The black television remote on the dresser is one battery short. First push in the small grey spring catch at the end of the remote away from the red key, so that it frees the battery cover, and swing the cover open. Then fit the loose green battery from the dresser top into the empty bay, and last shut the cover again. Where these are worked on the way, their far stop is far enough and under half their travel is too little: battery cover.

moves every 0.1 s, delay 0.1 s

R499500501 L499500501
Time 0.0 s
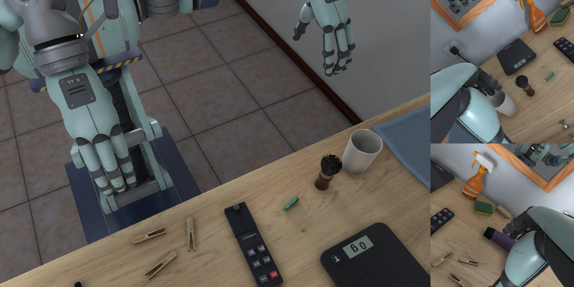C555 R463610322499600500543500410096t515488623i521606624m504606625r487607622e374585329 L550618387500600500457500590096t515512623i521394624m504394625r487393622e550620476

Rt507504501i500503499m500501500
Rt537527501i501509496m500509499r500504499
Rt558557487i503525486m500522495r499513495
Rt552583467i505531479m500539482r497528485
Rt513589453i505531475m500536479r495531480
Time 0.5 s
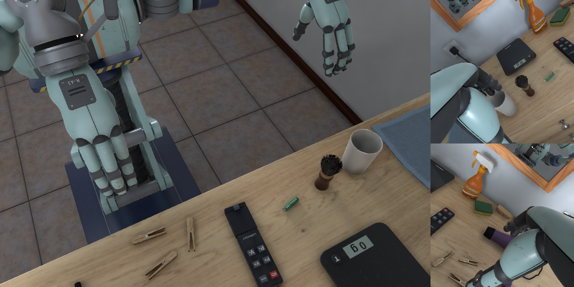C555 R463610322499600500543501410083t562523620i523620617m504621623r487615619e374585329 L550618387499600500457500590096t515512623i521394624m504394625r487393622e550620476

Rt487564462
Ri501503496m501507493r498509492
R499499502t489510495i498495505m501499501r500503497
Rt495495505i493472522m500477515r500490508
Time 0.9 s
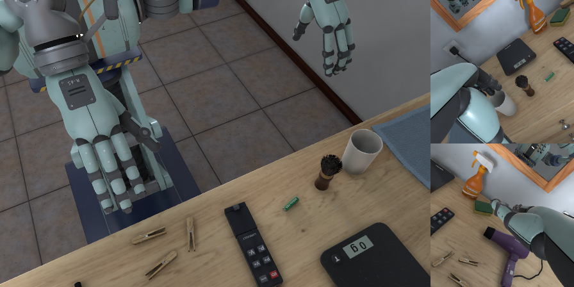C555 R463610322499600500543500410031t562600576i526641600m504651604r483641601e374585329 L550618387499600500457500590096t515512623i521394624m504394625r487393622e550620476

Rt492479512i491442527m499424516r502451520
Rt482465511i493423518m501403485r505410500
Rt470456501i497439506m502420458r507412462
Rt471462495r506447447
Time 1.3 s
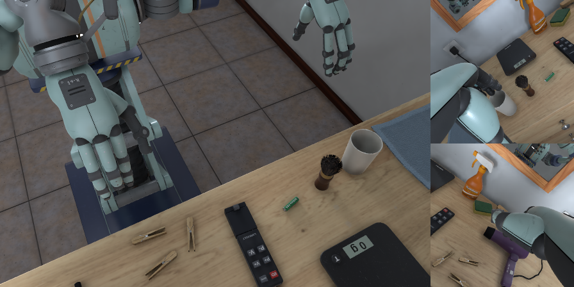C555 R463610322499600500543500410000t547577589i516574629m503563611r485572616e374585329 L550618387500600500457500590096t515512623i521394624m504394625r487393622e550620476

Rt480475495i500488498
Rt490491496i500496499m500498493
Rt496498497i500497499m500500494r500500496
Rt498498497i500495499 Lm500502500
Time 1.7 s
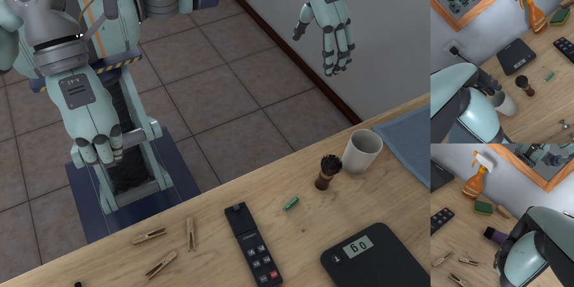C555 R463610322499600500543500410000t523546583i517552626m506543578r490540567e374585329 L550618387500600500457500590096t515512623i521394624m504394625r487393622e550620476

Ri500498499 Li498500500m500519499r500511501
Ri500497499 Li496500500m500544485r500542494
Li495500500m502556462r502564467
Ri500502501 Li496500500m502543456r503553447
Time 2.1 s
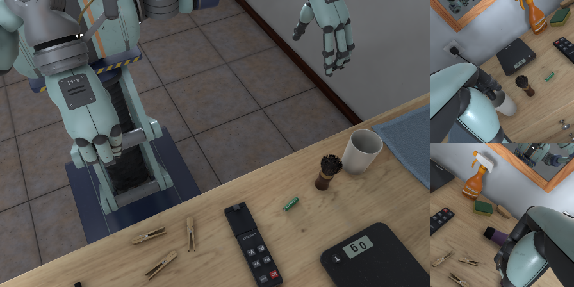C555 R463610322499600500543500410000t522544580i517547624m506544574r490540566e374585329 L550618387500600500457500590087t515512623i518395624m504426618r487420621e550620476

Ri500502501 Lm502520467
Ri500501500 Lr501503475
Lm500501493r500500492
Li500504501m500500495r500500496
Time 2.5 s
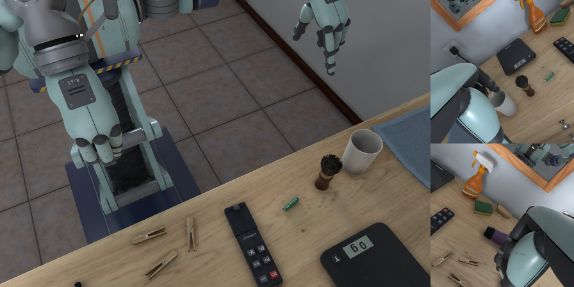C555 R463610322499600500543500410000t522544580i518547624m506544574r490540566e374585329 L550618387500600500457500590072t515512623i515395624m506457578r490460569e550620476

R504504503499500499500 L497502495499503500500t500497501i500509502r500500498
R510511506497499498500i500502501 L493508484498508501500t500493501i500511501
R516518508495499497500 L489513473497512502500t500490501i500511500
R520522509494499497500 L487517465497515503500t500489501i500511500
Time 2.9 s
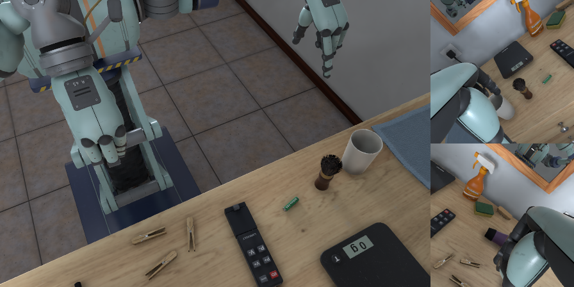C555 R466613323501600497544497410000t522544580i518546624m506544574r490540566e377586328 L548620382498600498464501593062t515508624i515405626m506457574r490460566e551621473

R522524509493498496500 L486518462496517504500t500489500i500510500
R521524510493498496500i499501500 L486518462496517504500t500489500i500511500
R521524511493498496500 L486518463496517503500t500489500i500511500
R521524510493499496500 L485517464496516503500t500489500i500506500
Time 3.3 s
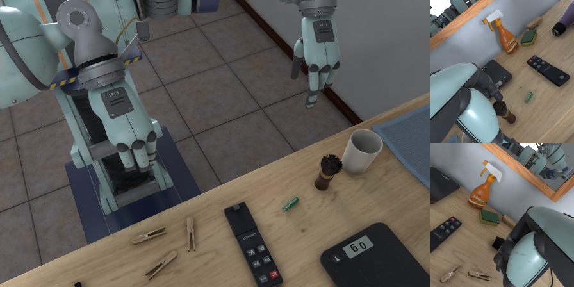C555 R476623326506599487545486412000t522544580i517547624m506544574r490540566e384590328 L542628365492600495487504599042t515494624i516418625m506457574r490460566e553625461

R521525509493499496500 L485517463496516503500t500489500i500505500
R522525510493498496500i500502501 L486518462496517503500t500501500i500501500
R522524510494498496500 L486518462495517503500t500493499i500511498m500500499r500500499
R521524510494498495500 L485518463495517503500t500501500i500501500m500500501r500500499
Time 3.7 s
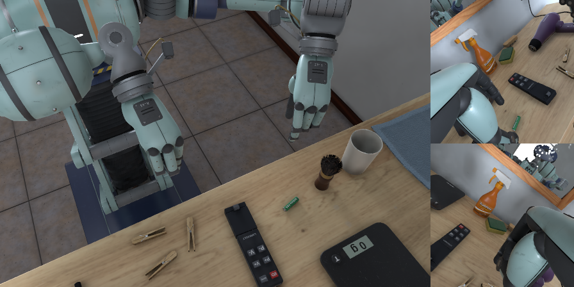C555 R486634329512597477546474415000t522544580i518546624m506544574r490540566e393594329 L535636349486599492512509599031t515486625i516424625m506457574r490460566e552632447

R521525509493499495500 L486517464496516503500t500496500i500501500m500500501r500501500
R521525510493499496500 L485517463496516503500t500496500i500502501m500500501r500500501
R520525509494498497500 L485518462496517503500t501483497i501516497m500500497r500500498
R519526508494498496500 L485519462496517503500t500499500i500499500m500499500r500499500
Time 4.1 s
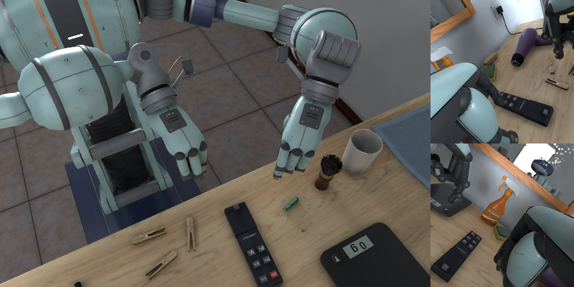C555 R495645332518593468546463419000t522544580i518548625m506544574r490540566e402600331 L529643332479597491535516592024t515481624i516428625m506457574r490460566e548638430

R515526506495499497500 L486522468497514503500t499502500i499495500
R511524505 L487527476497510502500t499507501m500500502e484511466
R508522503 L489531486498506501500r500500501e488512480
R506523503 L491534494
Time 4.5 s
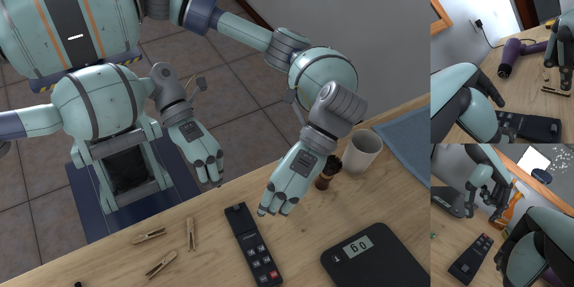C555 R502656334521591463546458422000t522544580i518548625m506544574r490540566e408606333 L523654319474596492551521583024t515480624i515427625m506456574r490459566e543643419

R505520502e505522499 L493530498
R504515502e503522498 L495523500
R502509502e501517498 L496513501
L498504501
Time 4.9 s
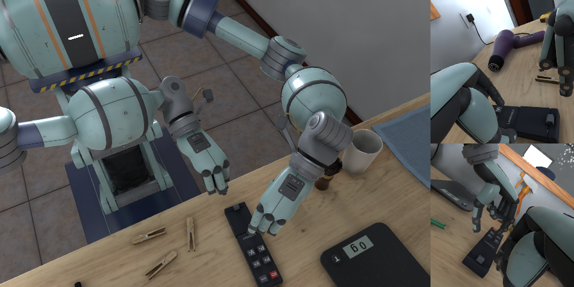C555 R504664334521591463546458422000t522544580i518548625m506544574r490540566e411613333 L520666318473596492552522583024t515480624i515426625m506457575r490459566e542648420

hold
hold
hold
hold
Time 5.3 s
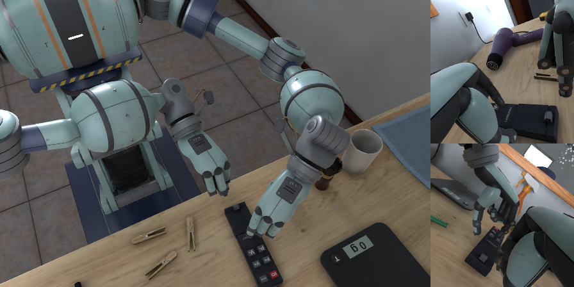C555 R504664334521591463546458422000t522544580i518548625m506544574r490540566e411613334 L520667318474596491552522583024t515480624i515426625m506457575r490459566e542648420

hold
R498499502 L499497503
hold
hold
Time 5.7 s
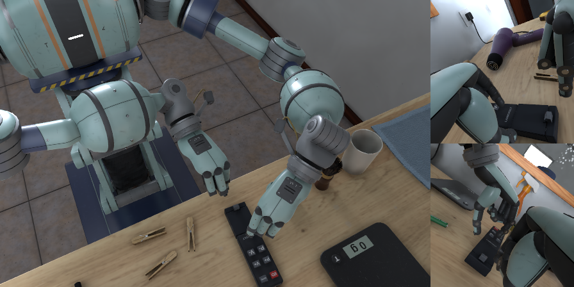C555 R504664334521591463546458422000t522544580i518548625m506544574r490540566e410613333 L520666318474596491552522583024t515480624i515426625m506457575r490459566e542648421

hold
R506501494e501514499 L496500502
R513503488e502523499 L494500504500499500500
R515507486e503528500 L495504504
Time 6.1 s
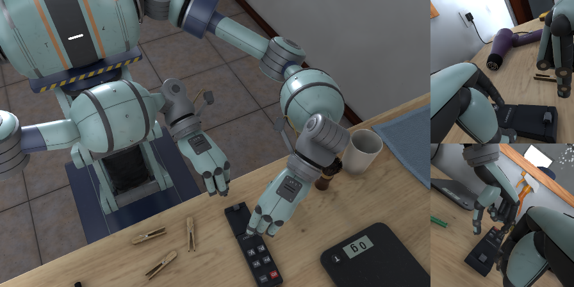C555 R506665332521591463546458422000t522544580i518548625m506544574r490540566e411617333 L519667318474596491552522583024t515480624i515426625m506457575r490459566e542648421

R514509486e504528500 L497508503
R509511490e502523501 L498510502e495503492
R505510494 L499508502e495502492
R502510498 L499508502e494505492
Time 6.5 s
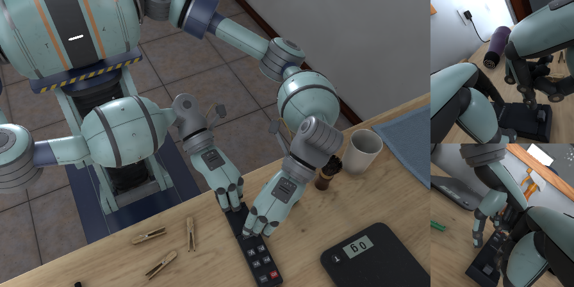C555 R511669327521591464546458422000t522544580i518548625m506544574r490540566e412625334 L518670319474596491551522583024t515480624i515426625m506457575r490459566e542649423

R500509500 L499507502
R500506501 L499504501499498500500
R499504501 L499505502500496499500
R499503501 Li500499501
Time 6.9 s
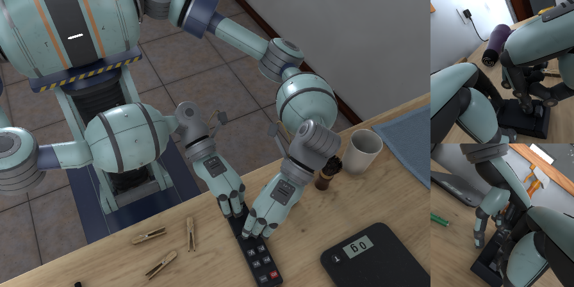C555 R511672326522590463546457422000t522544580i518548625m506544574r490540566e412626334 L518672319474596489550523584024t515480624i515427625m506457575r490459566e542651424

L500505501501499500500
hold
hold
R500499501i499499500 L499510501501499500500
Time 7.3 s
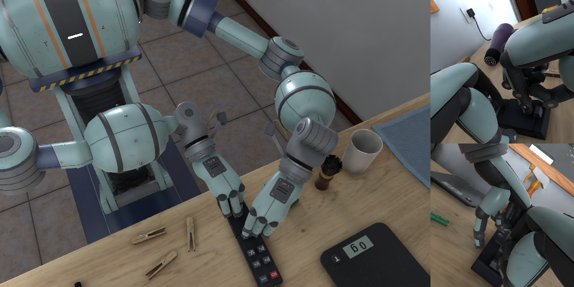C555 R511672326522590463546457422000t522544580i517549625m506544574r490540566e412626334 L518672319474596489548523584024t515480624i515426625m506457574r490459566e542651424

R499497502 L499514501501498499500
R498497505 L499519501502497499500
R497499507i500499500 L499523500503495499500
R496502510i500498499 L500524499504493499500i498499501
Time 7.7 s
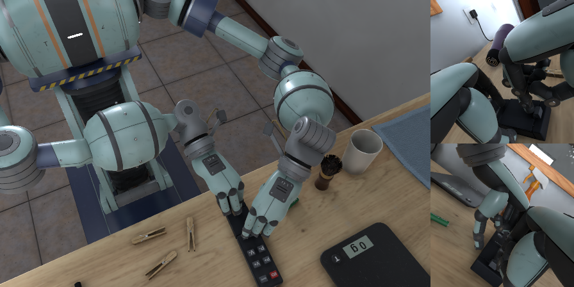C555 R510671328522590463546457422000t522544580i517549625m506544574r490540566e412626334 L518672319474595485545526585024t515481624i516427625m506457574r490459566e543652426

R496506512i500497499 L500523499505492499500
R496508513e500513501 L501523498507494499500
R496509514i501493498e500515501 L501522498507498498500t501496500i499501500m500500499r500500499
R497508510e500513501 Lt501491499i500506499m500500497r500500497
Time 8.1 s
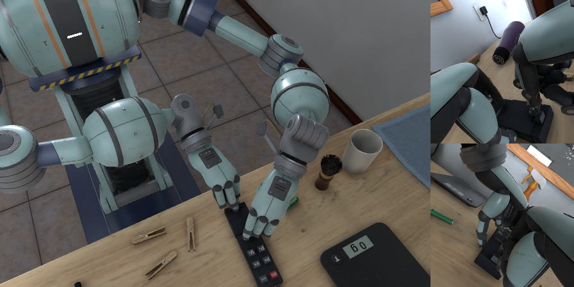C555 R508672332522590462545456422000t522544580i515561628m506544574r490540566e412628334 L518672318474595483538526589026t514482624i516427625m506457574r490459566e543652427

Ri502484496e499508500 Lt502489499i500507499
Ri503481496 Lt502487498i500509499m500500497r500500497
Ri503479495 Lt502487498i499510499m500500497r500500497
Ri504477494 L501522501507499498500m500500497
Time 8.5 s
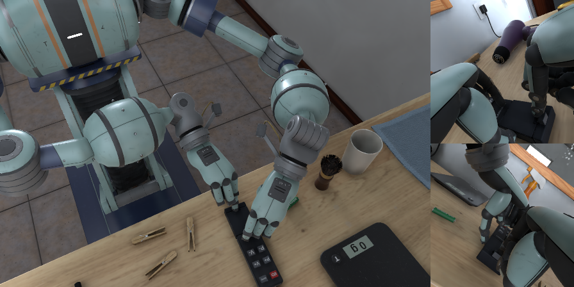C555 R508672333522590462545456422000t522544580i515564628m506544574r490540566e412629334 L518672318475595483538526589023t513480624i517428624m506457571r490459563e543652427

R501505505i504474493 L500521500510498497500i499509499m500500497r500500497
R501503504i505473492 L500521499512497496500t503490499i499508500m500500497r500500497
R501501504i505471491 L500520499513498496500t504491499i499507500m500500497
R501499504i505470490 L501520500512499497500t504491499i499505501m500500497r500499497
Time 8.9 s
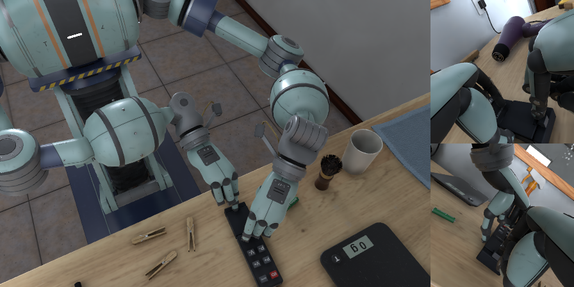C555 R508672332522590462545456422000t522544580i517562628m506544574r490540566e412628334 L517672317478597489537519591023t511480624i517429623m506457567r490459559e542650424

R501498505i503470489 L501521501510499497500t505492499i499503501m500500497
R500500503i505475490 L501521501510499497500t505493499i499502501m500499498
R502499498i502493496 L501521501510499497500t504494499i498501501r500499500
R503496496i499505502 L500521500510499497500t504496500i498501501m500499501r500499501
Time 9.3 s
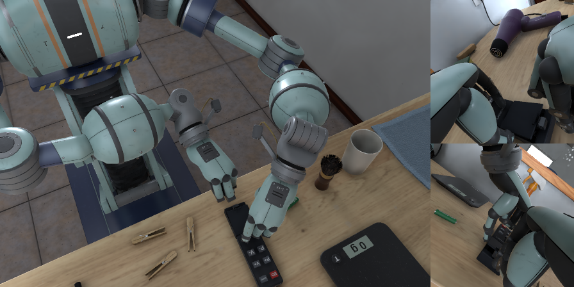C555 R508670334522590463546457422000t521543581i519538621m506544574r490540566e412627334 L517671317480598496538512592022t511480624i517430624m506456564r490458557e542648420

R502496497i499507503 L500521501511499497500m500500502r500500502
R502497498 L501521501512499497500m500500503
Ri499504502 L501520501512499496500i499498502m500501503r500501502
R502501498i499503501 L501519502512499496500t503498500i499497502m500501503r500501503
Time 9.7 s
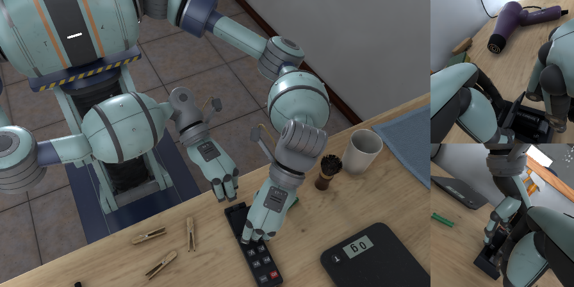C555 R508669333522590463546457422000t522544580i518546624m506544574r490540566e412626334 L517671316483599504538503593021t512479624i517432623m506456566r490458559e540645416

R502502497 L501513504509500498500m500500503
R502502495 L501507507506501499500t502499500i498495502m500500503r500501503
R503501494 L501503507505501499500
R503499494 L501499506504501499500t501501500m500500502r500500502
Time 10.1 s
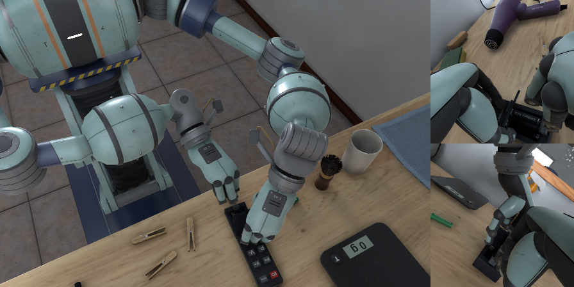C555 R509669331521591463546458422000t522544580i517548625m506544574r490540566e412626334 L517670317485598510539496592021t515478624i516429625m506456570r490459562e540643414

R502497495 L505494504503504499500t500502500i499498501m500500504r500500504
R502496494 L510489503501508499500
R501496496 L508489502500506500500i500499500
hold
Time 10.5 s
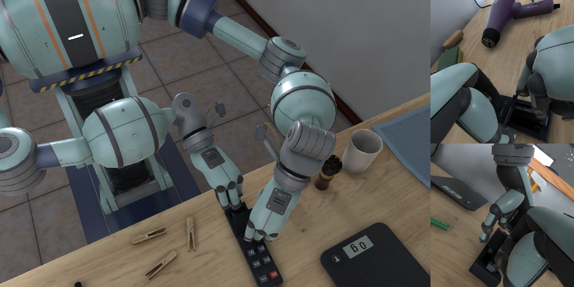C555 R510668328521591463546458422000t522544580i517548625m506544574r490540566e412626334 L520667318488598513545494589024t515480624i515426626m506457574r490460566e540641412

Li500501500
R499499501 L499499502
R501498498 L508494505500503500500
R503496494 L521486508500507500500
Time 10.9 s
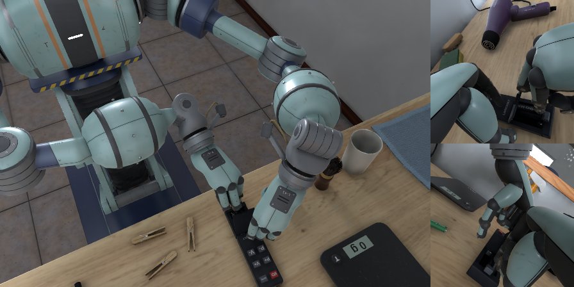C555 R510668328521591463546458422000t522544580i517548625m506544574r490540566e412625334 L521667318487598514546494588024t515480624i515426626m506457574r490460566e540640412

R505495490 L527481512498507501500
R505494487 L526480515495503502500
R505495485 L522483515493501504500
R506496485 L516487511492500505500
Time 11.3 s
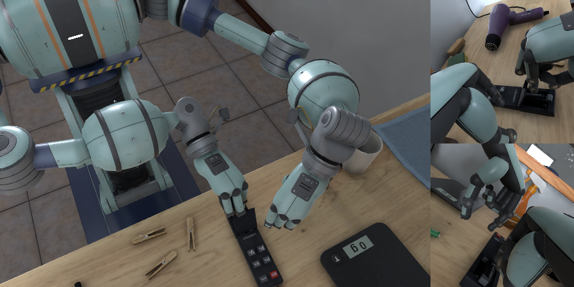C555 R513666322521591463546458422000t522544580i517548625m506544574r490540566e412624334 L532659323486599510553499585024t515480624i515426626m506457574r490460566e542637416

R505498486 L509492507493500505500
R504499489 L506495505494500503500
R502499494 L503497503496500502500
hold
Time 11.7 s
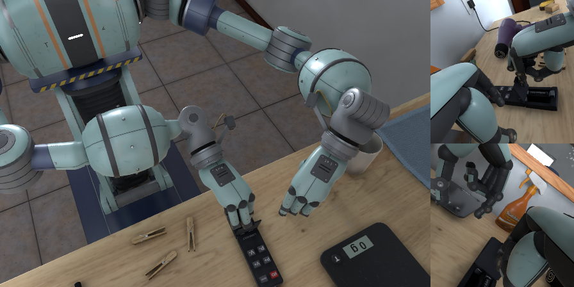C555 R515666316521591463546458422000t522544580i517548625m506544574r490540566e412624334 L536656325480598500553510584024t515480624i515426626m506457574r490460566e544639420

R499499501 L499499502
hold
hold
R495498503 L500502504499501497500t500504500i500497500
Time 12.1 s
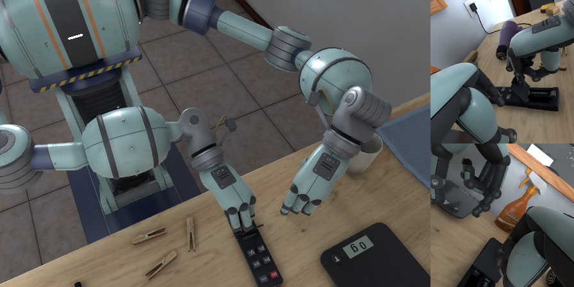C555 R515665316521591463546458422000t522544580i517548625m506544574r490540566e412624334 L536656325480598500553511584024t515480624i515426626m506457574r490460566e544639420

R489496506 L500505506497504493500t500507500i500493500
R483494507500499500500 L500509509494506490500t500510500i500490500
R480493506500498500500 L501510510493507488500
R480494504501496501500 L502512511493507487500
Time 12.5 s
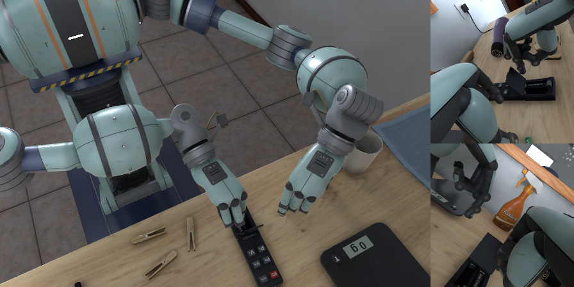C555 R509664318522591464548458423000t522544580i517548625m506544574r490540566e407622330 L538660327493600494560509579037t515489624i515417626m506456574r490460566e546641425

R481496502501494502500 L501512511493508487500
R482498500501492501500 L502513511493508487500
R482499500502492501500 L502512511492508486500
R482499500502492502500 L502512511492507486500
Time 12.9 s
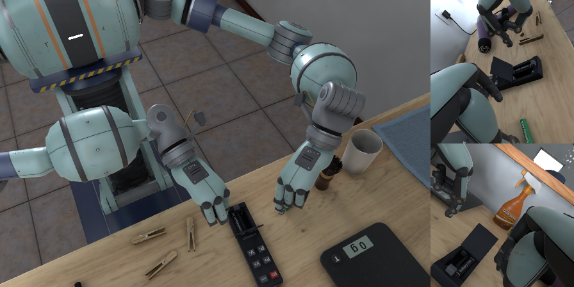C555 R501663318524592468556460427000t522544580i517548625m506544574r490540566e397621326 L539666331511598482570505571039t515490624i515416626m506456574r490460566e548644433

R482498501501492502500e477505491 L502512511493507487500e502503512
R482498500501492501500 L501514508495505491500e500504505
R482499500502492501500 L500516504
R483498499502492502500 L499515501
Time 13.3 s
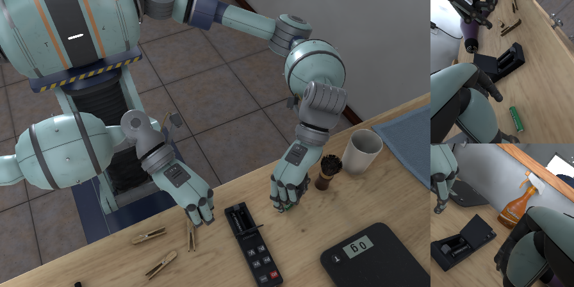C555 R494662318526593473565463434000t522544580i517548625m506544574r490540566e386621322 L541672333522594474575500566039t515490624i515416626m506456574r490460566e549645440

R483498500502492502500 L500513501500500500500
R485498501501494501500 L500508502
R488498501501495501500 L500505502
R493499501
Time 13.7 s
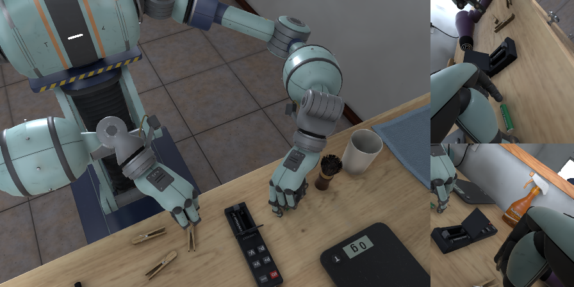C555 R488662318526594477572465440000t522544580i517548625m506544574r490540566e377620320 L541675333522594473576501566039t515490624i514415626m506456574r490460566e548647441

hold
Li501500500
R500500500500500500500
hold
Lt500499500
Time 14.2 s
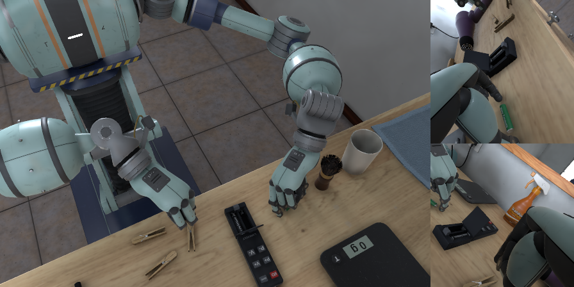C555 R487662318526594478573466440000t522544580i517548625m506544574r490540566e377620320 L541675333522594473576501566040t515490624i514415625m506456574r490460566e548647441

Lt501495500i501504500
L499501501i501505500
hold
Lt501496500i501505500
L500501502t500496500i500505500
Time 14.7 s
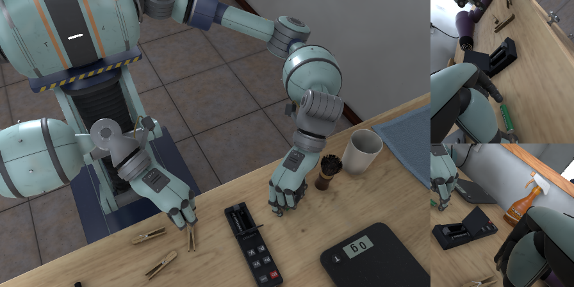C555 R487662318526594478573466440000t522544580i517548625m506544574r490540566e377620320 L541675333522594473576501566035t515487624i515418625m506456574r490460566e548647441

hold
Lt500496500i500505500
Li501505500
L500500501t501496500i501505500
L500498501t501496500i501505500
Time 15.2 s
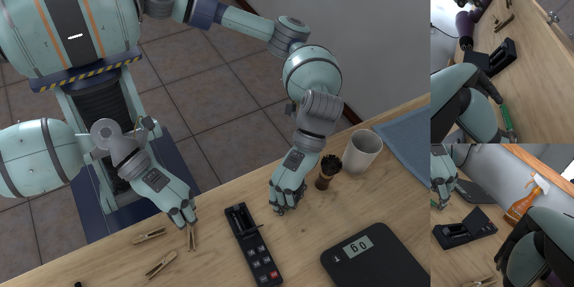C555 R487662318526594478573466440000t522544580i517548625m506544574r490540566e377620320 L541675333522594473576501566029t514483624i514421625m506456574r490460566e548647441

L499494501502495501500i501505500
L497491500503488503500t500496500i500505500
L495491499502482505500t500498500i500503500
L495495499502478506500t501493499i501507499m500500498r500500498
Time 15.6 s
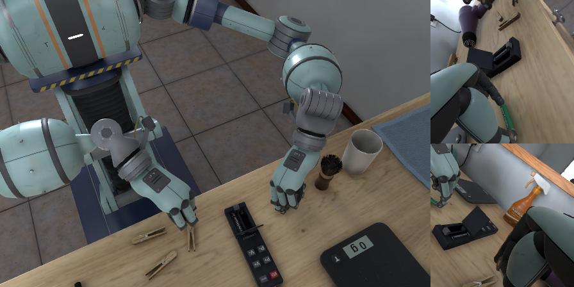C555 R487662318526594478573466440000t522544580i517548625m506544574r490540566e377620320 L540673333522595479568501574025t515481624i515425626m506456574r490460566e549646440

L496497499502476507500t501489498i502511498m500500497r500500497
L495498498501475507500i501511498m500500497
L494499498501475507500t501488498i501512498m500500497r500500497
L495500499501476507500m500500497r500500497
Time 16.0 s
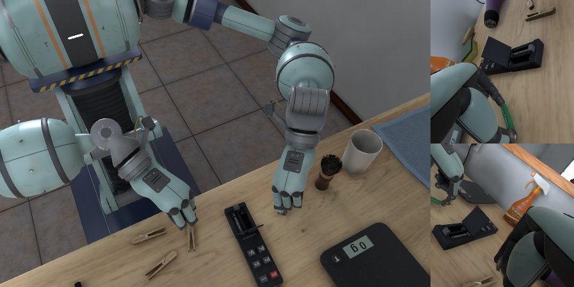C555 R487662318526594478573466440000t522544580i517548625m506544574r490540566e377620320 L538672332518598489538504593024t515480624i515426625m506456571r490460564e548646440

L495499499502475508500m500500497
L495499499502475508500m500500497r500500497
L495499499501475507500
L496499500501476507500m500500497r500499497
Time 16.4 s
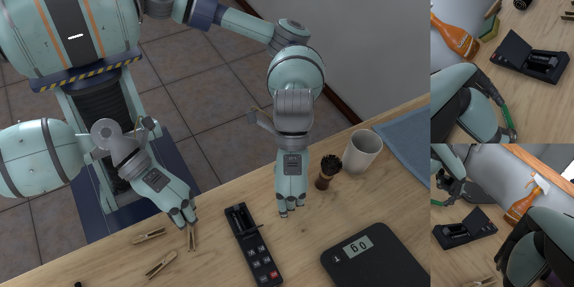C555 R487662318526594478573466440000t522544580i517548625m506544574r490540566e377620320 L536673332509600497502503600024t515480624i515426625m506456568r490460560e547647437

L496502500501477506500e496502485
L498505500500481505500m500500497r500499498e496503486
L499505501500488503500
L499505501500495502500m500499498r500499498
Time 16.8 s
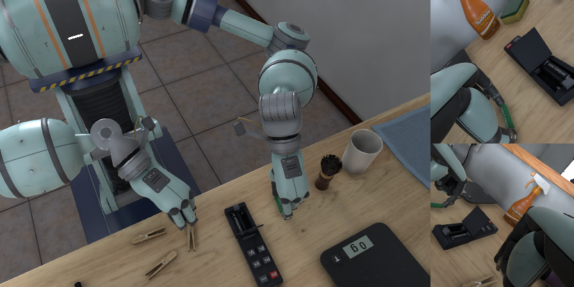C555 R487662318526594478573466440000t522544580i517548625m506544574r490540566e377620320 L535674331501600500471500596024t515480624i515426625m506456564r490458557e547648434

hold
hold
hold
hold
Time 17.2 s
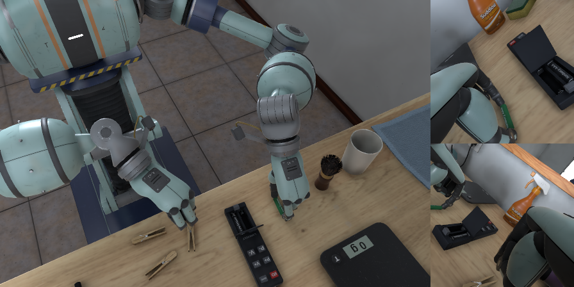C555 R487662318526594478573466440000t522544580i517548625m506544574r490540566e377620320 L535675331500600500469500595024t515480624i515426625m506455563r490458556e547649434

hold
Li501510498r500499500
Lt500495500i500503501m500500501
Lt500509502i500492502m500501504r500500502
Lt500521501i500476500m500502507r500501505
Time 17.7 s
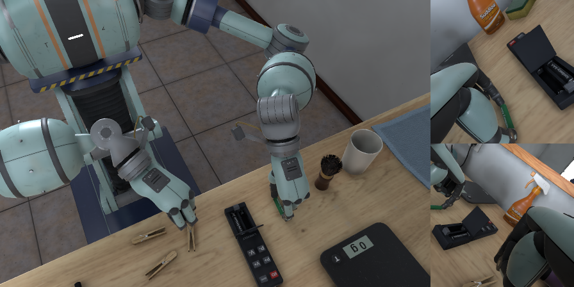C555 R487662318526594478573466440000t522544580i517548625m506544574r490540566e377620320 L535675331500600500469500595026t515481625i515425626m506456564r490457556e547648434

Lt500527499i500473498m500501508r500503509
Lm500500507
Lt500514497i500490498m500499505r500501505
L499499502t500508498i500495499r500500502
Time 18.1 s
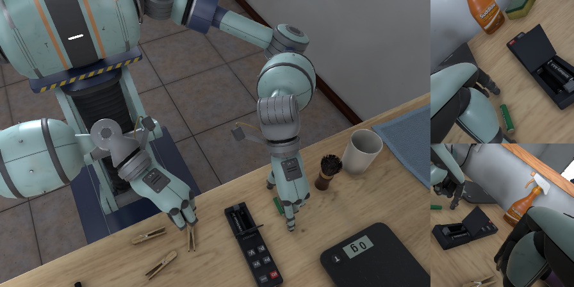C555 R487662318526594478573466440000t522544580i517548625m506544574r490540566e377620320 L535676331500600500469500595066t515508624i515397624m506457573r490460565e547649434

Li500497499m500500501
Lr500500501
hold
hold
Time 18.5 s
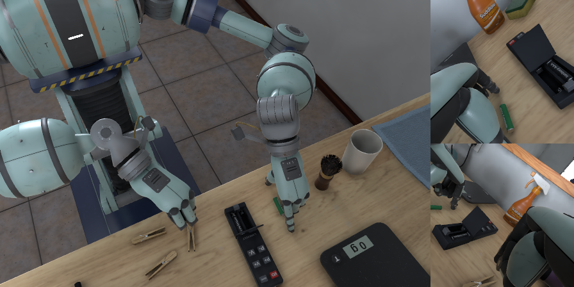C555 R487662318526594478573466440000t522544580i517548625m506544574r490540566e377620320 L535676332500600500469500595070t515513623i515398625m506457574r490460566e547649435

hold
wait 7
L499494501t500492502i500502501
L499489501500502500500t500489502i500506501
L500484500499511498500t500486501i500509500
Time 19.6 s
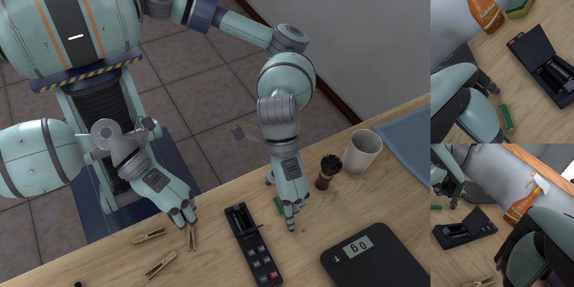C555 R487662318526594478573466440000t522544580i517548625m506544574r490540566e377620320 L534674332500600500469500595067t515509624i515399625m506457574r490460566e547648434

L500482499498522496500t500489499i500510498
L500487499498527496500t500490493i500509493
L500495500498528496500t500490488i500509489
L500500500497529496500t500490484i500509485
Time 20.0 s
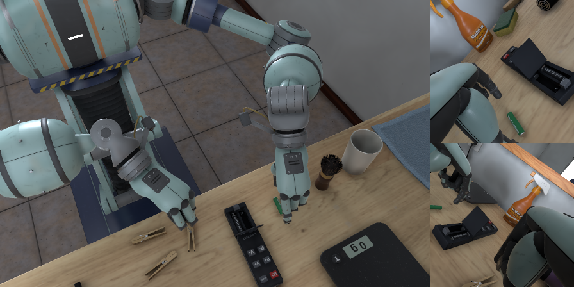C555 R487662318526594478573466440000t522544580i517548625m506544574r490540566e377620320 L535669331505600497500503600044t515494621i515413622m506457574r490460566e548646436

L499502500497529495500t501491487i501510488
L499503500498528495500t501491493i502510493
L499504499498528496500t501490497i502510498
L500504499498529496500t501489499
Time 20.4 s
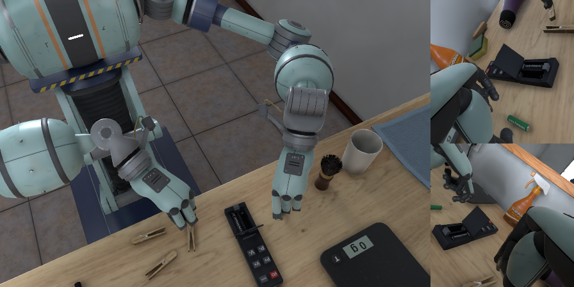C555 R487662318526594478573466440000t522544580i517548625m506544574r490540566e377620320 L535670330509599490541505591026t516482607i517426608m506457574r490460566e547646435

L500504500497529495500i500505500
L499503500497528495500t500497500i499501499
L499504500498528496500t499504500i500503499m500500499r500500499
L500503499498528496500i500502500m500500501r500501500
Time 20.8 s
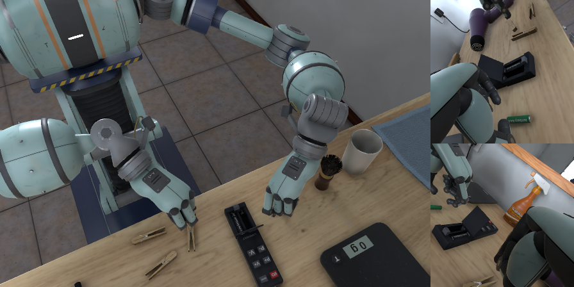C555 R487662318526594478573466440000t522544580i517548625m506544574r490540566e377620320 L535672329510598482575504566014t517473606i517431607m506457574r490460566e546647430

L500503499498528495500t500501500i500503500m500500501r500501500
L500503500498523496500t501497500m500500501r500500501
L499502501498516497500t501496500i500501500
L499501502499508498500t500499500i500501500r500499500
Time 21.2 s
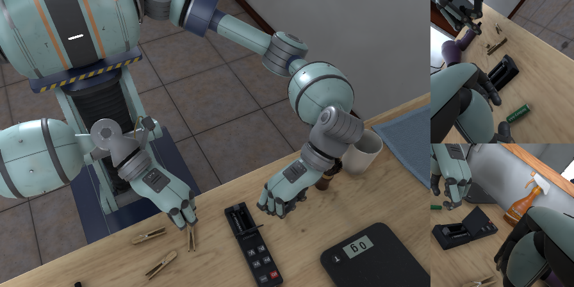C555 R487662318526594478573466440000t522544580i517548625m506544574r490540566e377620320 L535673328508597476594501534014t517475606i517434607m506457575r490460566e543647423

Lt500498499i500504499m500500498r500500498
Lt500498500i500501500m500500499r500500499
L500499501i500502500
Li500498501m500500501r500500501
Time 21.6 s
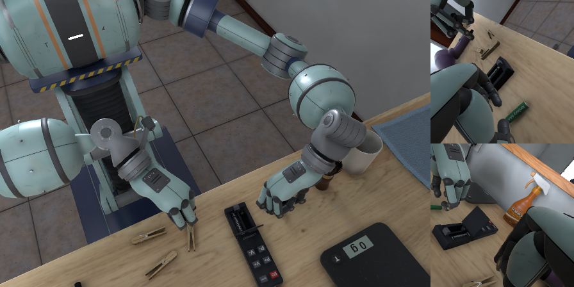C555 R487662318526594478573466440000t522544580i517548625m506544574r490540566e377620320 L535674328508597475595500530011t517472606i518436607m506457573r490460565e543646423

L499500501
L500506501
L502512501500499500500
L502512501
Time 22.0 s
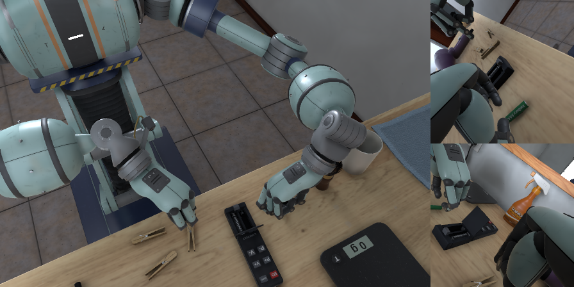C555 R487662318526594478573466440000t522544580i517548625m506544574r490540566e377620320 L536676327508597475595500530011t517471606i518434608m506457574r490460566e543648423

L500508501
L499505501
L499504502
hold
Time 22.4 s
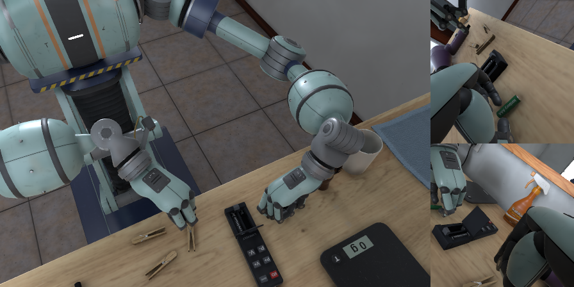C555 R487662318526594478573466440000t522544580i517548625m506544574r490540566e377620320 L536679327508597475595500531011t517471606i518434608m506457574r490460566e543649423

hold
Lt501498500i500502500
Lt500495500i500505500
hold
Li500505500
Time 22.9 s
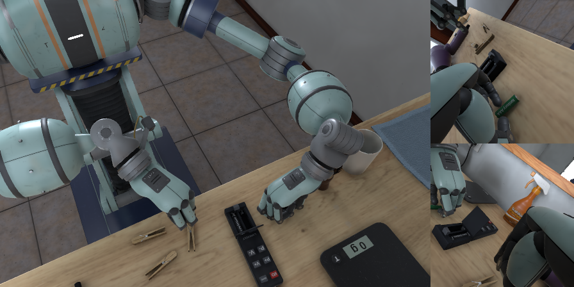C555 R487662318526594478573466440000t522544580i517548625m506544574r490540566e377620320 L536679327508597475595500531006t517468606i518438607m506457574r490460566e543649423

Lt500498500i500505500
hold
Lt500498500i500504501
Lt500498500i500504501
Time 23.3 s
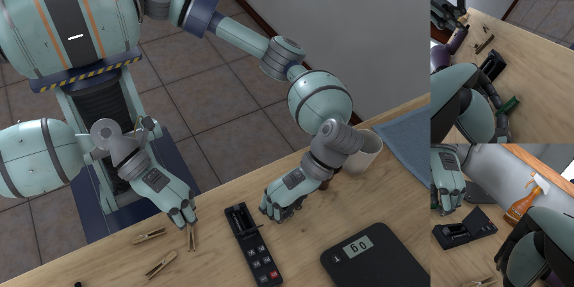C555 R487662318526594478573466440000t522544580i517548625m506544574r490540566e377620320 L536679327508597475595500531001t517466606i518442607m506457574r490460566e543649423

Lt500497500i500504501
Lt500501499i500501499
L500501501t501498498i501503498m500500498r500500498
Lt501496497i501505497m500500497r500500497
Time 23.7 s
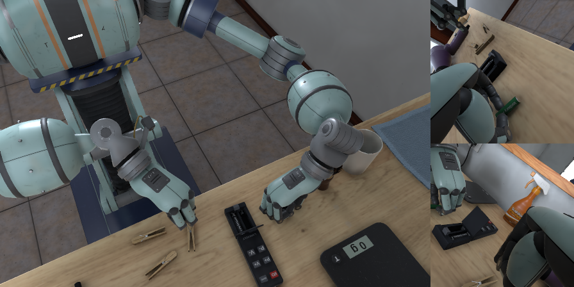C555 R487662318526594478573466440000t522544580i517548625m506544574r490540566e377620320 L536679327508597475595500531000t517466606i519443607m506457574r490460566e543649423

Lt501495497m500500497
Lt501494498i501506498m500500497r500500497
Lm500500497r500500497
L500495501m500500497
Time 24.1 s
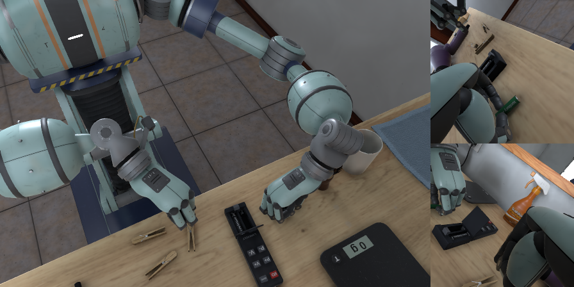C555 R487662318526594478573466440000t522544580i517548625m506544574r490540566e377620320 L536679327508597475595500531000t518465606i519444608m506457570r490460562e543649423

L500490501i501506497m500500497r500500497
L499483501t501495498i501505497m500500497
L498478501499500500500t500497499i500503498m500500497r500499497e498489489
L495470501495499498500t500498499m500499498e501488494
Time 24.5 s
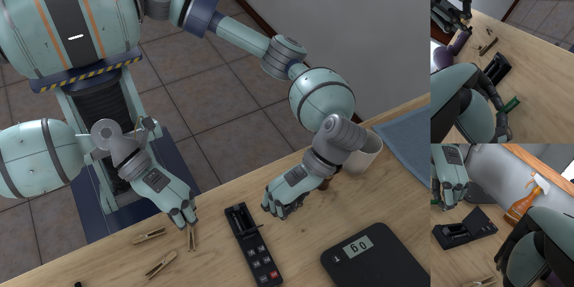C555 R487662318526594478573466440000t522544580i517548625m506544574r490540566e377620320 L536674327508597475595500531000t518465606i519444608m506457566r490459559e543646422

L492466501490499497500r500498499
L485472499487498495500m500499501r500499501
L479485497486498494500m500500501
L476491495484498494500
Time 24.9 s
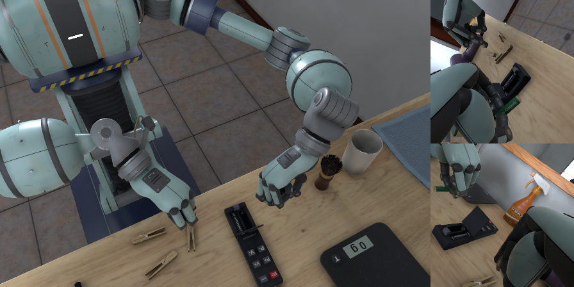C555 R487662318526594478573466440000t522544580i517548625m506544574r490540566e377620320 L531663326515590460594499533000t517465606i519444608m506456566r490458558e546645428

L475492494484498494500m500500501
L477494494484498495500
L479498494485499495500
L483507492488500496500
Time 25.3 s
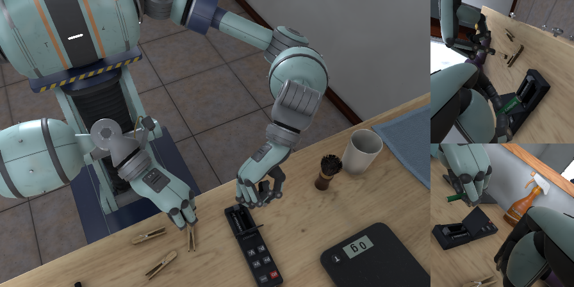C555 R487662318526594478573466440000t522544580i517548625m506544574r490540566e377620320 L521660322523577440593500536000t517465606i519444608m507456567r490458559e546650433

L488513490492500497500
L492515491496500498500
L495511493497500499500
L498506497
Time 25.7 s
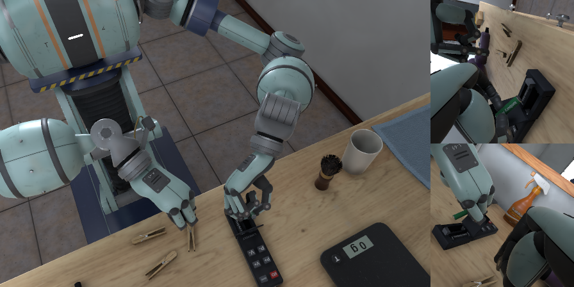C555 R487662318526594478573466440000t522544580i517548625m506544574r490540566e377620320 L518666318525571434593500536000t517465606i519444608m507456567r490458559e544654433

hold
hold
hold
L499503501504501501500
L499508500508501503500
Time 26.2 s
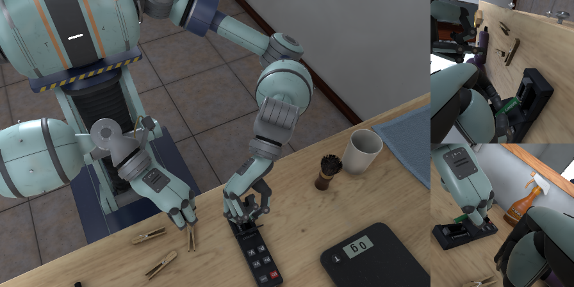C555 R487662318526594478573466440000t522544580i517548625m506544574r490540566e377620320 L518666317525571434593500536000t517465606i519444608m507456567r490458559e544654432

L498509500506501502500
L498509501
L499508503
L499507503
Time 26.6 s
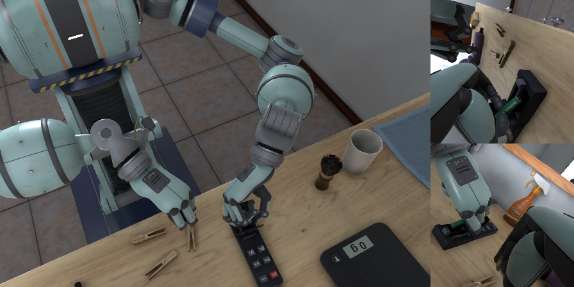C555 R487662318526594478573466440000t522544580i517548625m506544574r490540566e377620320 L517671317523576439594500535000t517465606i519444608m507456567r490458559e543655431

L499506503501500501500
L499506502503500501500
L499504501505500502500
L499503501507500503500
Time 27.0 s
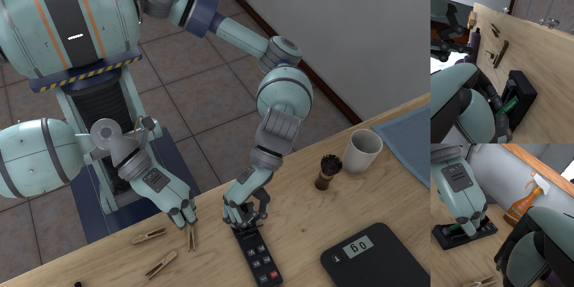C555 R487662318526594478573466440000t522544580i517548625m506544574r490540566e377620320 L517674318522578441594500535000t517465606i519444608m507456567r490458559e543656430

hold
hold
Lt501497499i501504498m500500499
Lt501496499m500500498r500500499
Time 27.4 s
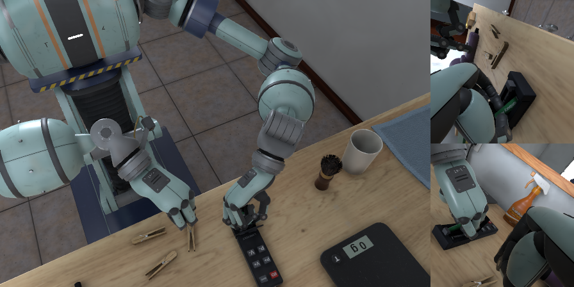C555 R487662318526594478573466440000t522544580i517548625m506544574r490540566e377620320 L517674318520581446594500535000t517465606i519444607m507456567r490458559e542655429

Lt501497499
Lt500499500i500501500m500500501
Lt500501500i500499500r500500501
Lr500500501
Lt500501500i500499500
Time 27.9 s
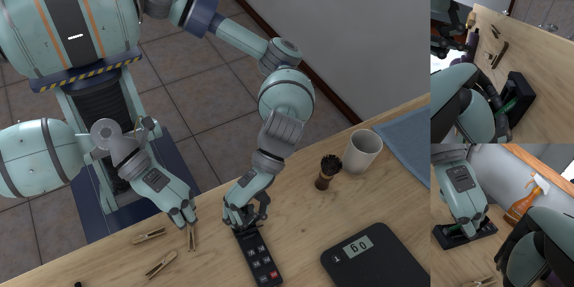C555 R487662318526594478573466440000t522544580i517548625m506544574r490540566e377620320 L517674318520582446594500535001t517466606i519443608m507456567r490458559e542655429

Lt500502500i500499500
Lt500504502i499496500
Lt500505500i499495500
Li499495500
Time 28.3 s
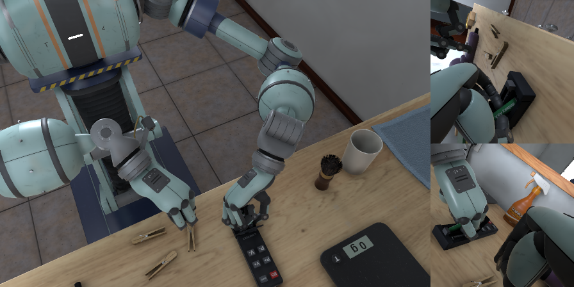C555 R487662318526594478573466440000t522544580i517548625m506544574r490540566e377620320 L517675318520582446594500535006t517469606i518441607m507456567r490458559e542655429

hold
Lt500499500i499498501
L500498501t500498500
L500496501
L499492501t500499500
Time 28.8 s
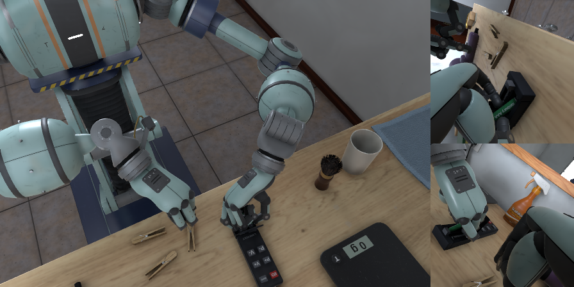C555 R487662318526594478573466440000t522544580i517548625m506544574r490540566e377620320 L517674318520582446594500534008t517470606i518438608m507456567r490458559e543655429

L499488502498499499500m500500503r500501502
L499486503497499499500m500501505r500501505
L499487505496500499500m500501505r500501505
L500491504m500500504r500501505
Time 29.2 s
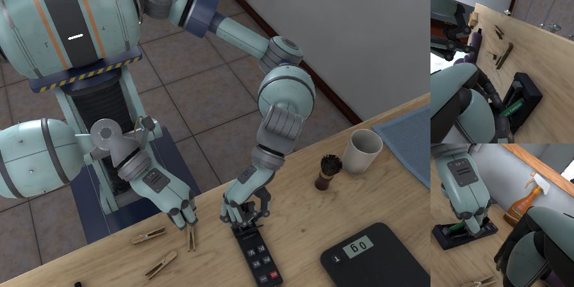C555 R487662318526594478573466440000t522544580i517548625m506544574r490540566e377620320 L517670319521580444594500535007t517469606i518437608m507456570r490459562e543654430

hold
Lm500500502
L499500501
hold
hold
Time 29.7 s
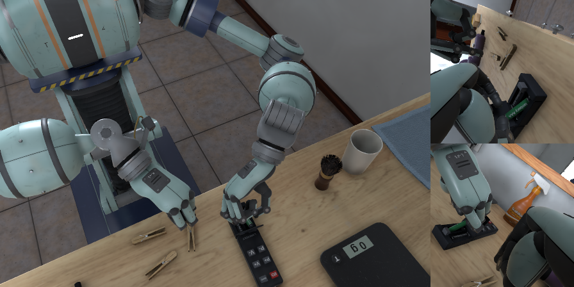C555 R487662318526594478573466440000t522544580i517548625m506544574r490540566e377620320 L517669319521579442594500535007t517469606i518437608m507457574r490460566e544654430

L499500500t500497500i500504500
L500500499t500495500i500505500
L500500499
L499500501i500503500
L499501502i500502500
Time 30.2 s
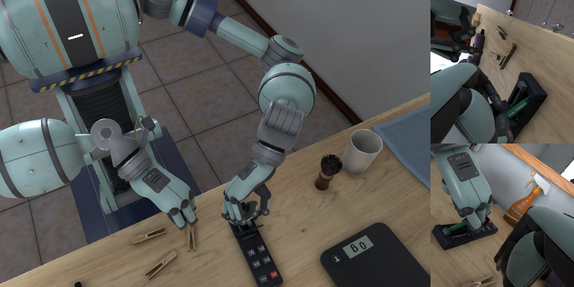C555 R487662318526594478573466440000t522544580i517548625m506544574r490540566e377620320 L517669318521579442594500535000t517465606i518442608m507457574r490460566e543654430

L500503502t500499500e498500494
L500505501t500502500i500502499
L500506501t501499499i501504498m500500499r500500499
L499507501t500499500i500501500m500500501r500500501
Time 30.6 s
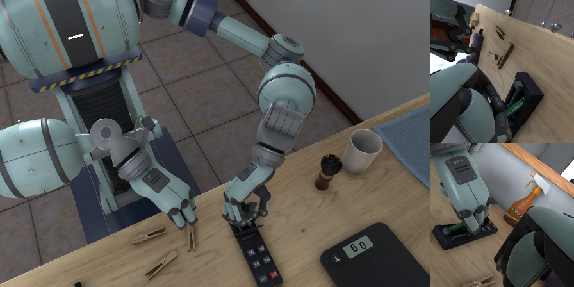C555 R487662318526594478573466440000t522544580i517548625m506544574r490540566e377620320 L517671318521579442594500535000t517464606i519443608m507457574r490460566e544654431

L499508501i500501500m499500500r499500500
L499509501t500497499i500503499m500500498r500500498
L499511501m500500497r500500497
L500511501i501504498m500500497
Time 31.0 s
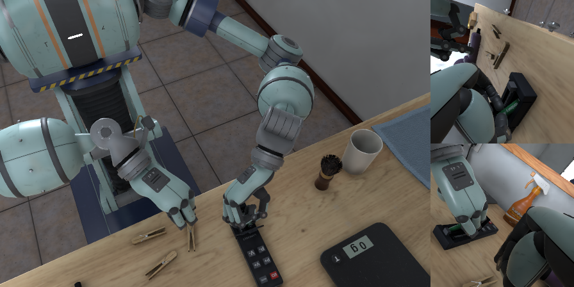C555 R487662318526594478573466440000t522544580i517548625m506544574r490540566e377620320 L517674319521579442594501535000t517465606i519444608m506457573r490460565e543655431

L500510501t502495498m500500497r500500497
L500510501m500500497r500500497
L500511501t502494497i501505498m500500497
Lt502493497m500500497r500500497
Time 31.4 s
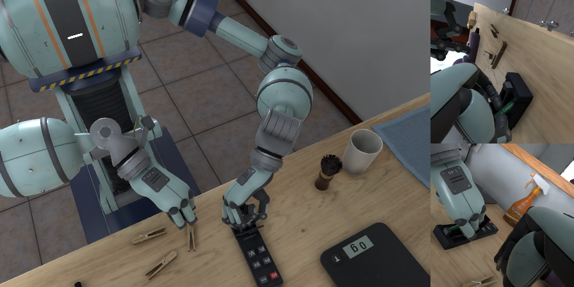C555 R487662318526594478573465440000t522544580i517548625m506544574r490540566e377620320 L517675318521578441594501535000t517465606i519444607m506457568r490460561e543656431

Lm500500497
Li501506499m500500497r500499497
hold
Lt501495498i501504499
L501508501t500498499i500501499m500500501r500500501
L501506501t500501500i500499500r500501501
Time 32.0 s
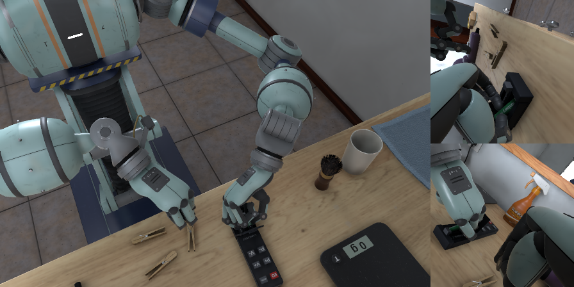C555 R487662318526594478573466440000t522544580i517548625m506544574r490540566e377620320 L517675318521578441594501535000t517465606i519444606m506457565r490459557e543656431

L501504501
L500501501t500502501i500499501
L500498501i500499501
L500494502t500503500i499497500
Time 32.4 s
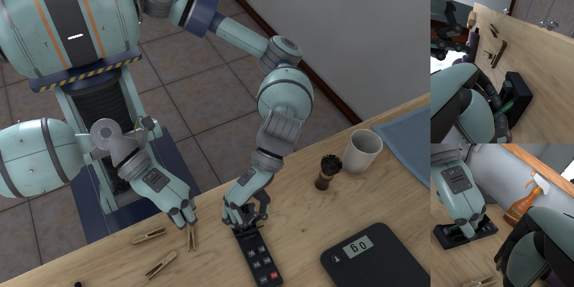C555 R487662318526594478573466440000t522544580i517548625m506544574r490540566e377620320 L517675318521579442594500535002t517466606i519443606m506457566r490460558e543655431

L499488503t500503500i499497500
L499480505500499500500t500502500i499497500m500500502r500500502
L506471508502498502500t501500500i500498501m500500505r500500505
R500499502 L517466509505496505500i500498501m500500506r500500505
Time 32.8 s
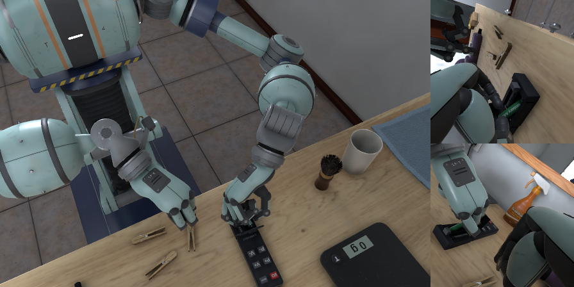C555 R487662318526594478573466440000t522544580i517548625m506544574r490540566e377620320 L517669320521579443593500536006t516469606i518439606m506457567r490460559e544652431

R507500503499504499500 L531472508508493508500m500500505r500500505
R515502505498508499500 L539482506510491510500t500500501m500500504
R522504507498512498500 L536488505509492509500r500500502
R525503506498514498500 L526492504507494506500
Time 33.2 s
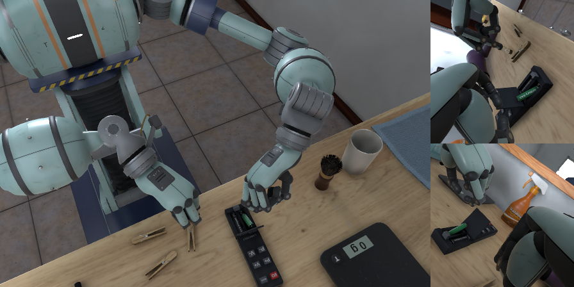C555 R491662319526593474567464435000t522544580i517548625m506544574r490540566e386621322 L531659322517588455589506546006t517469606i518438607m507457573r490460565e546646429

R525503507497514498500 L513495503504497503500r500500501
R525503507497514498500 L503497502501499501500
R528505507498512498500
R531506505498509498500
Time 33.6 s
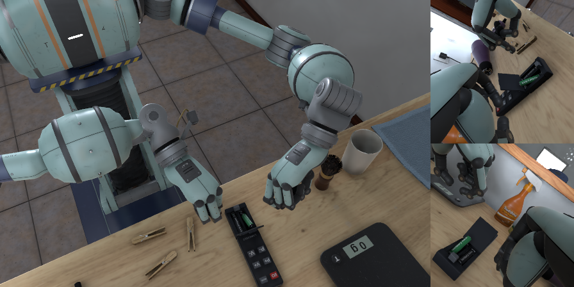C555 R503664321522591466551460424000t522544580i517548625m506544574r490540566e403623329 L536657323514591461587508549007t517469607i518438607m507457574r490460566e546644428

R527506502498505499500 L499500501
R521505501499502499500
R511503501
hold
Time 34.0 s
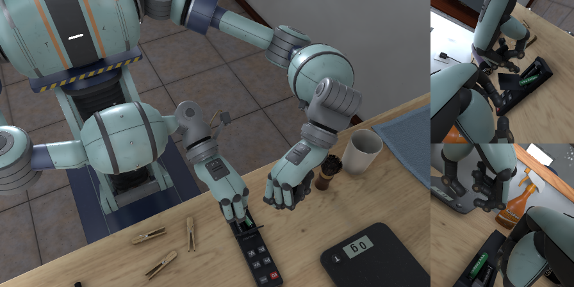C555 R514667321521591463546458422000t522544580i517548625m506544574r490540566e413625334 L536658323515591460587508549007t517469607i518438607m507457574r490460566e546644428

hold
hold
R504498497
R509499493
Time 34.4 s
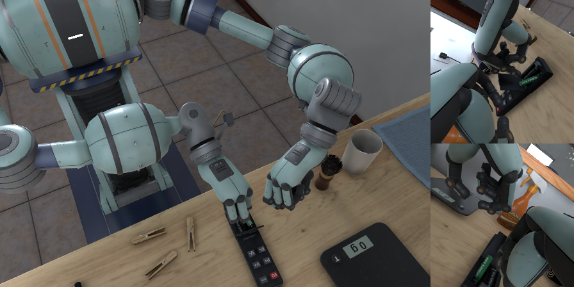C555 R515667320521590463546457422000t522544580i517548625m506544574r490540566e413625334 L536658323515591460587507549007t517469607i518438607m507457574r490460566e546644428

R507503494
R503507497
R500507500
R499507502
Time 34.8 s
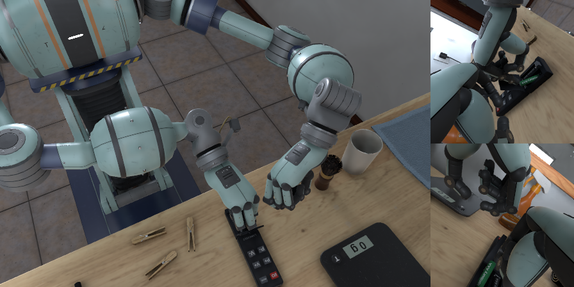C555 R517669318521590463546457422000t522544580i517548625m506544574r490540566e414626335 L536658323515591460587507549007t517469607i518438607m507457574r490460566e546644428

R499507503
R499508502
hold
hold
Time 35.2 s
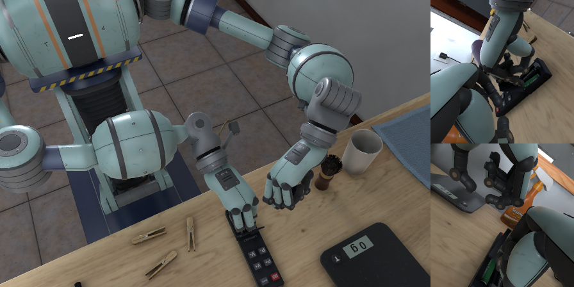C555 R517672318522590463546457422000t522544580i517548625m506544574r490540566e414627336 L536658323515591460587507549007t517469607i518438607m507457574r490460566e546644428

Ri500499500m500500501
hold
R499501502m501500501
R498503503
R498506503
R498509503
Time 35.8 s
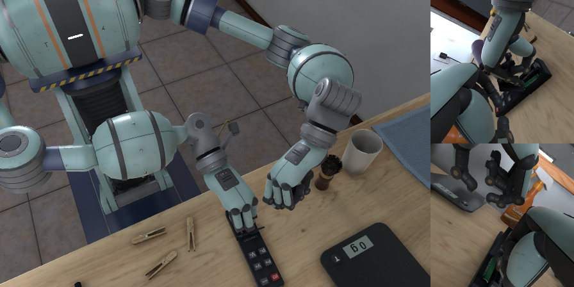C555 R517672319522590463546457422000t522544580i517550625m507544575r490540566e414628336 L536658323515591460587507549007t517469607i518438607m507457574r490460566e546644428

R499511503i501497499m499500500
R499504503
R498496503m499500500
R497494507i500496499e499505500
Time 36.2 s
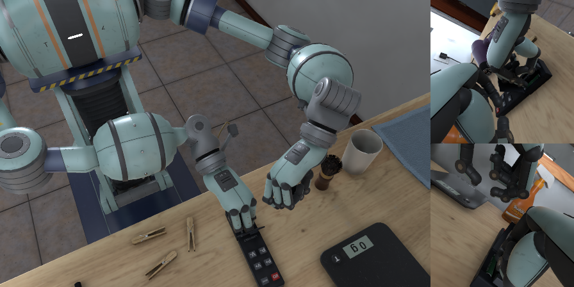C555 R516674320521590463546457422000t522544580i517551625m506543574r490540566e414628336 L536658323515591460587507549007t517469607i518438607m507457574r490460566e546644428

R496494511i500496499
R495498510i500495498
R497502507i500498499
R498507503i500501500
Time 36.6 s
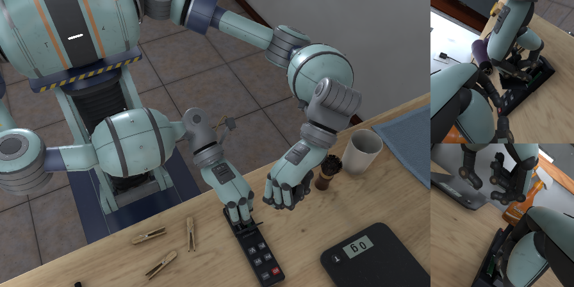C555 R515673323522590463546457422000t522544580i518545624m506544575r490540566e414629335 L536658323515591460587507549007t517469607i518438607m507457574r490460566e546644428

R499508502i500502501
R499507501i500499500
Ri500499500
Ri500501500
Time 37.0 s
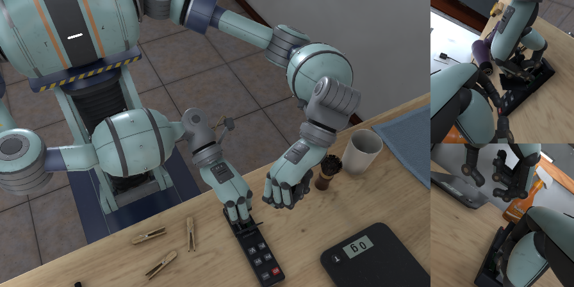C555 R515674323522590463546457422000t522544580i517547624m506544575r490540566e414630335 L536657323515591460587507549007t517469607i518438607m507457574r490460566e546644428

Rt499500500
R499505501501499501500
R498498503500496501500i499503501
R497489505500494501500
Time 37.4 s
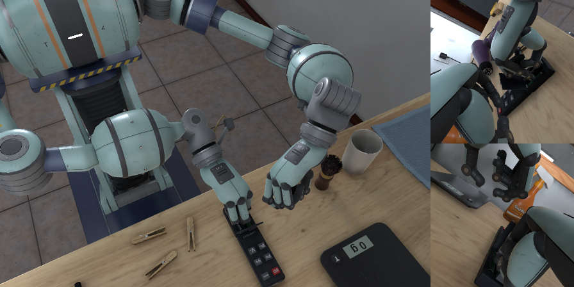C555 R515674324522590464548457423000t521544580i518547624m506544575r490540566e413629335 L536658323515591460587507549007t517469607i518438607m507457574r490460566e546644428

R498473501i499503501
R500461495i500501500
R502461486
R505470478
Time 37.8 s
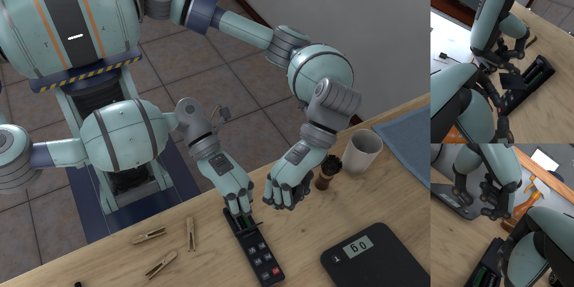C555 R515661321523591464550458425000t521544580i518546624m506544575r490540566e411621333 L536657323515591460587507549007t517469607i518438607m507457574r490460566e546644428

R508490472
R509508471i500502501
R505522483
R501525496
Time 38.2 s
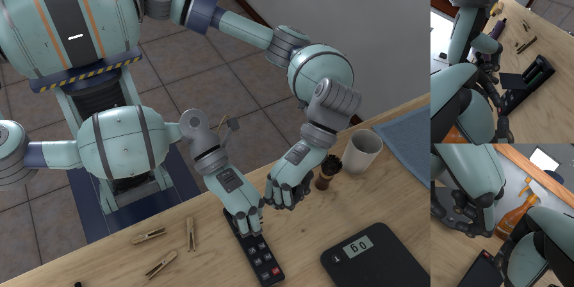C555 R518662310523591465550458424000t521544580i518547624m506544575r490540566e412622333 L536658323515591460587507549007t517469607i518438607m507457574r490460566e546644428

R499517503
hold
hold
hold
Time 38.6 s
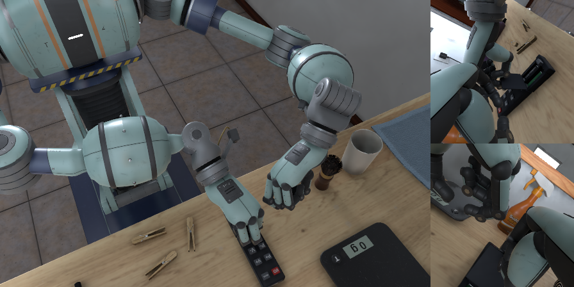C555 R518667310523591465550458425000t521544580i518548624m506544575r490540566e412624334 L536658323515591460587507549007t517469607i518438607m507457574r490460566e546644428

R496495507
R493492513e498503499
R491491517e498504499 Le497499491
R491495519
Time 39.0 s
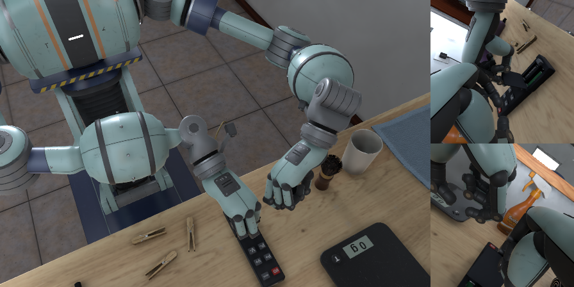C555 R516665315523591465550458425000t521544580i518548625m506544575r490540566e411624333 L536658323515591461587507549007t517469607i518438607m507457574r490460566e546645428

R491498520
R490505521
R491508519
R492511517
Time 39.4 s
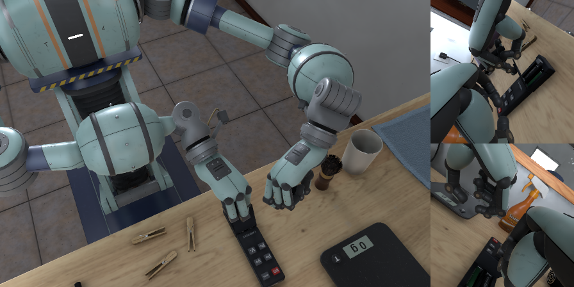C555 R513666322523591464550458425000t521544580i518548625m506544575r490540566e410624332 L536658323515591460587507549007t517469607i518438607m507457574r490460566e546644428

R494512513
R495512510
R497511506
R498510504
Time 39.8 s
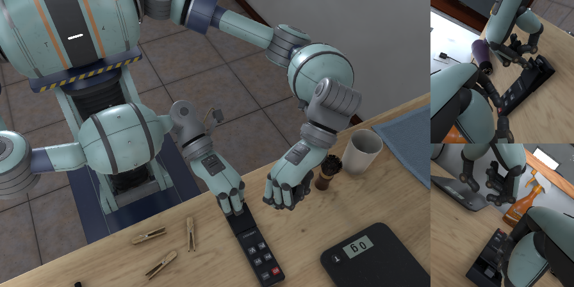C555 R511671326523591464550458425000t521544580i518548625m506544575r490540566e410627332 L536658323515591460587507549007t517469607i518438607m507457574r490460566e546644428

R499508503
R499506503i499500500
R499505502
hold
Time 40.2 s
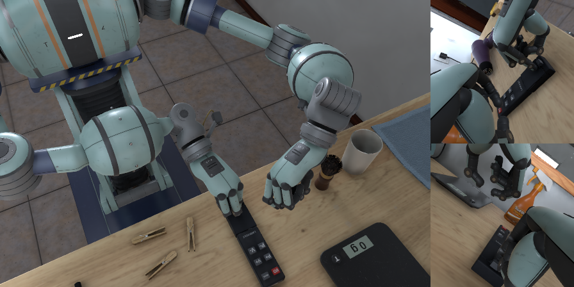C555 R511673327524590464550457425000t521544580i517549625m506544575r490540566e410628333 L536657323515591460587507549007t517469607i518438607m507457574r490460566e546644428

hold
R500499500i500498499 L500495500t500502500i499498501
R499491500 L500490500t500505500i499494501
R496477500i500497499 L500487501t500508500i499491500
R492463502i500499500 L499487502t499510500i499490499
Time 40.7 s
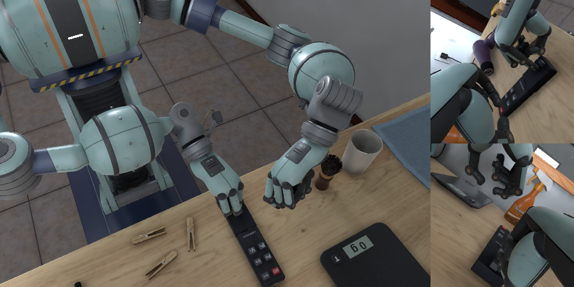C555 R510670327523591465550458425000t521544580i517547624m506544575r490540566e409625332 L536655323515591461587507549011t517472607i517434608m507457574r490460566e546642427

R486459506 L498487502t499510501i499489499
R482461509i500501500e488487493 L499487502t498511505i498489505
R480464510e487489493 L499487501t497510507i498490509
R481467509500500500500e489486495 L499488501t498507506
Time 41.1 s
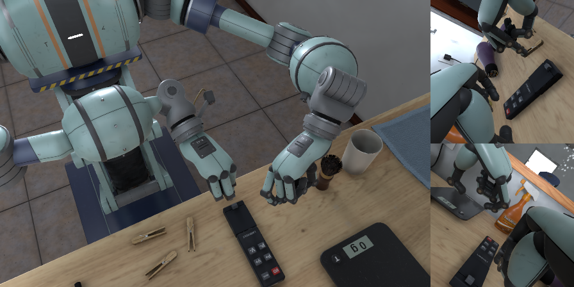C555 R505654329523591465550458425000t521544580i517546624m506544575r490540566e405617330 L536650323515591460587507549031t516485610i516420610m507457574r490460566e546640426

R487480507i500502501 L499493501i500497504
Ri500502501 L500496502t499502502
Lt501501501
hold
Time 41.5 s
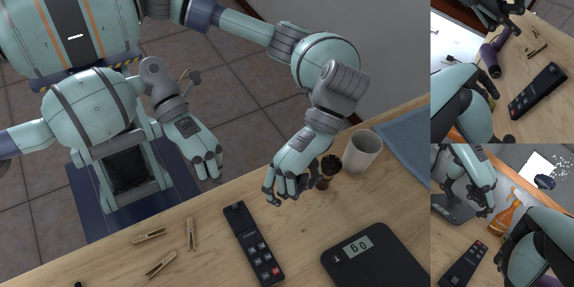C555 R500647331523591465550458425000t521544580i518547624m506544575r490540566e403614329 L536647323515591460587507549039t514490615i515416616m507457574r490460566e546639426

R500499501
hold
hold
R500499502
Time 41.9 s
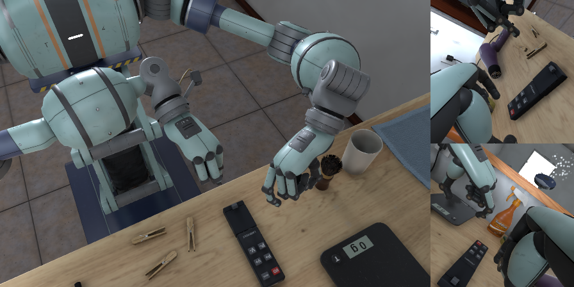C555 R500647331523591465550458425000t521544580i518547624m506544575r490540566e403614329 L536648323515591460587507549039t515491615i515416616m507457574r490460566e546639426

hold
hold
hold
hold
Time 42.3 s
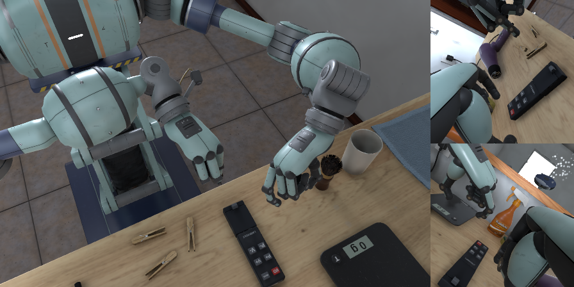C555 R501647331523591465550458425000t521544580i518547624m506544575r490540566e403614329 L536648323515591460587507549039t515491615i515416616m507457574r490460566e546639426

hold
hold
hold
hold
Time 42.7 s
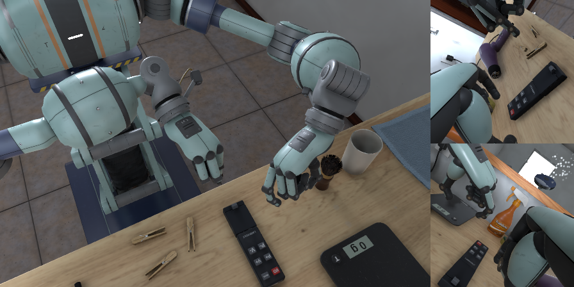C555 R501647331523591465550458425000t521544580i518547624m506544575r490540566e403614329 L536648323515591460587507549039t515491615i515416616m507457574r490460566e546639426

hold
hold
hold
hold
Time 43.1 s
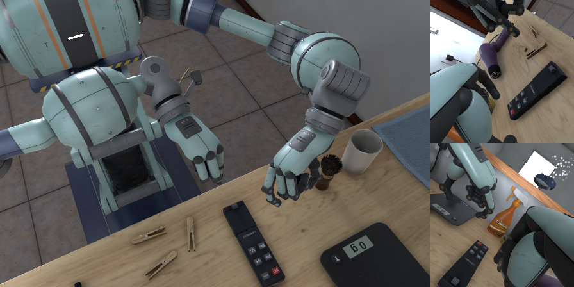C555 R501647331523591465550458425000t521544580i518547624m506544575r490540566e403614329 L536648323515591460587507549039t515491615i515416616m507457574r490460566e546639426

done
